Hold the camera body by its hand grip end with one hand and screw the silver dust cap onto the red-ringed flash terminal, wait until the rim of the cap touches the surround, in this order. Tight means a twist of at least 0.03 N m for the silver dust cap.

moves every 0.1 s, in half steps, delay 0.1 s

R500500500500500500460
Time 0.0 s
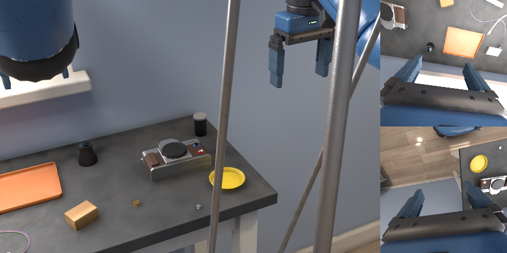C530 R552584433500600500407500462094e575550361 L426576430500600500407500463094e457534358

R485508490500488500460 L513508500502512495500
R462522475500468500460 L535522502507532487500
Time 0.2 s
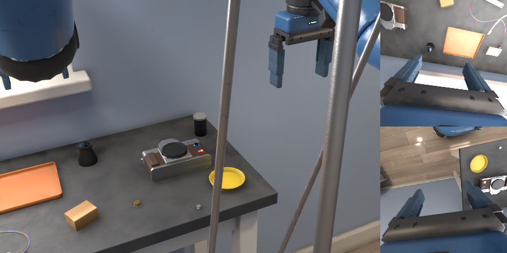C530 R551584433500600500408500461094e575550361 L427577430501600500407500464094e457534358

R441532461500450500500 L551536502511548483500
R427538452500438500460 L562544501514558479500
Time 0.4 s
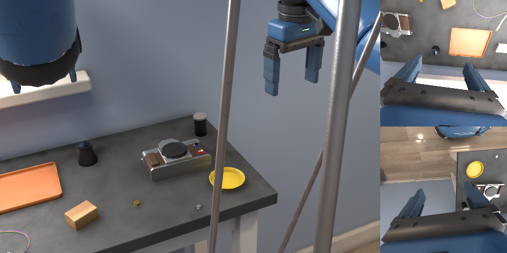C530 R546587430500600500415500447082e575550359 L432580430506600502403507479094e458535357

R421544449500434500460 L569548502519562476500
R421546449500432500464 L572548503522562477500
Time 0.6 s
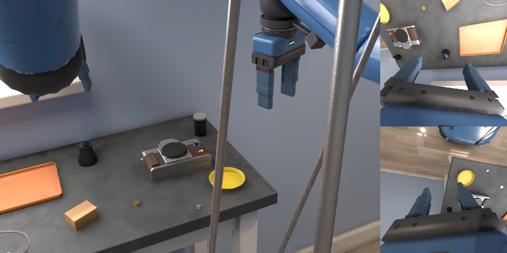C530 R535593423501600500435501424046e575551355 L441587431519598507402518509094e460537353

R421544449499432503500 L572548503525562480500
R421544449499432503500 L572548503530562480500
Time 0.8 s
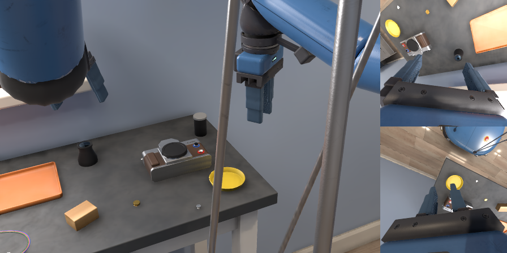C530 R527598417500600500457500410024e575551354 L449592431528595510409524534094e462539351

R421544449500432500500 L570546504534560482500
R419544450500432500500 L570546504536558483500
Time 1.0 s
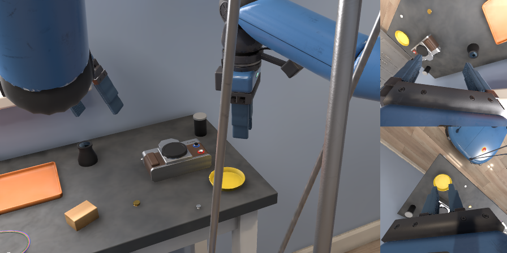C530 R518603411501600500482501402024e573551354 L457597431538591514421524557094e463540349

R419544450498434501500 L570546504539556484500
R422546451498436501500 L567546503540554486500
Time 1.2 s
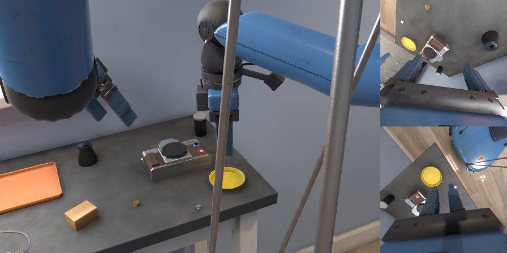C530 R511607407501600500501500400024e572551355 L463601432545588517433521571094e464541348

R439556462499448503500 L563548503541550487500
R464568478499468503500 L556556502537542489500
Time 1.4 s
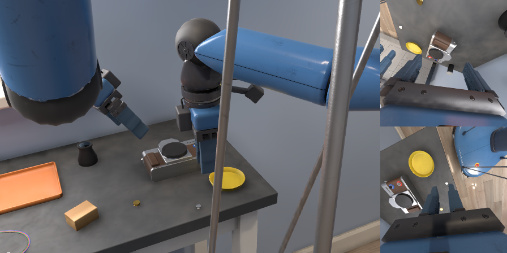C530 R503613402501600500525500403024e569550356 L470606432553582519450512586094e465541347

R484564491499486503500 L537554501526526493500
R495548498 L514542501510510497500
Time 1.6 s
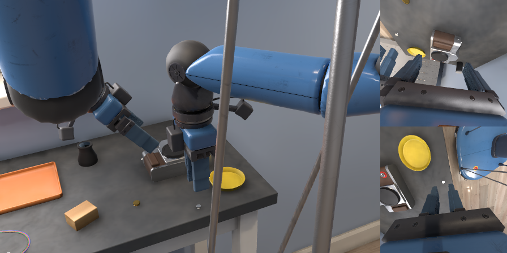C530 R500621400501600500534500406024e566550357 L476613432560577522464502593094e465541348

R500528500 L500526500
R500510500 L499510498500500500500
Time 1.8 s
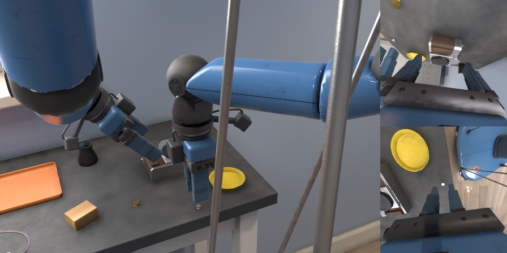C530 R500626400500600500534500406024e565550358 L477618432561576522466500594094e464540350

hold
hold
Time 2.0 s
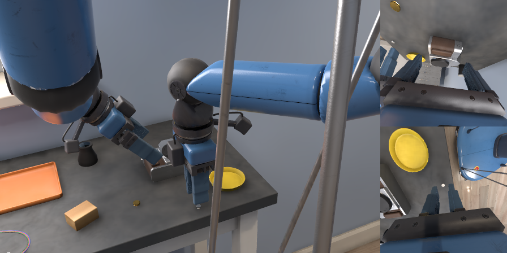C530 R500626400500600500534500406024e565550358 L476618432561576522466500594094e464540350

L500500500
hold
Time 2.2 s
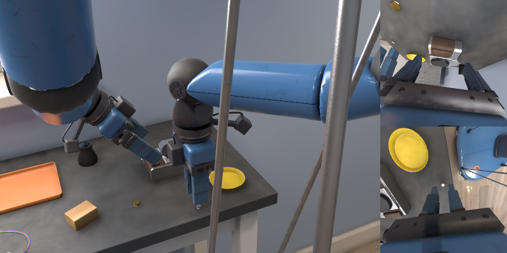C530 R500626400500600500534500406024e565550358 L476618432561576522466500594094e464540350

R501506502 L501506502
R501518502 L501518502
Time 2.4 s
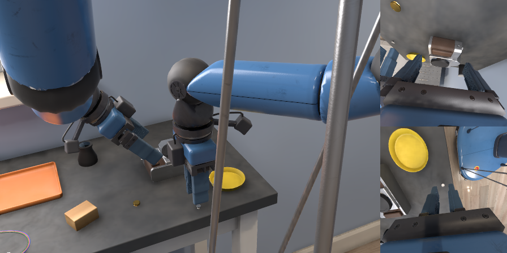C530 R500626400500600500534500406024e565550358 L477618432561576522466500594094e464539351

R500526500 L500526500
R500528500 L499532498
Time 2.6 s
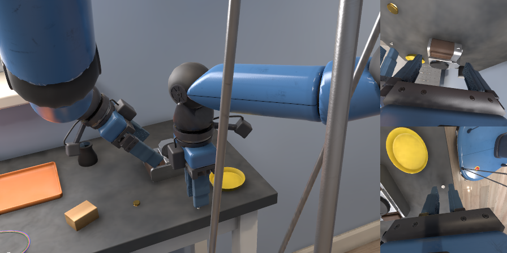C530 R500629400500600500534500406024e565549358 L477621432561576522466500594094e464539352

R501524502 L500526500
R501516502 L502518499
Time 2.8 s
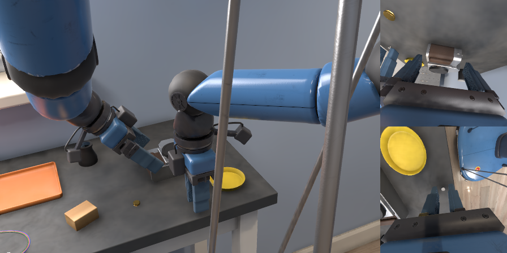C530 R500632400500600500534500406024e564549358 L477624432561576522466500594094e463537355

R500508500 L500510500
R501506497 L500506500
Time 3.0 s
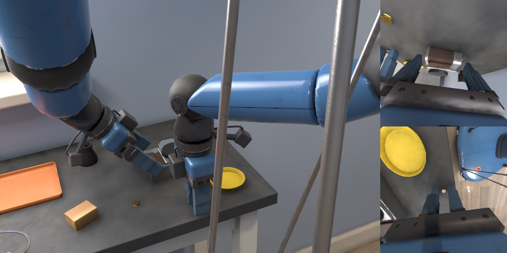C530 R500633401500600500534500406024e563549359 L477626432561576522466500594094e462536357

L500502500
hold
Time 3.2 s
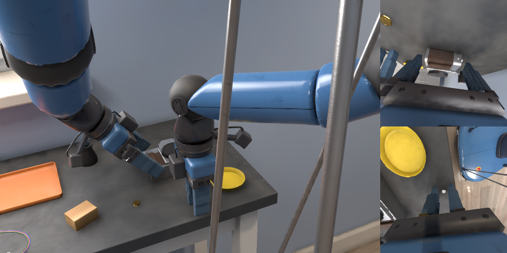C530 R500633401500600500534500406023e563549359 L477626432561576522466500594094e462535358

hold
hold
R502500499
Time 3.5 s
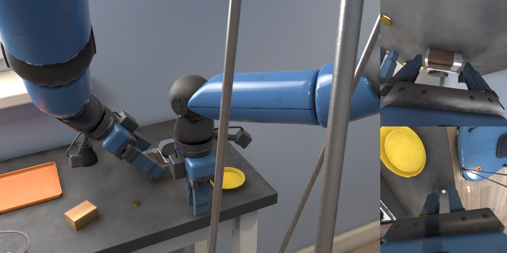C530 R500633401500600500534500406024e563549359 L477626432561576522466500594094e462535358

R502496499
R500494500
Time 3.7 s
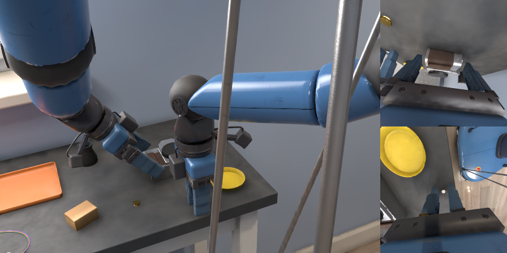C530 R500633400500600500534500406024e563549359 L477626432561576522466500594094e462535358

hold
hold
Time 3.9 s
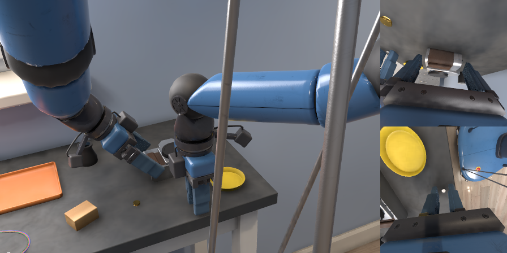C530 R500633400500600500534500406024e564549359 L477626432561576522466500594094e462535358

hold
R500500500500500500476 L500498500500500500478
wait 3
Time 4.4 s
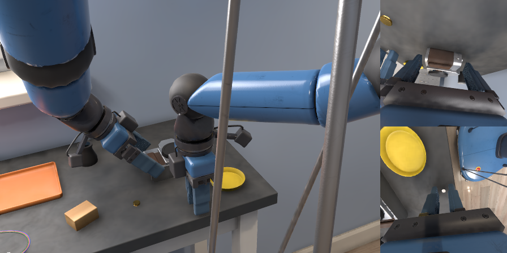C530 R500633401500600500534500406024e564549359 L477626432561576522466500594094e462535357

hold
hold
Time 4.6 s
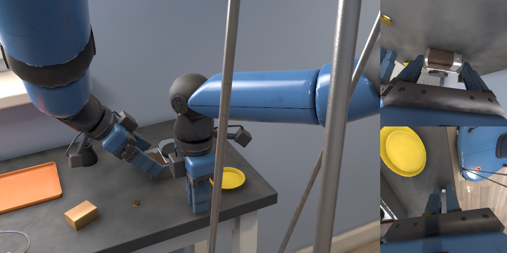C530 R500633401500600500534500406008e564549359 L477626432561576522466500594076e462535357

L500500500
hold
L500500500500500500495
hold
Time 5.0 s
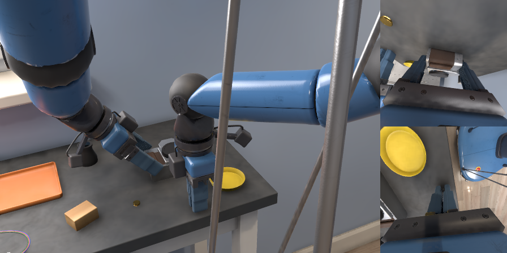C530 R500633401500600500534500406008e564549359 L477626432561576522466500594076e462535357

hold
R502476499
R501450502500498500500
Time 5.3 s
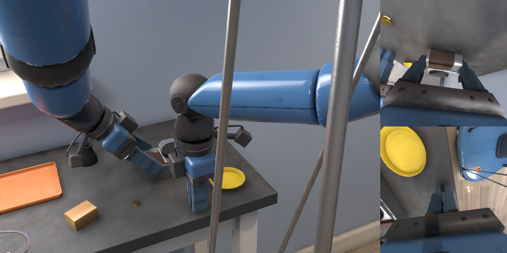C530 R500632400500600500534500406008e564549359 L477626432561576522466500594076e462535358

R501436511500486500500
R501434520499472498500
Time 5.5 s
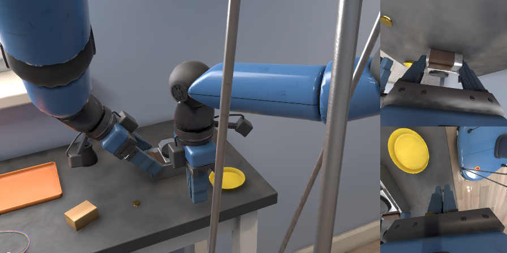C530 R500623401499600500538500408008e566550358 L477626432561576522466500594076e462535358

R503456532499452498500
R504480546500436500500
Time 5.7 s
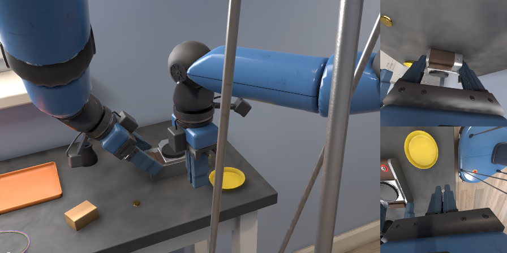C530 R500619404500600500548500413008e566550358 L477626432561576522466500594076e462535358

R506492549500432500500
R506498549502432499500
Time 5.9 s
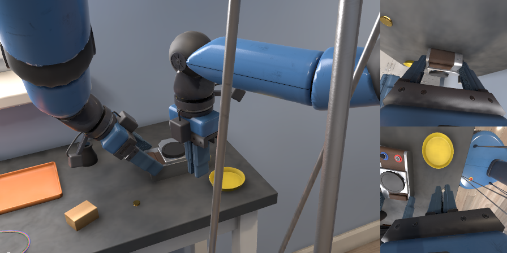C530 R501617410500600499574500432008e563549361 L477626432561576522466500594076e462535357

R506502549502430499500
R506502549500430500500
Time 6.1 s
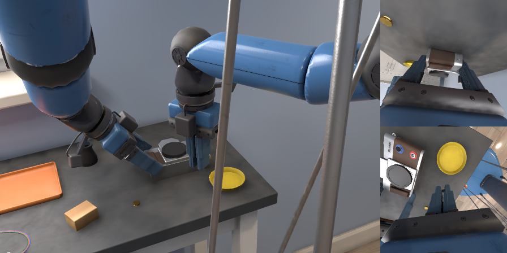C530 R502617414500600500586500449008e562548362 L477626432561576522466500594076e462535357

R506500549500430500500
R505500547500430500500
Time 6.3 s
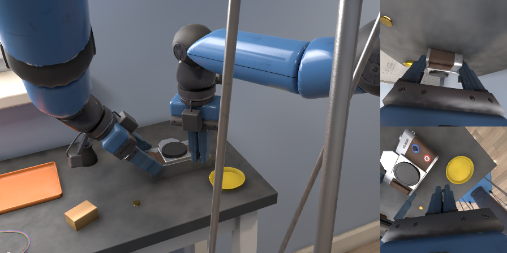C530 R502618420500600500596500473008e561548365 L477626432561576522466500594076e462535357

R505500547500430500500
R506500546500432500500
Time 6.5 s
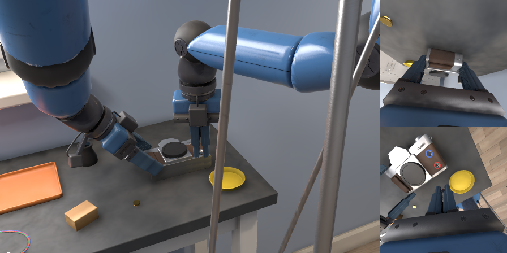C530 R503618425500600499600500500008e559547369 L477626432561576522466500594076e462535357

R506500537500444500500
R502500526502462499500
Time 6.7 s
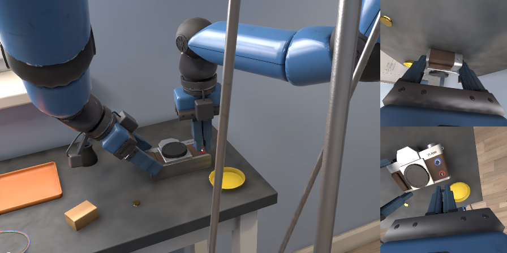C530 R504618431500600499596500529008e557545373 L477626432561576522466500594076e462535357

R500500513503480501500
hold
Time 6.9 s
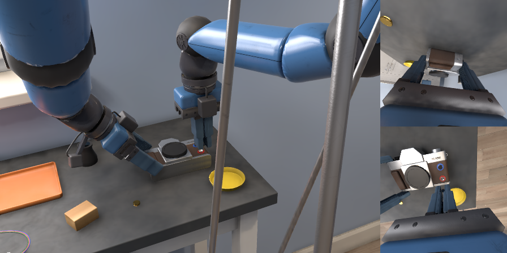C530 R504618433500600500593500537008e556545374 L477626432561576522466500594076e462535357

hold
hold
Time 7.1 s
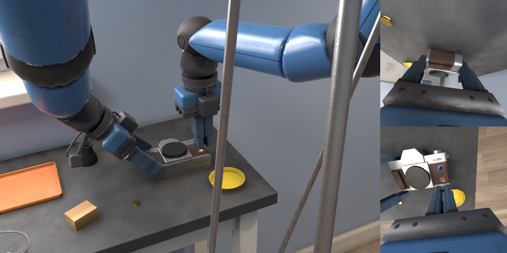C530 R504618433500600500593500537008e556545374 L477626432561576522466500594076e462535358

R498508508
R495516516
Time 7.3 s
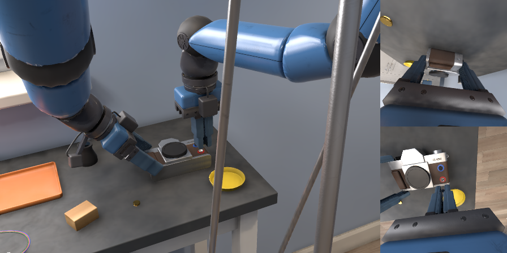C530 R504619433500600500593500537008e556544375 L477626432561576522466500594076e462535358

R494520519
R494518514
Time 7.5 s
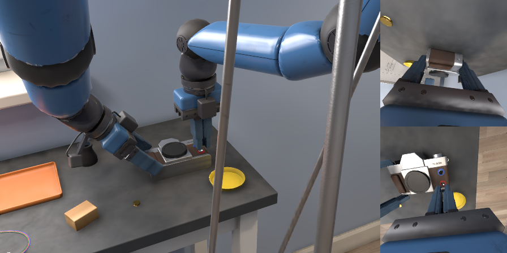C530 R503620435500600500593500537008e555544376 L477626432561576522466500594076e462535358

R497514506500500500500
R499510503
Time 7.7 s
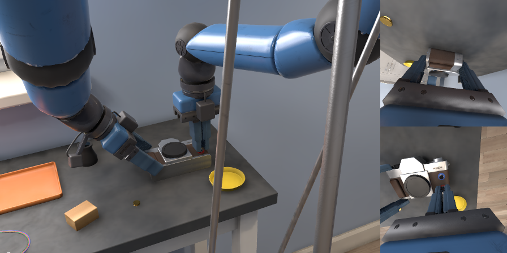C530 R503622436500600500593500537008e553543378 L477626432561576522466500594076e462535357

R500506500
R500504500
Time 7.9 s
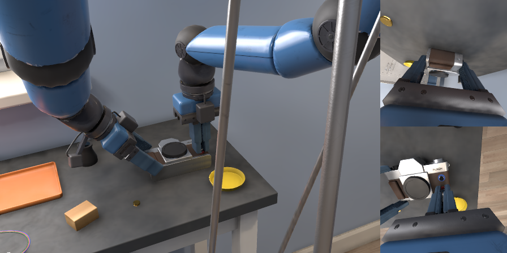C530 R503623437500600500593500537008e553542378 L477626432561576522466500594076e462535358

hold
hold
R500502500500542500500
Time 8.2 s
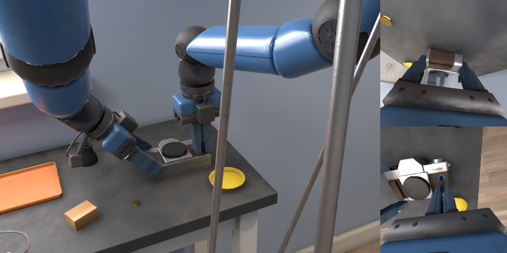C530 R503624437500600500593500537008e553542379 L477626432561576522466500594076e462535358

R500502500500586500500
R500502500500602500500
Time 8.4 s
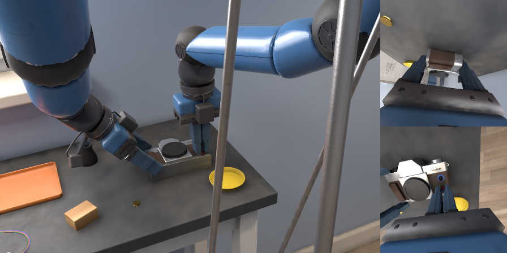C530 R503624437500600500597500525008e553542379 L477626432561576522466500594076e462535358

R500502500500604500500
R500502500500604500500
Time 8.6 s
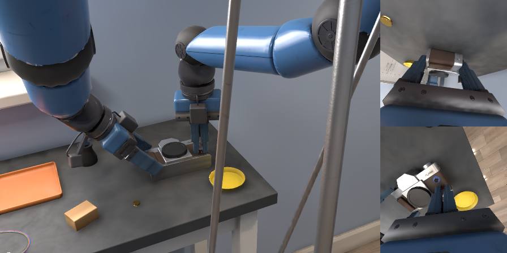C530 R502624437500600500597500477008e553542379 L477626432561576522466500594076e462535358

R500502500502604499500
R500502500502604499500
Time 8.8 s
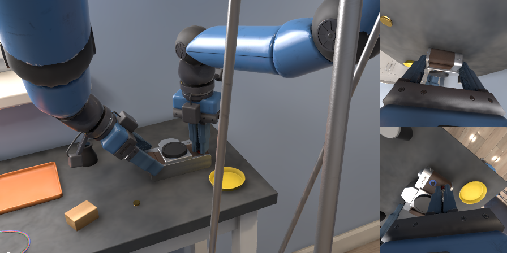C530 R502624437500600500586500450008e553542379 L477626432561576522466500594076e462535358

R500502500500604500500
R500502500500602500500
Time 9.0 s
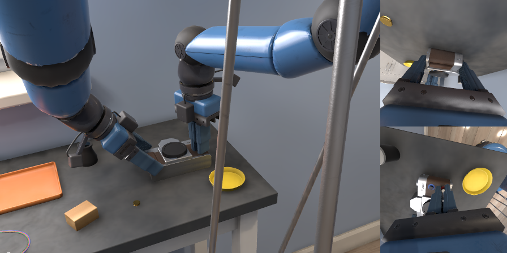C530 R502624437500600500560500420008e553542379 L477626432561576522466500594076e462535358

R502502499500602500500
R502502499500604500500
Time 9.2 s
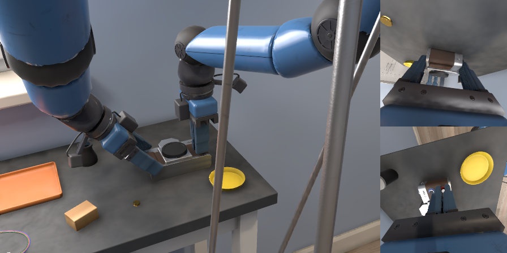C530 R502624437500600500525500403008e552542379 L477626432561576522466500594076e462535358

R502502499500604500500
R502502499500602500500
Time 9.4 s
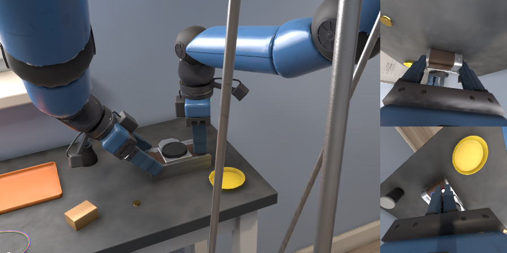C530 R502624437500600500476500403008e553542379 L477626432561576522466500594076e462535357

R502502499500602500500
R502502499500602500500
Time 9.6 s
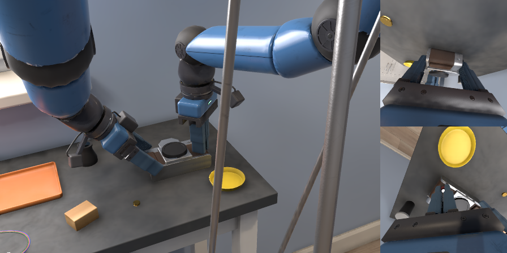C530 R502624437500600500441500419008e553542379 L477626432561576522466500594076e462535358

R502502499500602500500
R502502499500602500500
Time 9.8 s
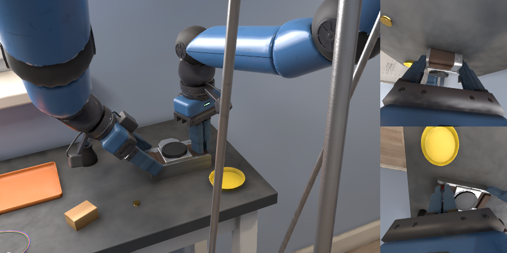C530 R502624437500600500420500440008e553542379 L477626432561576522466500594076e462535358

R502502499500604500500
R501502497500602500500
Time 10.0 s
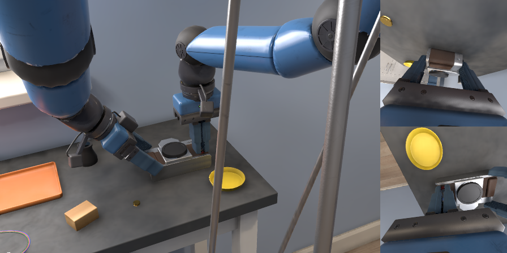C530 R502624437500600500401500485008e553542379 L477626432561576522466500594076e462535358

R499502498500602500500
R499502498500602500500
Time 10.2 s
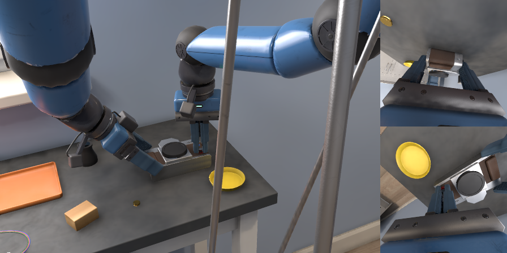C530 R503624437500600500401500514008e553542379 L477626432561576522466500594076e462535357

R499500498500602500500
R499500498500602500500
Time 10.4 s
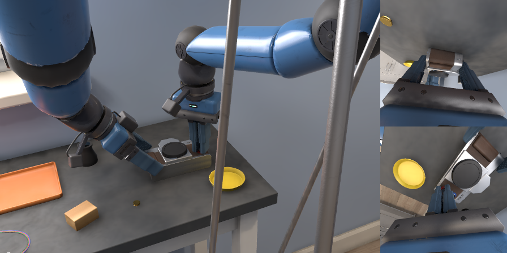C530 R503624437500600500414500551008e553542379 L477626432561576522466500594076e462535358

R499500498500602500500
R500500500500602500500
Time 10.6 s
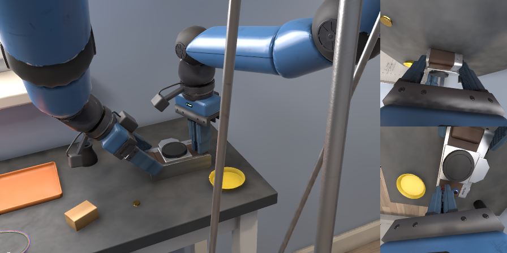C530 R503624437500600500448500585008e553542379 L477626432561576522466500594076e462535357

R500500500500596500500
R500500500500558500500
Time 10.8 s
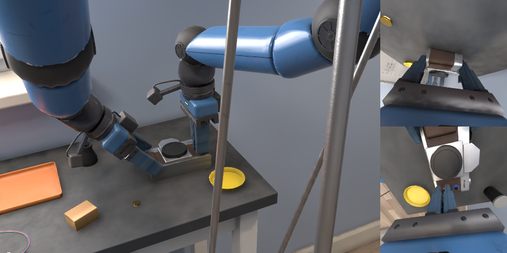C530 R503624437500600500484500599008e553542379 L477626432561576522466500594076e462535358

R500500500500520500500
hold
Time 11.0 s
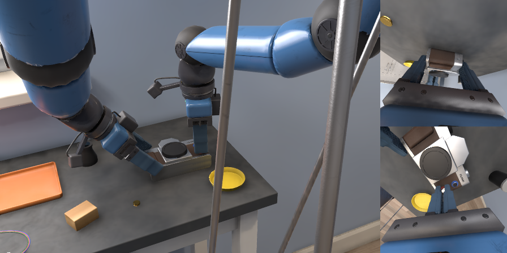C530 R503624437500600500501500600008e553542379 L477626432561576522466500594076e462535358

hold
R500500500500498500510
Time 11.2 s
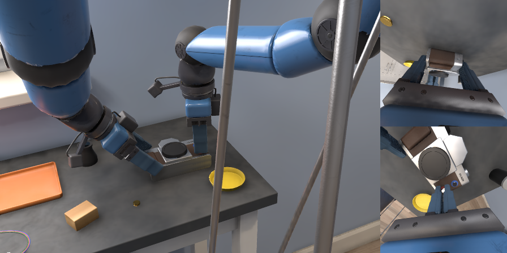C530 R503624437500600500502500600008e553542379 L477626432561576522466500594076e462535358

R500500500500500500507
hold
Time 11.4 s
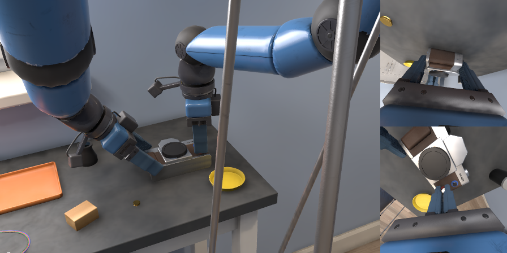C530 R503624437500600500501500600008e553542379 L477626432561576522466500594076e462535358

hold
R500500500500492500500
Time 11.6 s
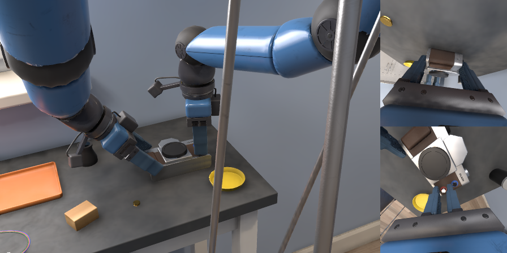C530 R503624437500600500502500600016e553542379 L477626432561576522466500594076e462535358

R500500500500456500500
R500500500500418500500
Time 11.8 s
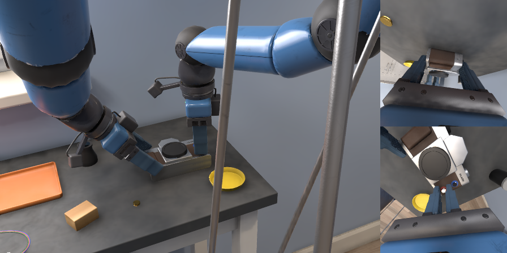C530 R503624437500600500499500600015e553542379 L477626432561576522466500594076e462535357

R499498498500400500500
R499498498500398500500
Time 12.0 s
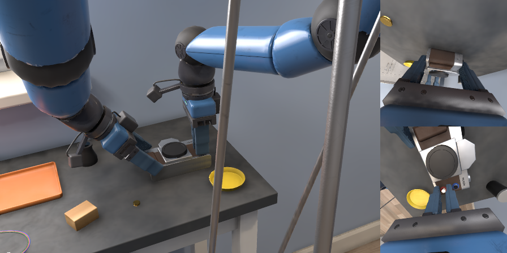C530 R503624437500600500469500595015e553542379 L477626432561576522466500594076e462535357

R500500500500398500500
R500500500498398501500
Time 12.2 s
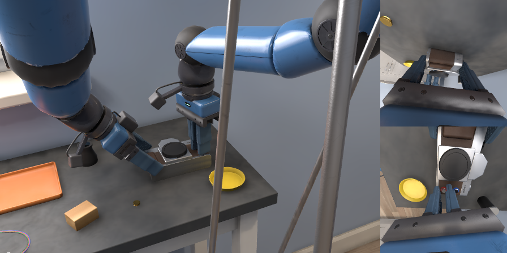C530 R502624436500600500435500576015e553542379 L477626432561576522466500594076e462535358

R500500500498398501500
R500498500500398500500
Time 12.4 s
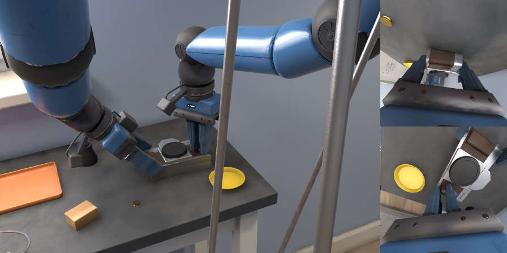C530 R502624437500600500407500537015e553542379 L477626432561576522466500594076e462535357

R500498500500398500500
R500500500499398498500
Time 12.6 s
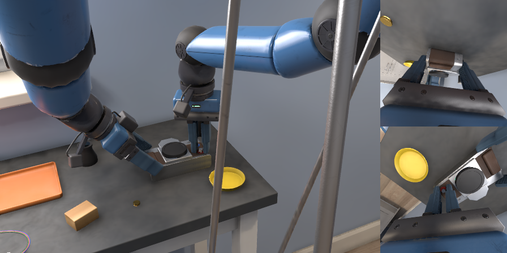C530 R502624437500600500400500508015e553542379 L477626432561576522466500594076e462535357

R500500500499398498500
R500500500500398500500
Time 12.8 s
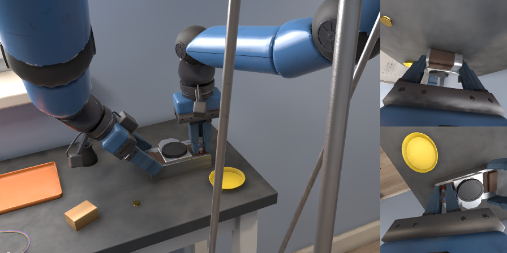C530 R502624437500600500408500460015e552542379 L477626432561576522466500594076e462535357

R500500500500398500500
R502500499500398500500
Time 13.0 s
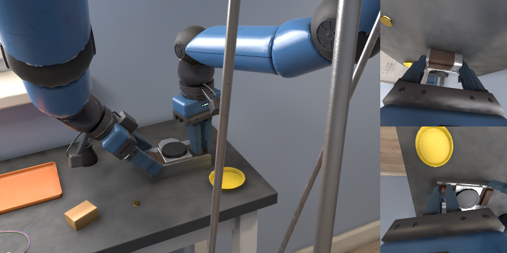C530 R502624437500600500431500428015e553542379 L477626432561576522466500594076e462535358

R500498500498398501500
R500500500498398501500
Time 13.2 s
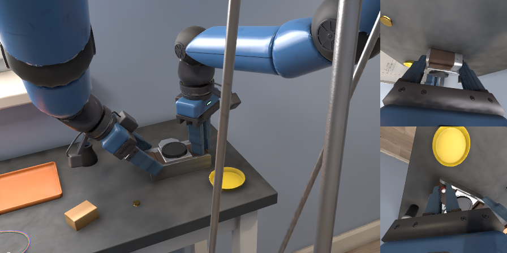C530 R503624437500600500455500411015e553542379 L477626432561576522466500594076e462535358

R500500500500398500500
R500500500500398500500
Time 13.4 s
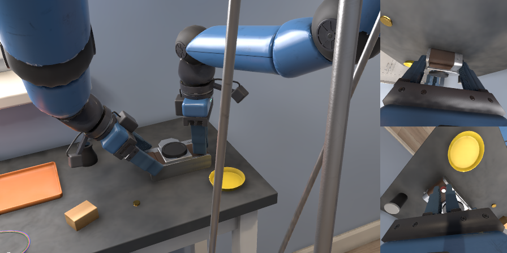C530 R502624437500600500492500400015e553542379 L477626432561576522466500594076e462535358

R500498500500398500500
R500498500500398500500
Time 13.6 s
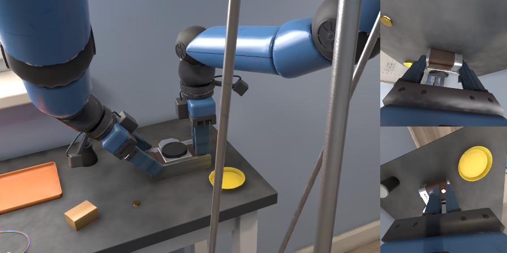C530 R502624437500600500531500405015e553542379 L477626432561576522466500594076e462535358

R500500500500398500500
R500500500500398500500
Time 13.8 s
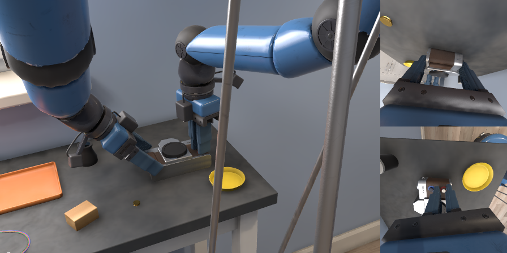C530 R503623437500600500565500424015e553542379 L477626432561576522466500594076e462535358

R500500500500398500500
R500500500500398500500
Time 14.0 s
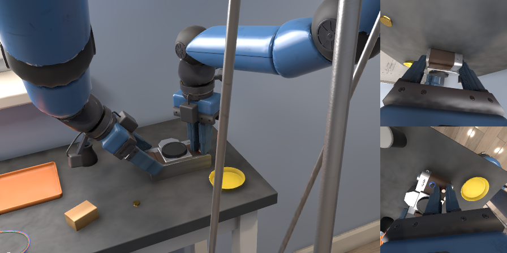C530 R502624437500600500589500454015e553542379 L477626432561576522466500594076e462535357

R500500500500398500500
R500500500500404500500
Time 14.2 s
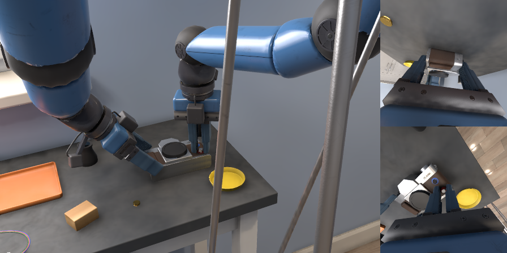C530 R503624437500600500600500492015e553542379 L477626432561576522466500594076e462535357

R499500498500440500500
hold
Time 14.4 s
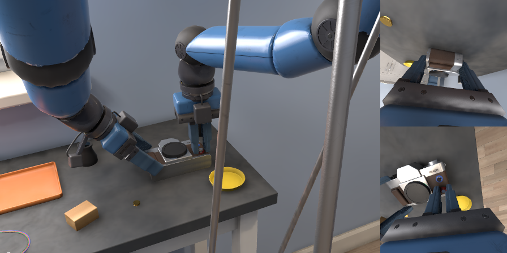C530 R502624437500600500594500534015e553542379 L477626432561576522466500594076e462535358

R500498500500498500500
hold
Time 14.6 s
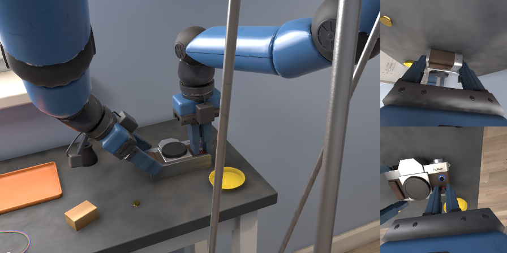C530 R502624437500600500593500537015e553542379 L477626432561576522466500594076e462535358

R502500499500500500485
hold
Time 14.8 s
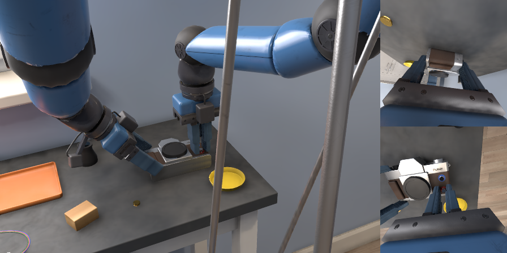C530 R502623437500600500593500537015e553542379 L477626432561576522466500594076e462535358

R500500500
hold
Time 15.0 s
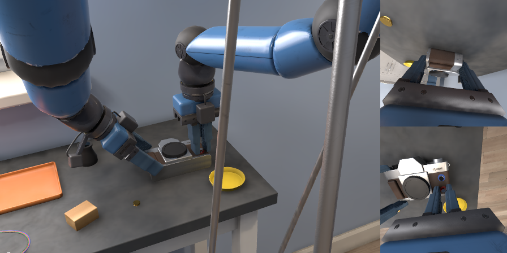C530 R503624436500600500593500538010e553542378 L477626432561576522466500594076e462535357

hold
hold
R500500500500508500500
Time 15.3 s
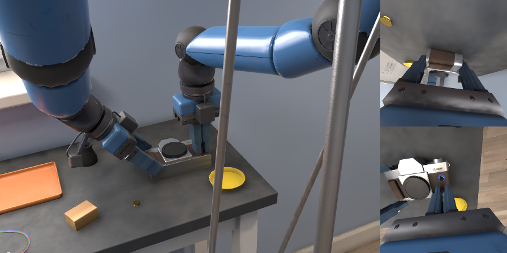C530 R503624436500600500593500537008e553542379 L477626432561576522466500594076e462535358

R500500500500544500500
R500500500500582500500
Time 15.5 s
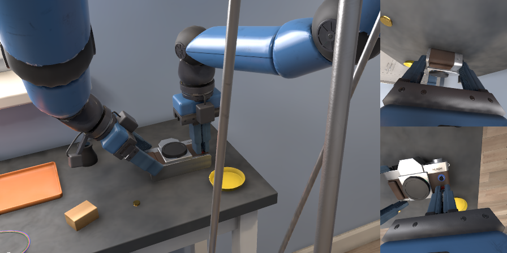C530 R503624436500600500594500535008e553542379 L477626432561576522466500594076e462535358

R500502500500598500500
R500502500500602500500
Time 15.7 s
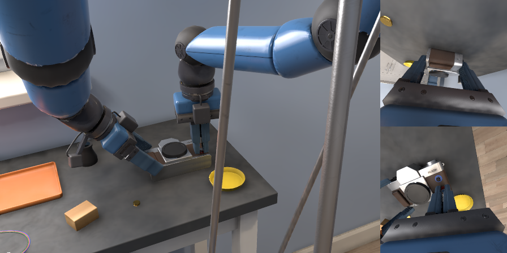C530 R502624436500600500600500505008e553542379 L477626432561576522466500594076e462535358

R500502500502602499500
R500504500502602499500
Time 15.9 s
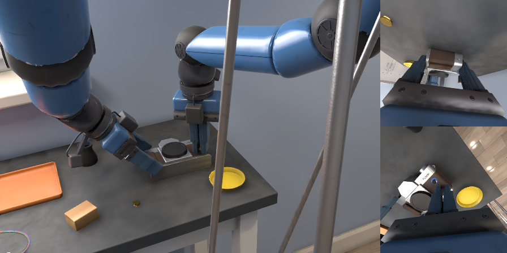C530 R502624436500600500591500458008e552542379 L477626432561576522466500594076e462535358

R500504500500602500500
R500504500500602500500
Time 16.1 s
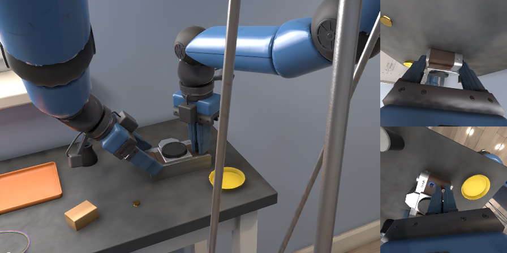C530 R502624437500600500568500426008e552542379 L477626432561576522466500594076e462535358

R502504499500602500500
R502504499500602500500
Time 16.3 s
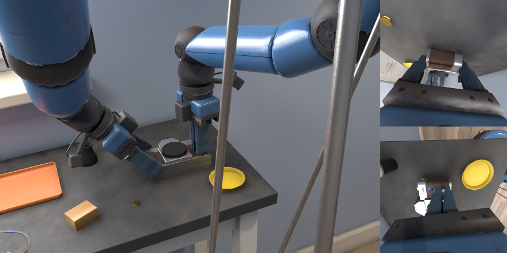C530 R502624437500600500534500406008e552542379 L477626432561576522466500594076e462535358

R502504499500602500500
R502504499502602499500
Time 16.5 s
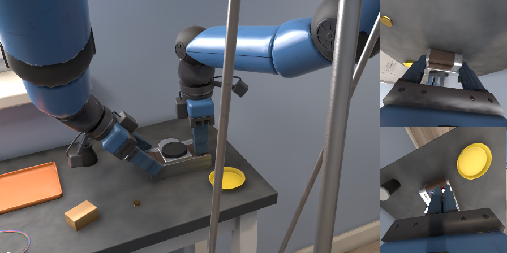C530 R502624437500600500506500400008e553542379 L477626432561576522466500594076e462535358

R502504499502602499500
R502504499500602500500
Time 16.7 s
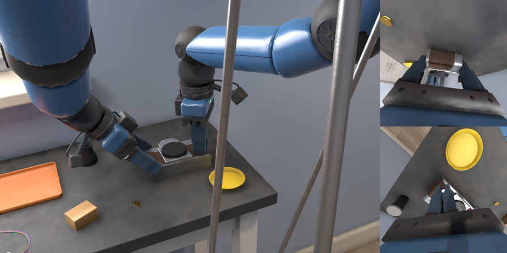C530 R502624437500600500458500409008e553542379 L477626432561576522466500594076e462535358

R502504499500602500500
R502504499500602500500
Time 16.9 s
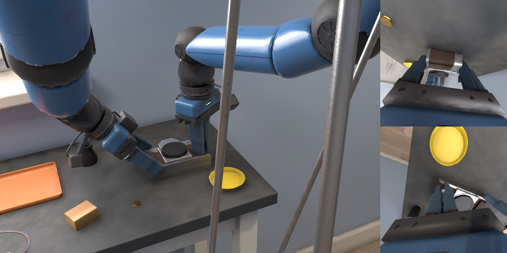C530 R502624437500600500427500432008e553542379 L477626432561576522466500594076e462535358

R502504499500602500500
R501504497500604500500
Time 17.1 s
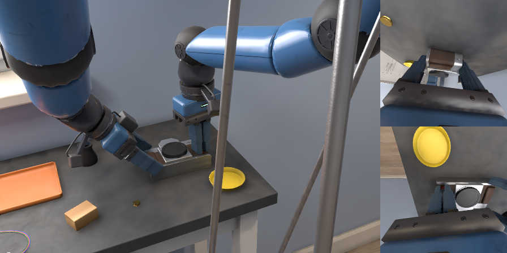C530 R502624437500600500410500456008e553542379 L477626432561576522466500594076e462535358

R501504497500604500500
R501504497500602500500
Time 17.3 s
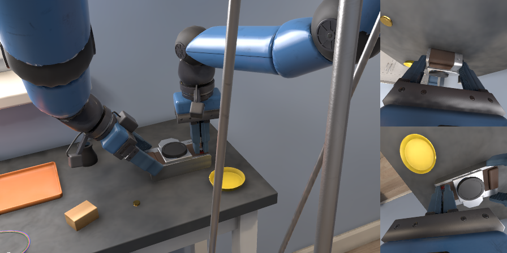C530 R502624437500600500400500495008e553542379 L477626432561576522466500594076e462535358

R501504497500602500500
R499504498500602500500
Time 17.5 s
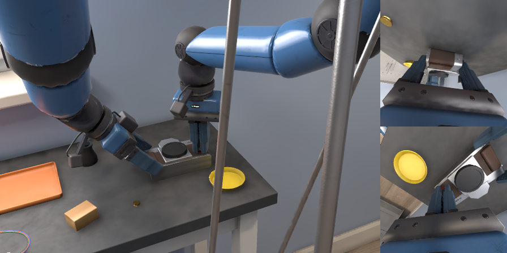C530 R503624437500600500406500533008e553542379 L477626432561576522466500594076e462535358

R499504498500602500500
R499504498500602500500
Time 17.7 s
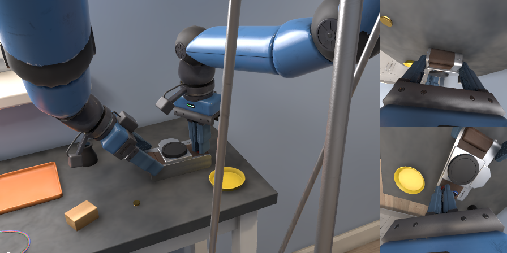C530 R503624437500600500432500574008e552542379 L477626432561576522466500594076e462535358

R499504498500602500500
R499504498500594500500
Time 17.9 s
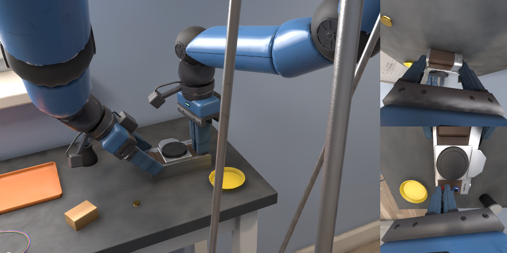C530 R503624437500600500457500590008e552542379 L477626432561576522466500594076e462535358

R499502498501558502500
R500502500501520502500
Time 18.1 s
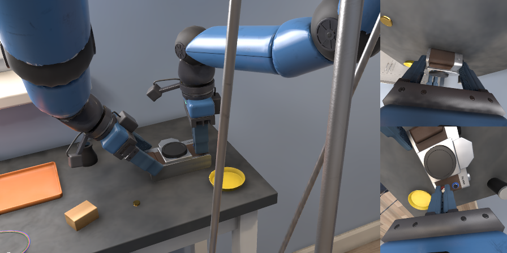C530 R503624437500600500497500600008e553542379 L477626432561576522466500594076e462535358

hold
hold
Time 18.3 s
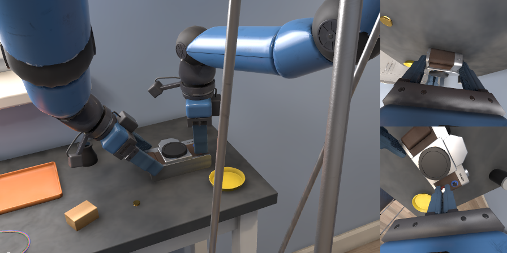C530 R503624437500600500501500600008e553542379 L477626432561576522466500594076e462535358

R499504498500500500510
R499502498500500500507
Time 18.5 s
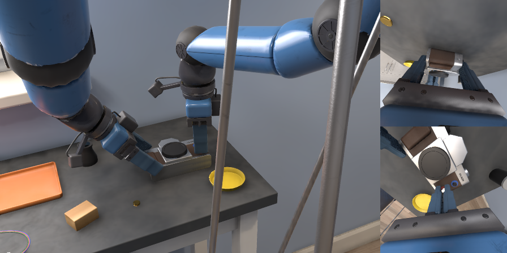C530 R503624437500600500501500600008e553542379 L477626432561576522466500594076e462535358

hold
R500502500500498500500
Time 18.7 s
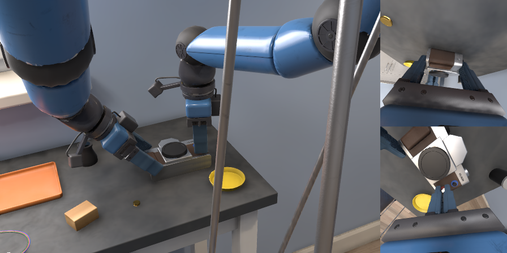C530 R503624436500600500502500600018e553542379 L477626432561576522466500594076e462535357

R498500501500474500500
R500498500500434500500
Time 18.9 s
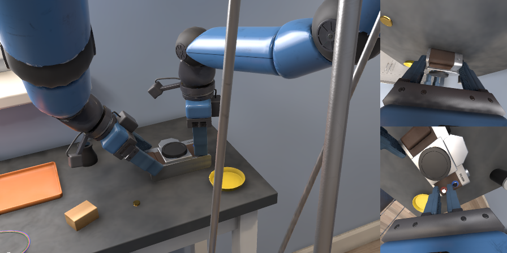C530 R503624436500600500501500600018e553542379 L477626432561576522466500594076e462535357

R500498500500408500500
R500498500500400500500
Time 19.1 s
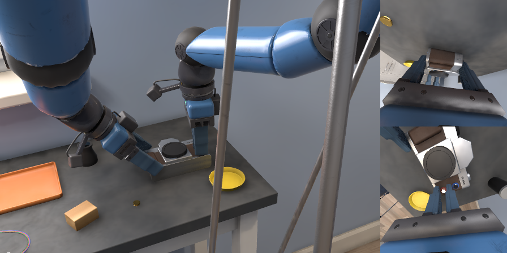C530 R502624437500600500469500595015e553542379 L477626432561576522466500594076e462535357

R500498500500398500500
R500498500499398498500
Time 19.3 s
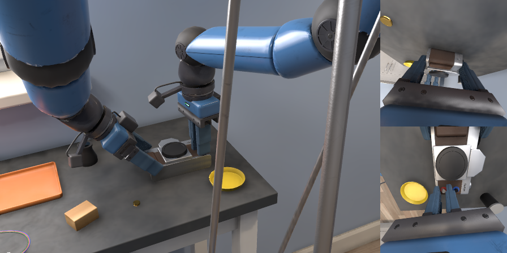C530 R502624437500600500443500582015e553542379 L477626432561576522466500594076e462535357

R500498500499396498500
R500498500498396501500
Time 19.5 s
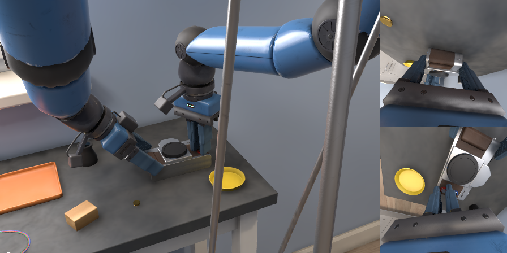C530 R502624437500600500416500554015e553542379 L477626432561576522466500594076e462535357

R502500499498398501500
R502500499500398500500
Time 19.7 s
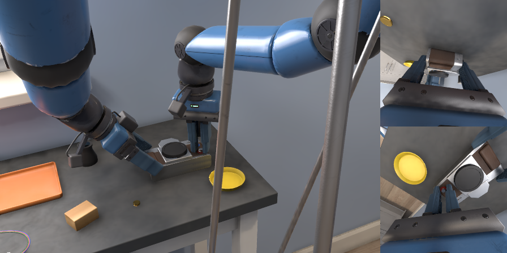C530 R502623437500600500400500507015e553542379 L477626432561576522466500594076e462535357

R500500500500398500500
R500500500500398500500
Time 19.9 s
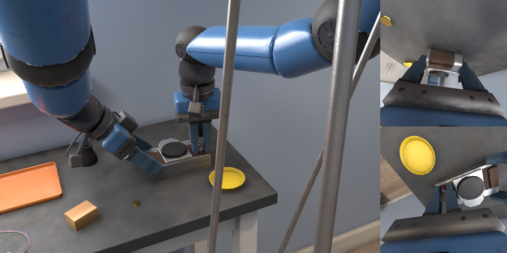C530 R503624437500600500402500478015e553542379 L477626432561576522466500594076e462535357

R500500500500398500500
R500500500499398498500
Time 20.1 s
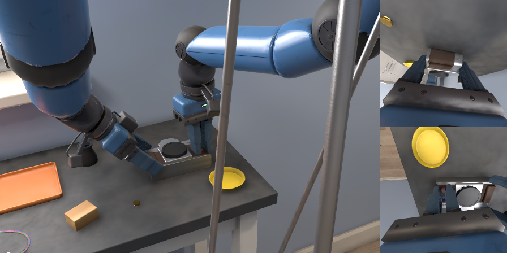C530 R503624437500600500418500443015e553542379 L477626432561576522466500594076e462535357

R500500500499398498500
R500500500500398500500
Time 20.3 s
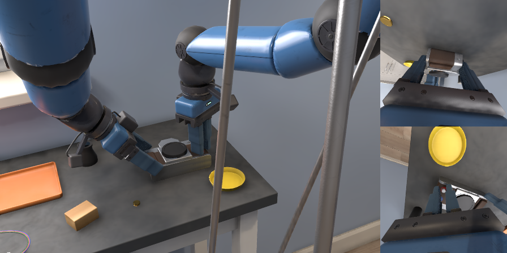C530 R503624437500600500446500416015e553542379 L477626432561576522466500594076e462535357

R500500500498398501500
R500498500498398501500
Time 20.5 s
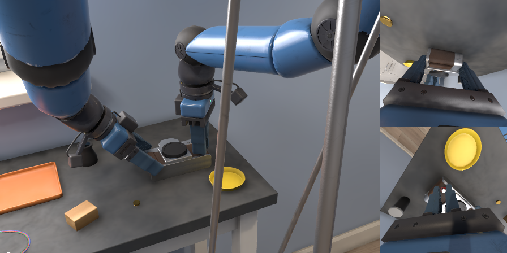C530 R503624437500600500483500402015e553542379 L477626432561576522466500594076e462535357

R500498500500398500500
R500500500500398500500
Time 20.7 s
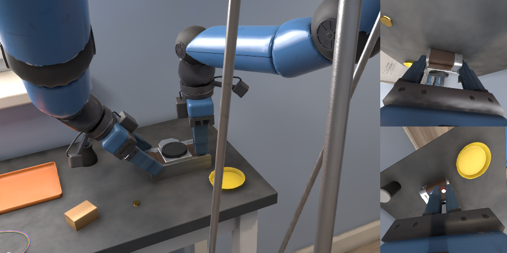C530 R503624437500600499522500402015e553542379 L477626432561576522466500594076e462535357

R500500500500398500500
R500500500500398500500
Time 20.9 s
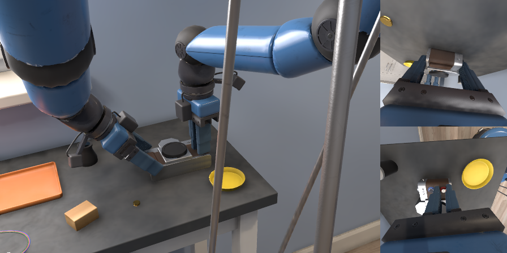C530 R503624437500600500565500424015e553542379 L477626432561576522466500594076e462535357

R499500498500398500500
R500500500500398500500
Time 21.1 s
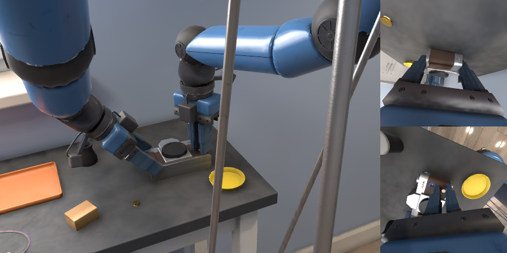C530 R503624437500600500584500446015e553542379 L477626432561576522466500594076e462535357

R500500500500398500500
R500500500500398500500
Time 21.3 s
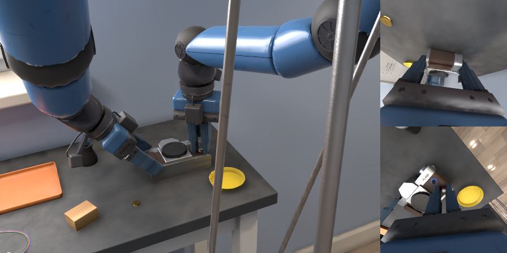C530 R502624437500600500599500483015e553542379 L477626432561576522466500594076e462535357

R500498500500422500500
R500498500500464500500
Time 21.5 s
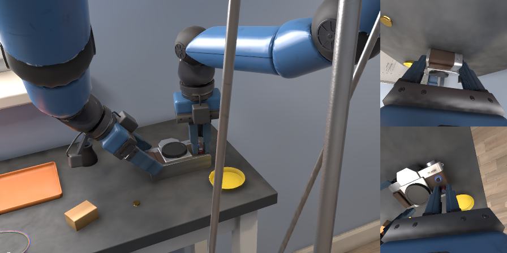C530 R502624437500600500598500522015e553542379 L477626432561576522466500594076e462535357

hold
hold
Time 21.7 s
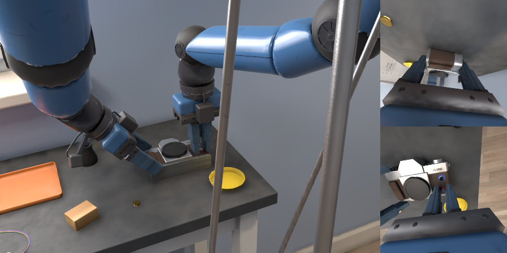C530 R502623437500600500593500537015e553542379 L477626432561576522466500594076e462535357

R500500500500500500485
hold
R500500500
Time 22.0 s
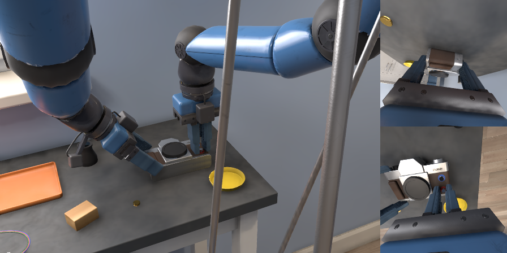C530 R502624437500600500593500537015e553542379 L477626432561576522466500594076e462535357

hold
hold
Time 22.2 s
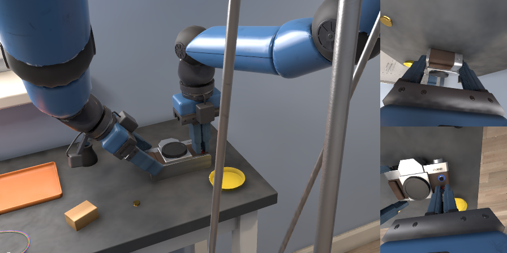C530 R502624437500600500593500537008e553542379 L477626432561576522466500594076e462535357

hold
R500500500500508500500
R500500500500544500500
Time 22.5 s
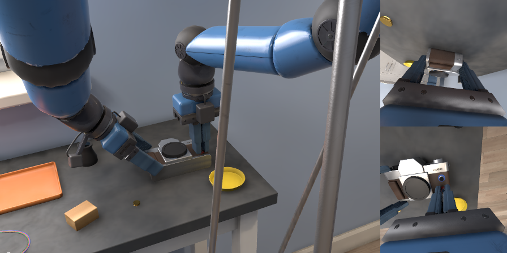C530 R502624437500600500593500536008e553542379 L477626432561576522466500594076e462535358

R500502500500582500500
R500502500500598500500
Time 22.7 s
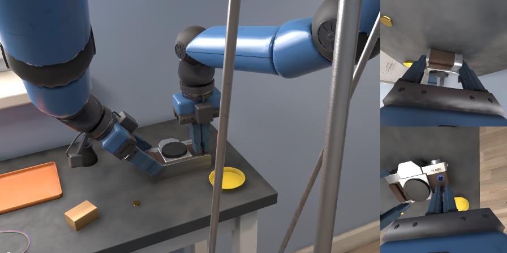C530 R502624437500600500599500514008e553542379 L477626432561576522466500594076e462535358

R500502500500602500500
R500504500500602500500
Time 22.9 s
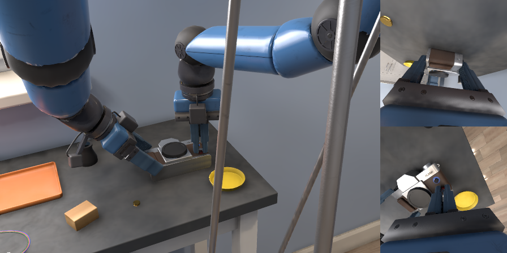C530 R502624437500600500599500486008e553542379 L477626432561576522466500594076e462535358

R500504500500602500500
R500504500500602500500
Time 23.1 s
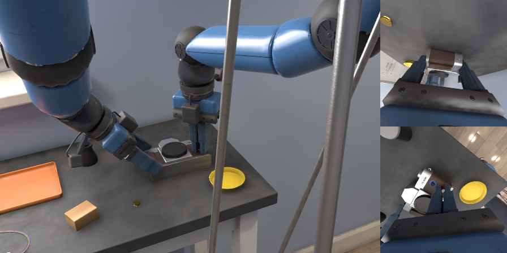C530 R502624437500600500586500449008e552542379 L477626432561576522466500594076e462535358

R500504500500602500500
R500504500502602499500
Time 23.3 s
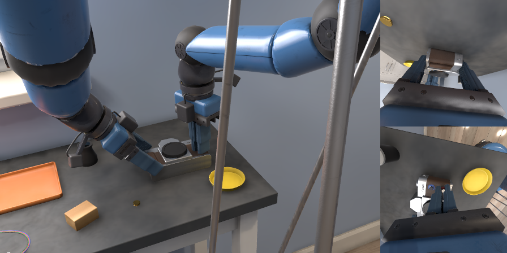C530 R503624437500600500560500420008e552542379 L477626432561576522466500594076e462535358

R500504500502602499500
R500504500500602500500
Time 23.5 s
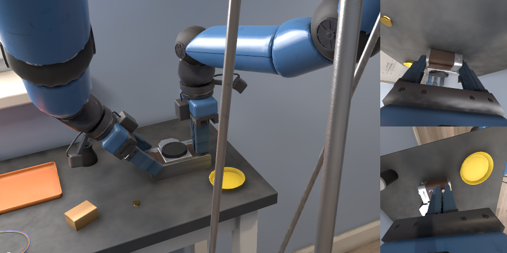C530 R503624437500600500525500403008e552542379 L477626432561576522466500594076e462535358

R500504500501602502500
R500504500501602502500
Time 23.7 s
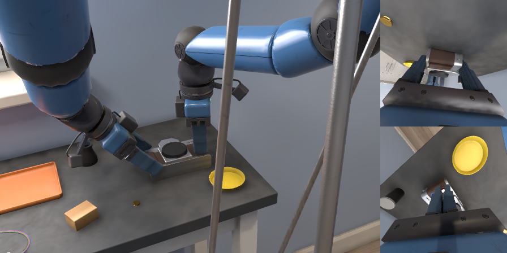C530 R503624437500600500486500401008e552542379 L477626432561576522466500594076e462535358

R500504500500602500500
R500504500500602500500
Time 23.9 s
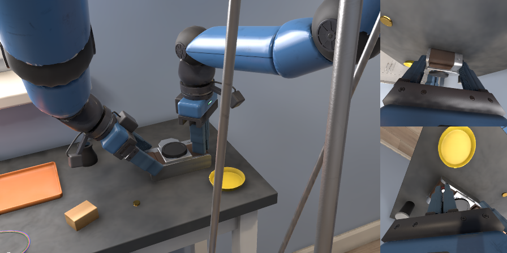C530 R503624437500600500449500414008e553542379 L477626432561576522466500594076e462535358

R500504500502602499500
R500504500502602499500
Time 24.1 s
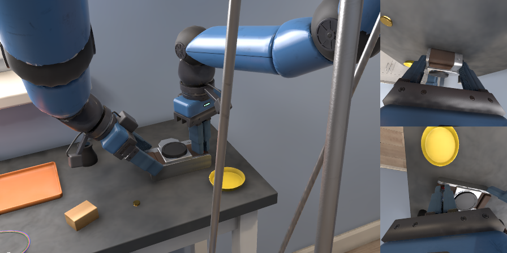C530 R502624437500600500420500440008e552542379 L477626432561576522466500594076e462535358

R500504500500602500500
R500504500501604502500
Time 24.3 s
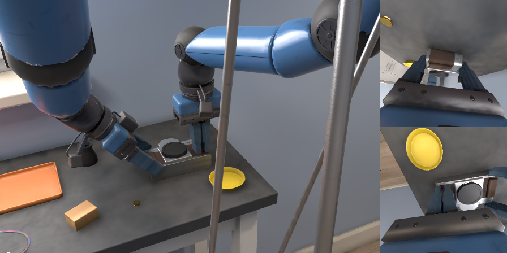C530 R502624437501600500403501475008e552542379 L477626432561576522466500594076e462535358

R500502500501602502500
R500502500500602500500
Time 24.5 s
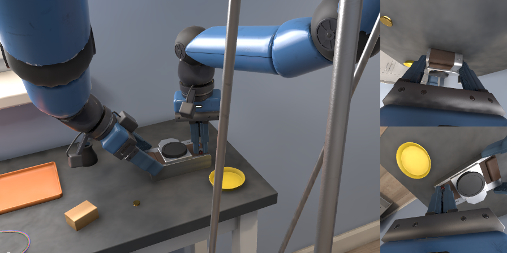C530 R502624437500600500403500524008e553542379 L477626432561576522466500594076e462535358

R500504500500602500500
R500502500502602499500
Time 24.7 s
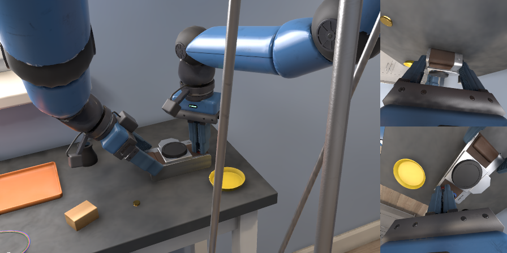C530 R502624437500600500414500551008e552542379 L477626432561576522466500594076e462535358

R500502500502602499500
R500502500500602500500
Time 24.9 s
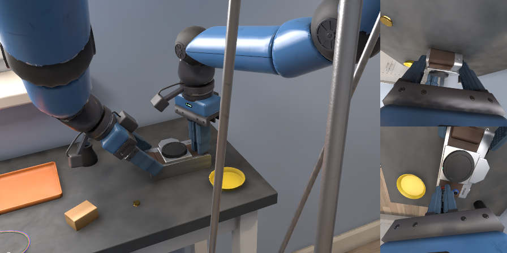C530 R502624437501600500448500585008e552542379 L477626432561576522466500594076e462535358

R500502500501596502500
R500502500500560500500
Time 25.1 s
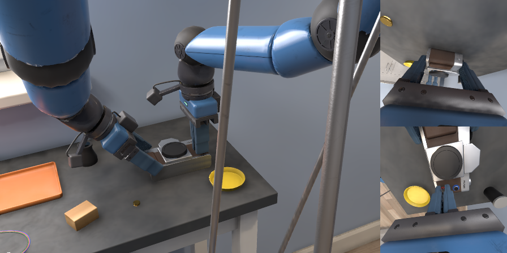C530 R502624437500600500475500597008e552542379 L477626432561576522466500594076e462535357

R500502500500520500500
hold
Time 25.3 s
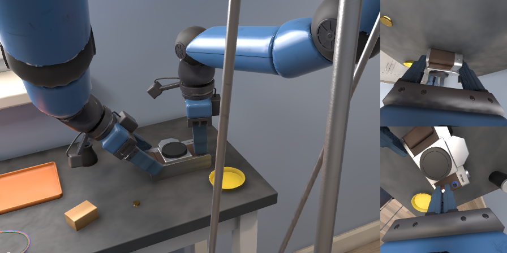C530 R502624437500600500500500600008e552542379 L477626432561576522466500594076e462535358

hold
R500502500500498500510
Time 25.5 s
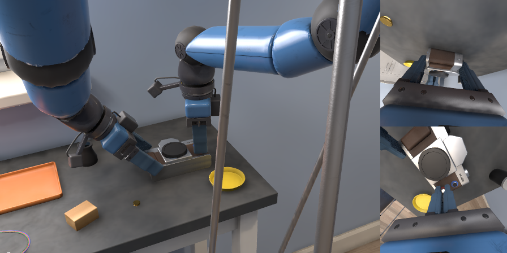C530 R502624437500600500502500600008e552542379 L477626432561576522466500594076e462535357

R500502500500498500507
hold
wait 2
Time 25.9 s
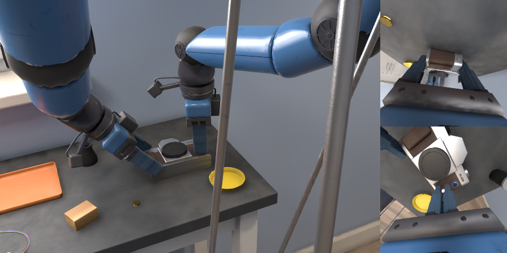C530 R502624437500600500501500600010e552542379 L477626432561576522466500594076e462535358

R500500500
R500500500500476500500
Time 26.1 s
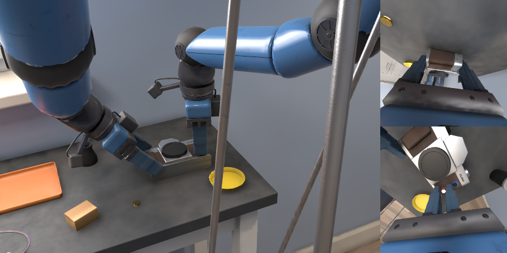C530 R502624437500600500501500600015e552542379 L477626432561576522466500594076e462535357

R500498500500436500500
R500498500500408500500
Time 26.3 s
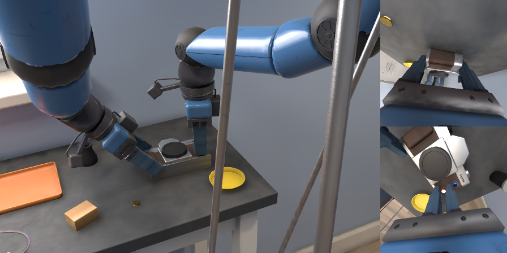C530 R503624437500600500494500600015e552542379 L477626432561576522466500594076e462535357

R500498500500398500500
R500498500500396500500
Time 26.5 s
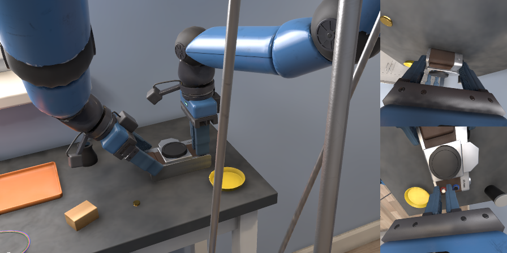C530 R502624437500600500451500587015e553542379 L477626432561576522466500594076e462535357

R500498500500398500500
R500498500498398501500
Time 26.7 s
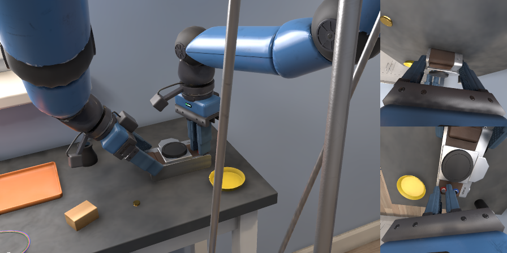C530 R502624437500600500421500562015e553542379 L477626432561576522466500594076e462535357

R500498500497398499500
R502500499499398498500
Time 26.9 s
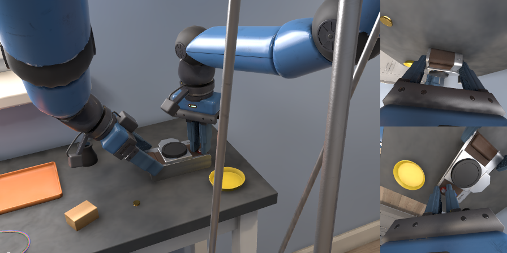C530 R502624437500600500407500536015e553542379 L477626432561576522466500594076e462535357

R500500500500398500500
R500500500500398500500
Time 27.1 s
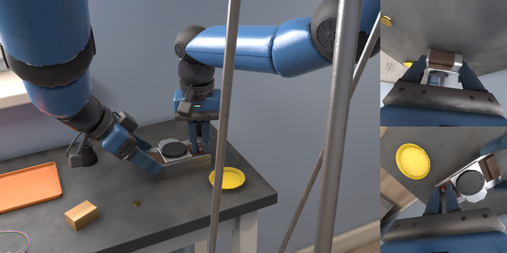C530 R503624437500600500400500498015e553542379 L477626432561576522466500594076e462535357

R500500500500398500500
R500500500500398500500
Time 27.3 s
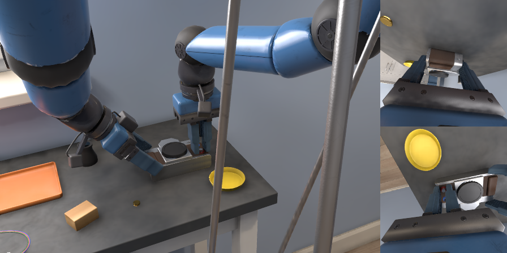C530 R503624437500600500413500451015e553542379 L477626432561576522466500594076e462535357

R500500500498398501500
R500500500498398501500
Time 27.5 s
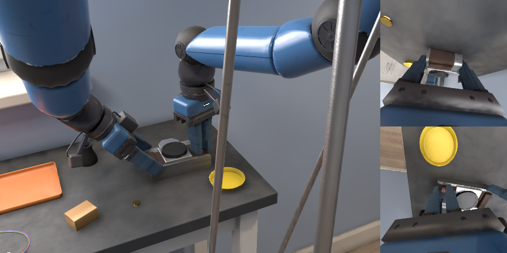C530 R502624437500600500438500422015e553542379 L477626432561576522466500594076e462535357

R500498500500398500500
R500498500500398500500
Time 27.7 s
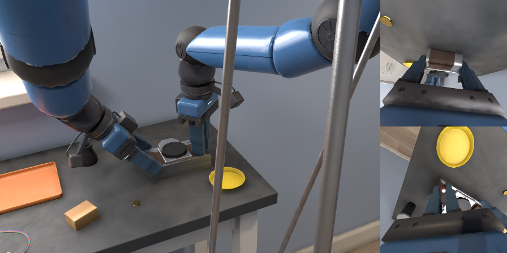C530 R502624437500600500464499407015e553542379 L477626432561576522466500594076e462535357

R501500497500398500500
R500500500500398500500
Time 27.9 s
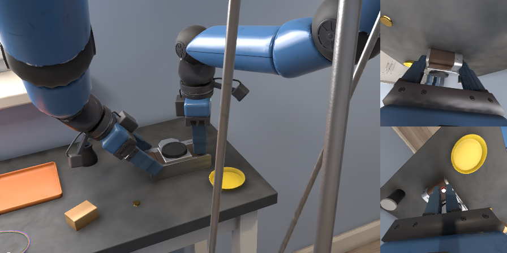C530 R502623437500600500502500400015e553542379 L477626432561576522466500594076e462535357

R500500500500398500500
R500500500500398500500
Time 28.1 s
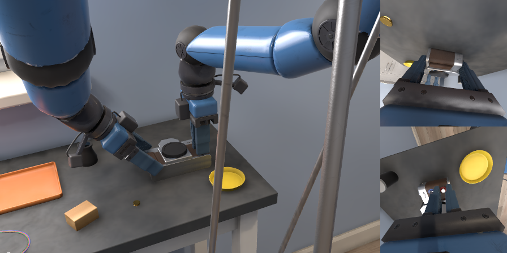C530 R502623437500600500549500413015e553542379 L477626432561576522466500594076e462535357

R500500500500398500500
R500500500500396500500
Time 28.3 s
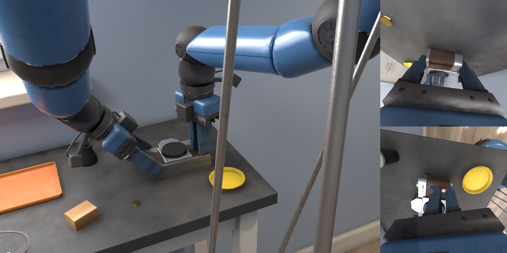C530 R502624437500600500572500430015e553542379 L477626432561576522466500594076e462535357

R500500500500396500500
R500500500500398500500
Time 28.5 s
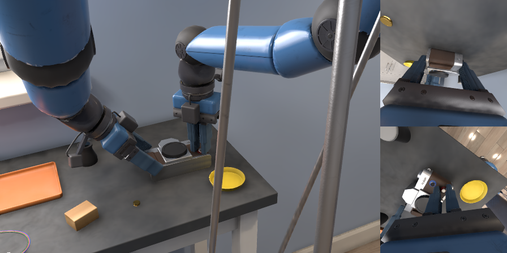C530 R502624437500600500593500464015e553542379 L477626432561576522466500594076e462535357

R500500500500398500500
R500498500500422500500
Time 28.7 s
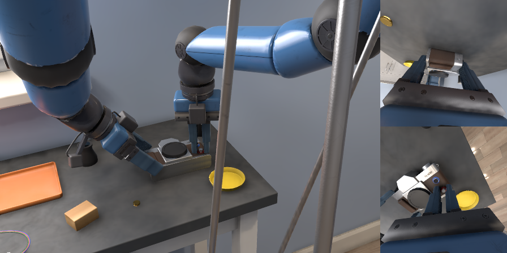C530 R502624437500600500600500502015e553542379 L477626432561576522466500594076e462535357

R500498500500464500500
hold
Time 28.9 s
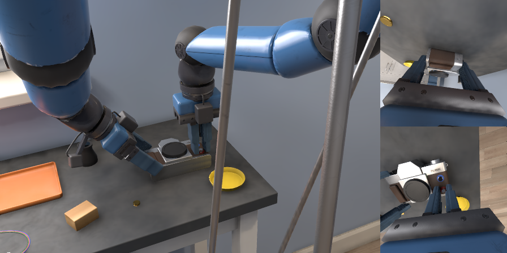C530 R502623437500600500593500536015e553542379 L477626432561576522466500594076e462535357

hold
R500500500500500500485
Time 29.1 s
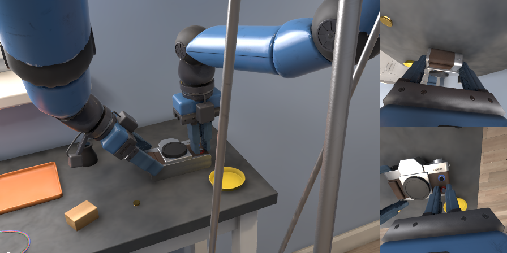C530 R502624437500600500593500537015e553542379 L477626432561576522466500594076e462535357

hold
hold
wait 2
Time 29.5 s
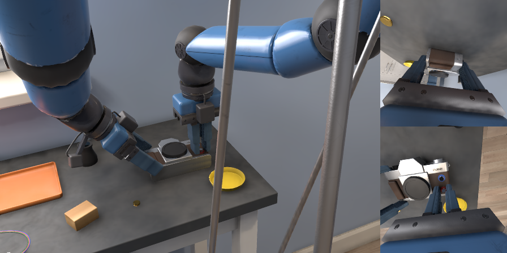C530 R502624437500600500593500537014e553542379 L477626432561576522466500594076e462535357

hold
R500500500500508500500
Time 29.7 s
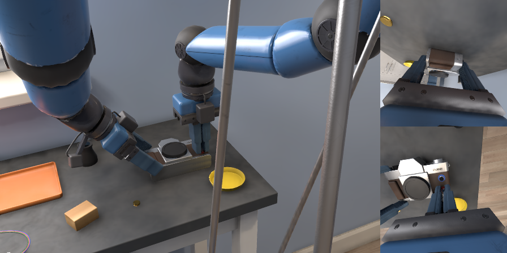C530 R502624437500600500593500537008e553542379 L477626432561576522466500594076e462535357

R500500500500544500500
R500502500500582500500
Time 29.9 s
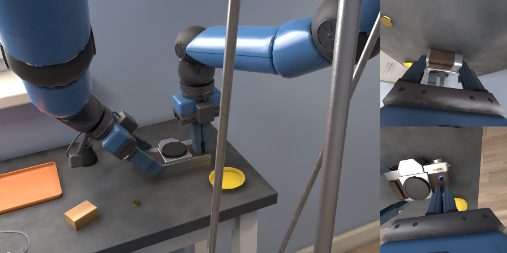C530 R502624437500600500594500535008e553542379 L477626432561576522466500594076e462535357

R500502500500598500500
R500502500500602500500
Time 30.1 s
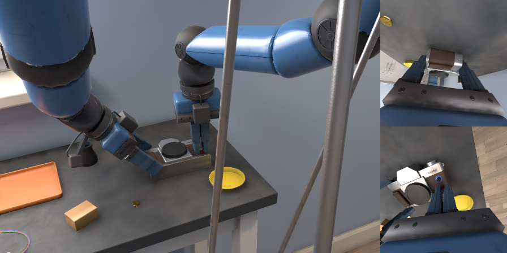C530 R502624437500600500600500505008e553542379 L477626432561576522466500594076e462535358

R500502500500602500500
R500502500502602499500
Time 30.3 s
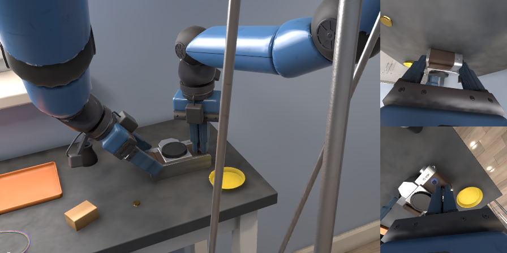C530 R502624437500600500591500458008e553542379 L477626432561576522466500594076e462535358

R500504500502602499500
R500504500500602500500
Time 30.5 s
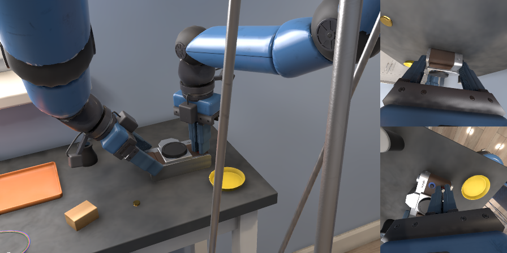C530 R503624437500600500574500433008e552542379 L477626432561576522466500594076e462535358

R500502500500602500500
R500504500500602500500
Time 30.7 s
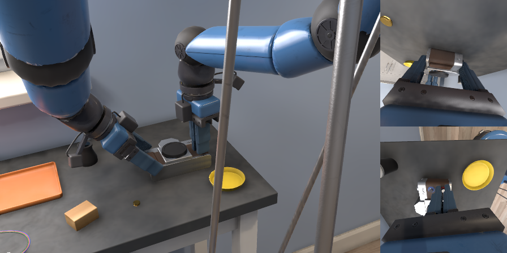C530 R503624437500600500534500406008e552542379 L477626432561576522466500594076e462535358

R500504500500602500500
R500504500500602500500
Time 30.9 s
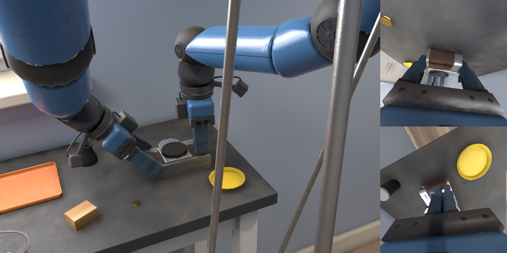C530 R503624437500600500506500400008e552542379 L477626432561576522466500594076e462535358

R500504500502602499500
R500504500502602499500
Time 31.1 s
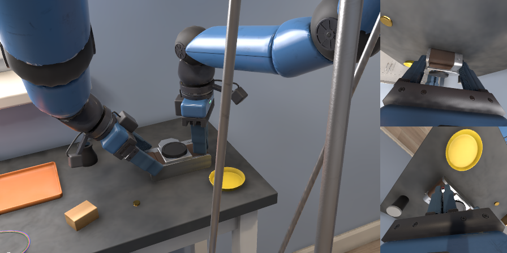C530 R503624437500600499458500409008e552542379 L477626432561576522466500594076e462535358

R500504500501602502500
R500504500501602502500
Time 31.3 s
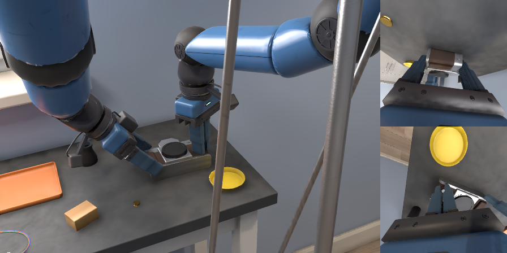C530 R503624437501600500433500425008e552542379 L477626432561576522466500594076e462535358

R500504500500602500500
R500504500500602500500
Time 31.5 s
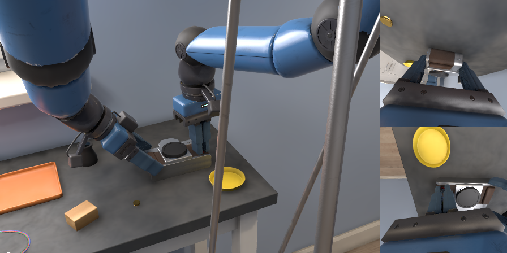C530 R502624437500600500410500457008e553542379 L477626432561576522466500594076e462535358

R500504500502602499500
R500504500502602499500
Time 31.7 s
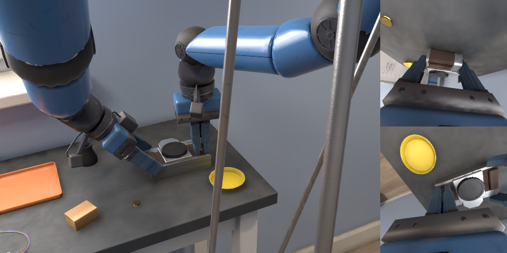C530 R502624437500600500400500494008e552542379 L477626432561576522466500594076e462535358

R500504500500602500500
R500504500501602502500
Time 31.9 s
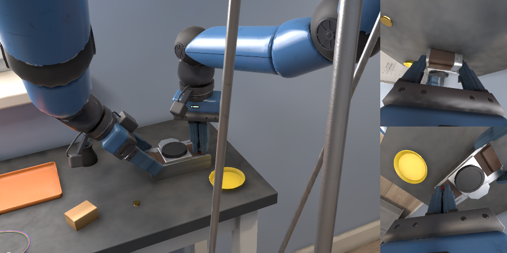C530 R502624437501600500406501533008e552542379 L477626432561576522466500594076e462535358

R499504498501604502500
R499504498500604500500
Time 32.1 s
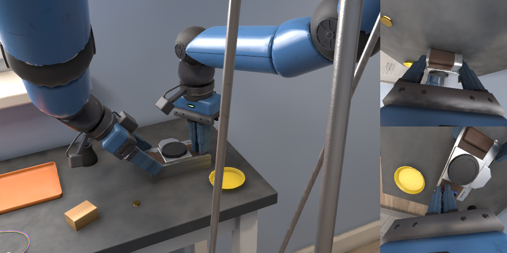C530 R503624437500600500432500574008e553542379 L477626432561576522466500594076e462535358

R500504500500602500500
R500504500500594500500
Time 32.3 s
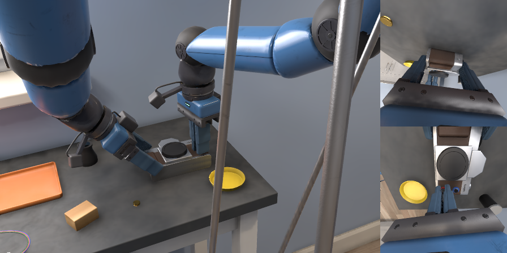C530 R502624437500600500457500590008e552542379 L477626432561576522466500594076e462535358

R500504500500558500500
R500504500500520500500
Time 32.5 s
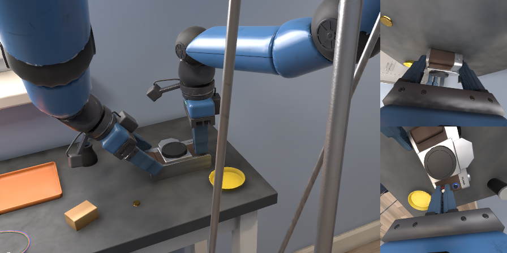C530 R502624437500600500492500600008e552542379 L477626432561576522466500594076e462535358

R502504499500504500500
hold
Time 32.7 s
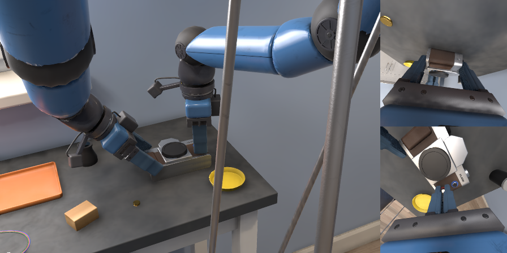C530 R502624437500600500501500600008e553542379 L477626432561576522466500594076e462535358

hold
R500500500500500500500
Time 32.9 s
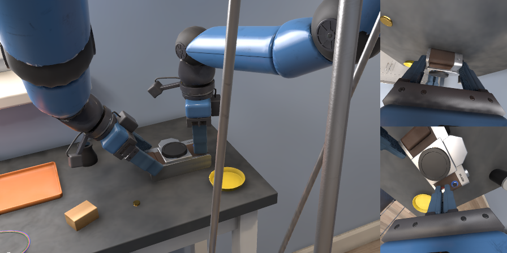C530 R502624437500600500502500600008e553542379 L477626432561576522466500594076e462535358

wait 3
R500500500500500500510 L500500500500500500518
R500500500500500500507
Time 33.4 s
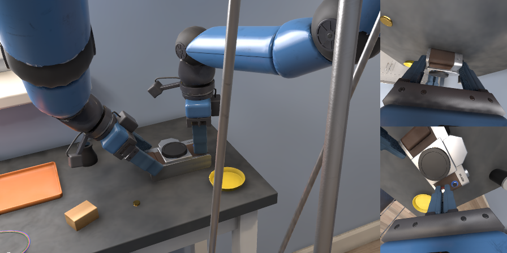C530 R502624437500600500502500600008e553542379 L477626432561576522466500594076e462535357

hold
hold
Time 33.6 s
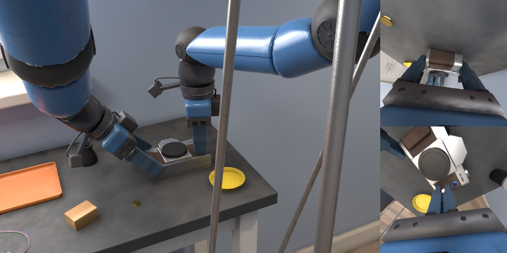C530 R502624437500600500502500600008e553542379 L477626432561576522466500594086e462535357

hold
hold
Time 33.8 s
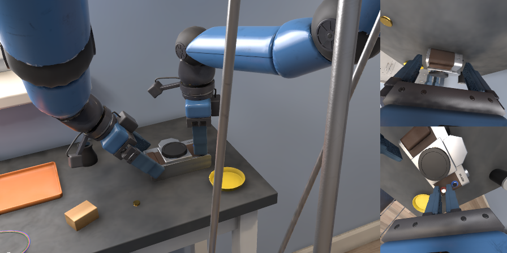C530 R502624437500600500502500600015e553542379 L477626432561576522466500594094e462535357

R500498500 L502498499
R500492500 L502490499
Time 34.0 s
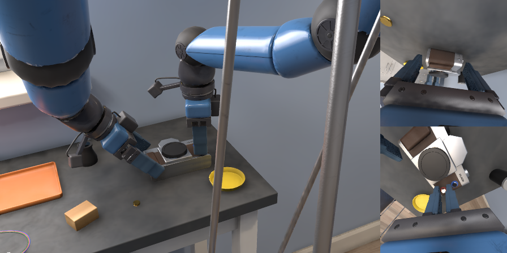C530 R502624437500600500502500600015e553542379 L477626432561576522466500594094e462535357

R502484499500498500500 L500480500
R501466497 L500464500
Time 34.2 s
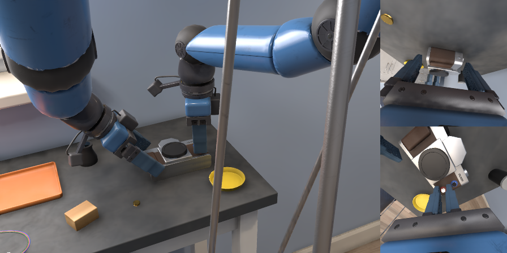C530 R502623437500600500502500600015e553542379 L477625432561576522466500594094e462536356

R500448500 L501448497
R500440500 L501438497
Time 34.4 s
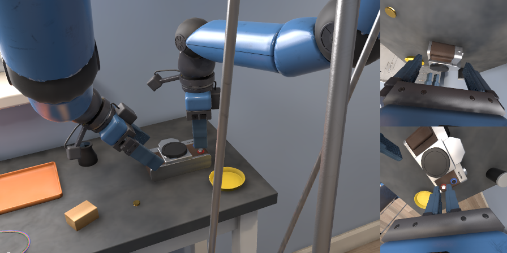C530 R502618437500600500501500600015e554543378 L477620432561577522466500594094e464538353

R502438499 L502438499500500500500
R500448500 L502448499
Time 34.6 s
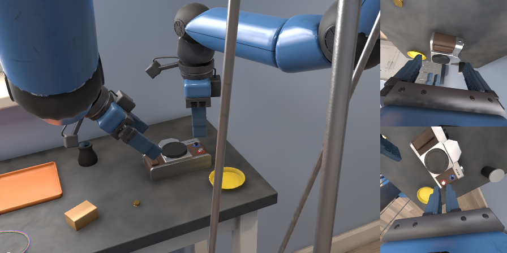C530 R503611437500600500501500600015e554543377 L477613432560577522466500594094e465541349

R498462501 L500462500
R500480500 L500480500
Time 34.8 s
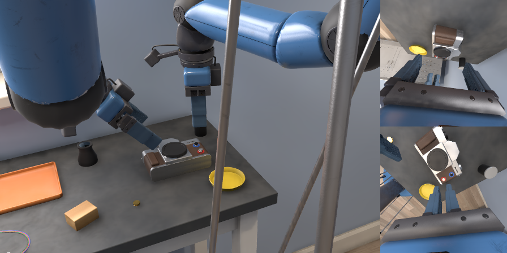C530 R503606437500600500501500600015e555544376 L477608432560577522466500594094e466542346

R500494500 L501492502
hold
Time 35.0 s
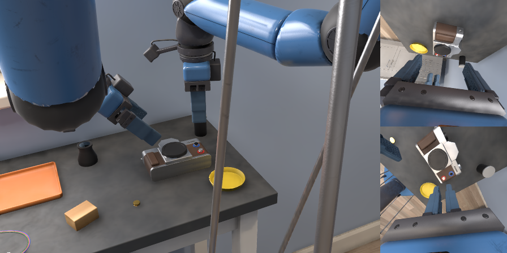C530 R503604437500600500501500600015e555544376 L477606432560577522466500594094e466542345

hold
hold
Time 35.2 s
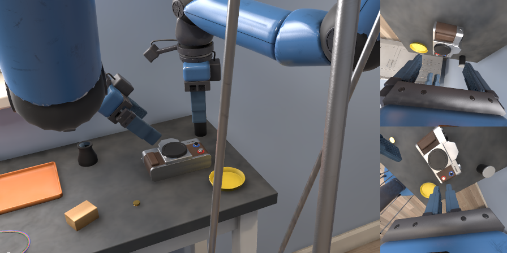C530 R502604437500600500501500600015e555543376 L477606432560577522466500594094e466542345

hold
hold
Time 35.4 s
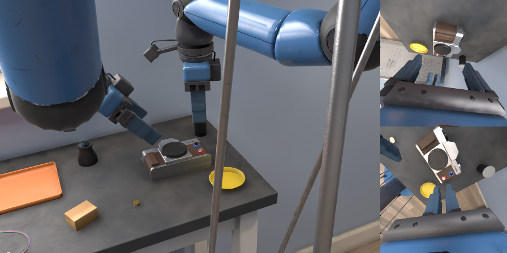C530 R503604437500600500501500600015e555543376 L477606432560577522466500594094e466542346

hold
hold
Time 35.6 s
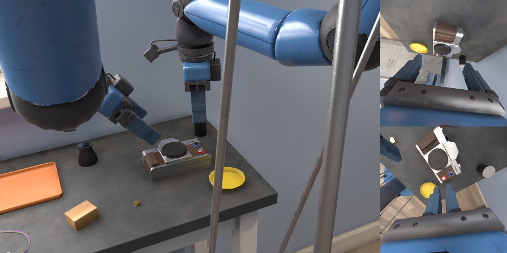C530 R503604437500600500501500600015e555543376 L477606432560577522466500594094e466542346

hold
hold
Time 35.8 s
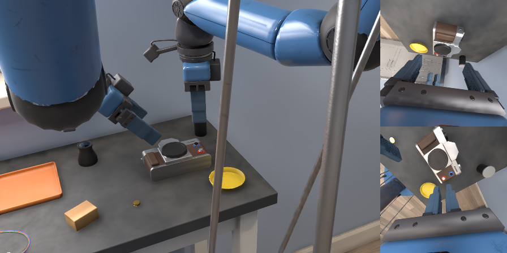C530 R502604437500600500501500600015e555543376 L477606432560577522466500594094e466542346

hold
hold
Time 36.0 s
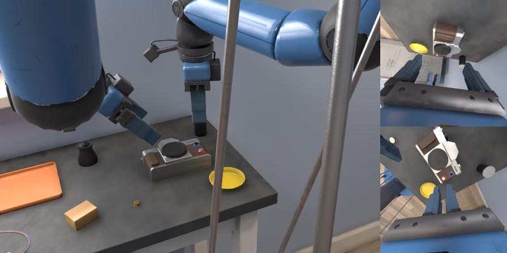C530 R502604437500600500501500600015e555543376 L477606432560577522466500594094e466542346

hold
hold
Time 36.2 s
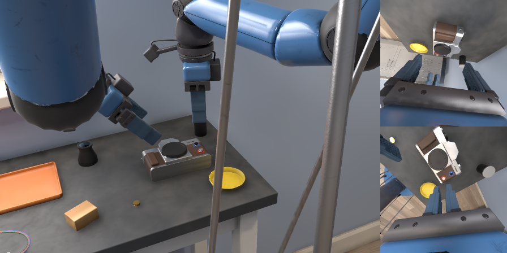C530 R502604437500600500501500600015e555543376 L477606432560577522466500594094e466542346

hold
hold
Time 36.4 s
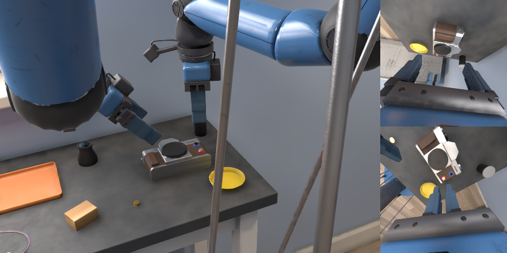C530 R502604437500600500501500600015e555543376 L477606432560577522466500594094e466542346

done
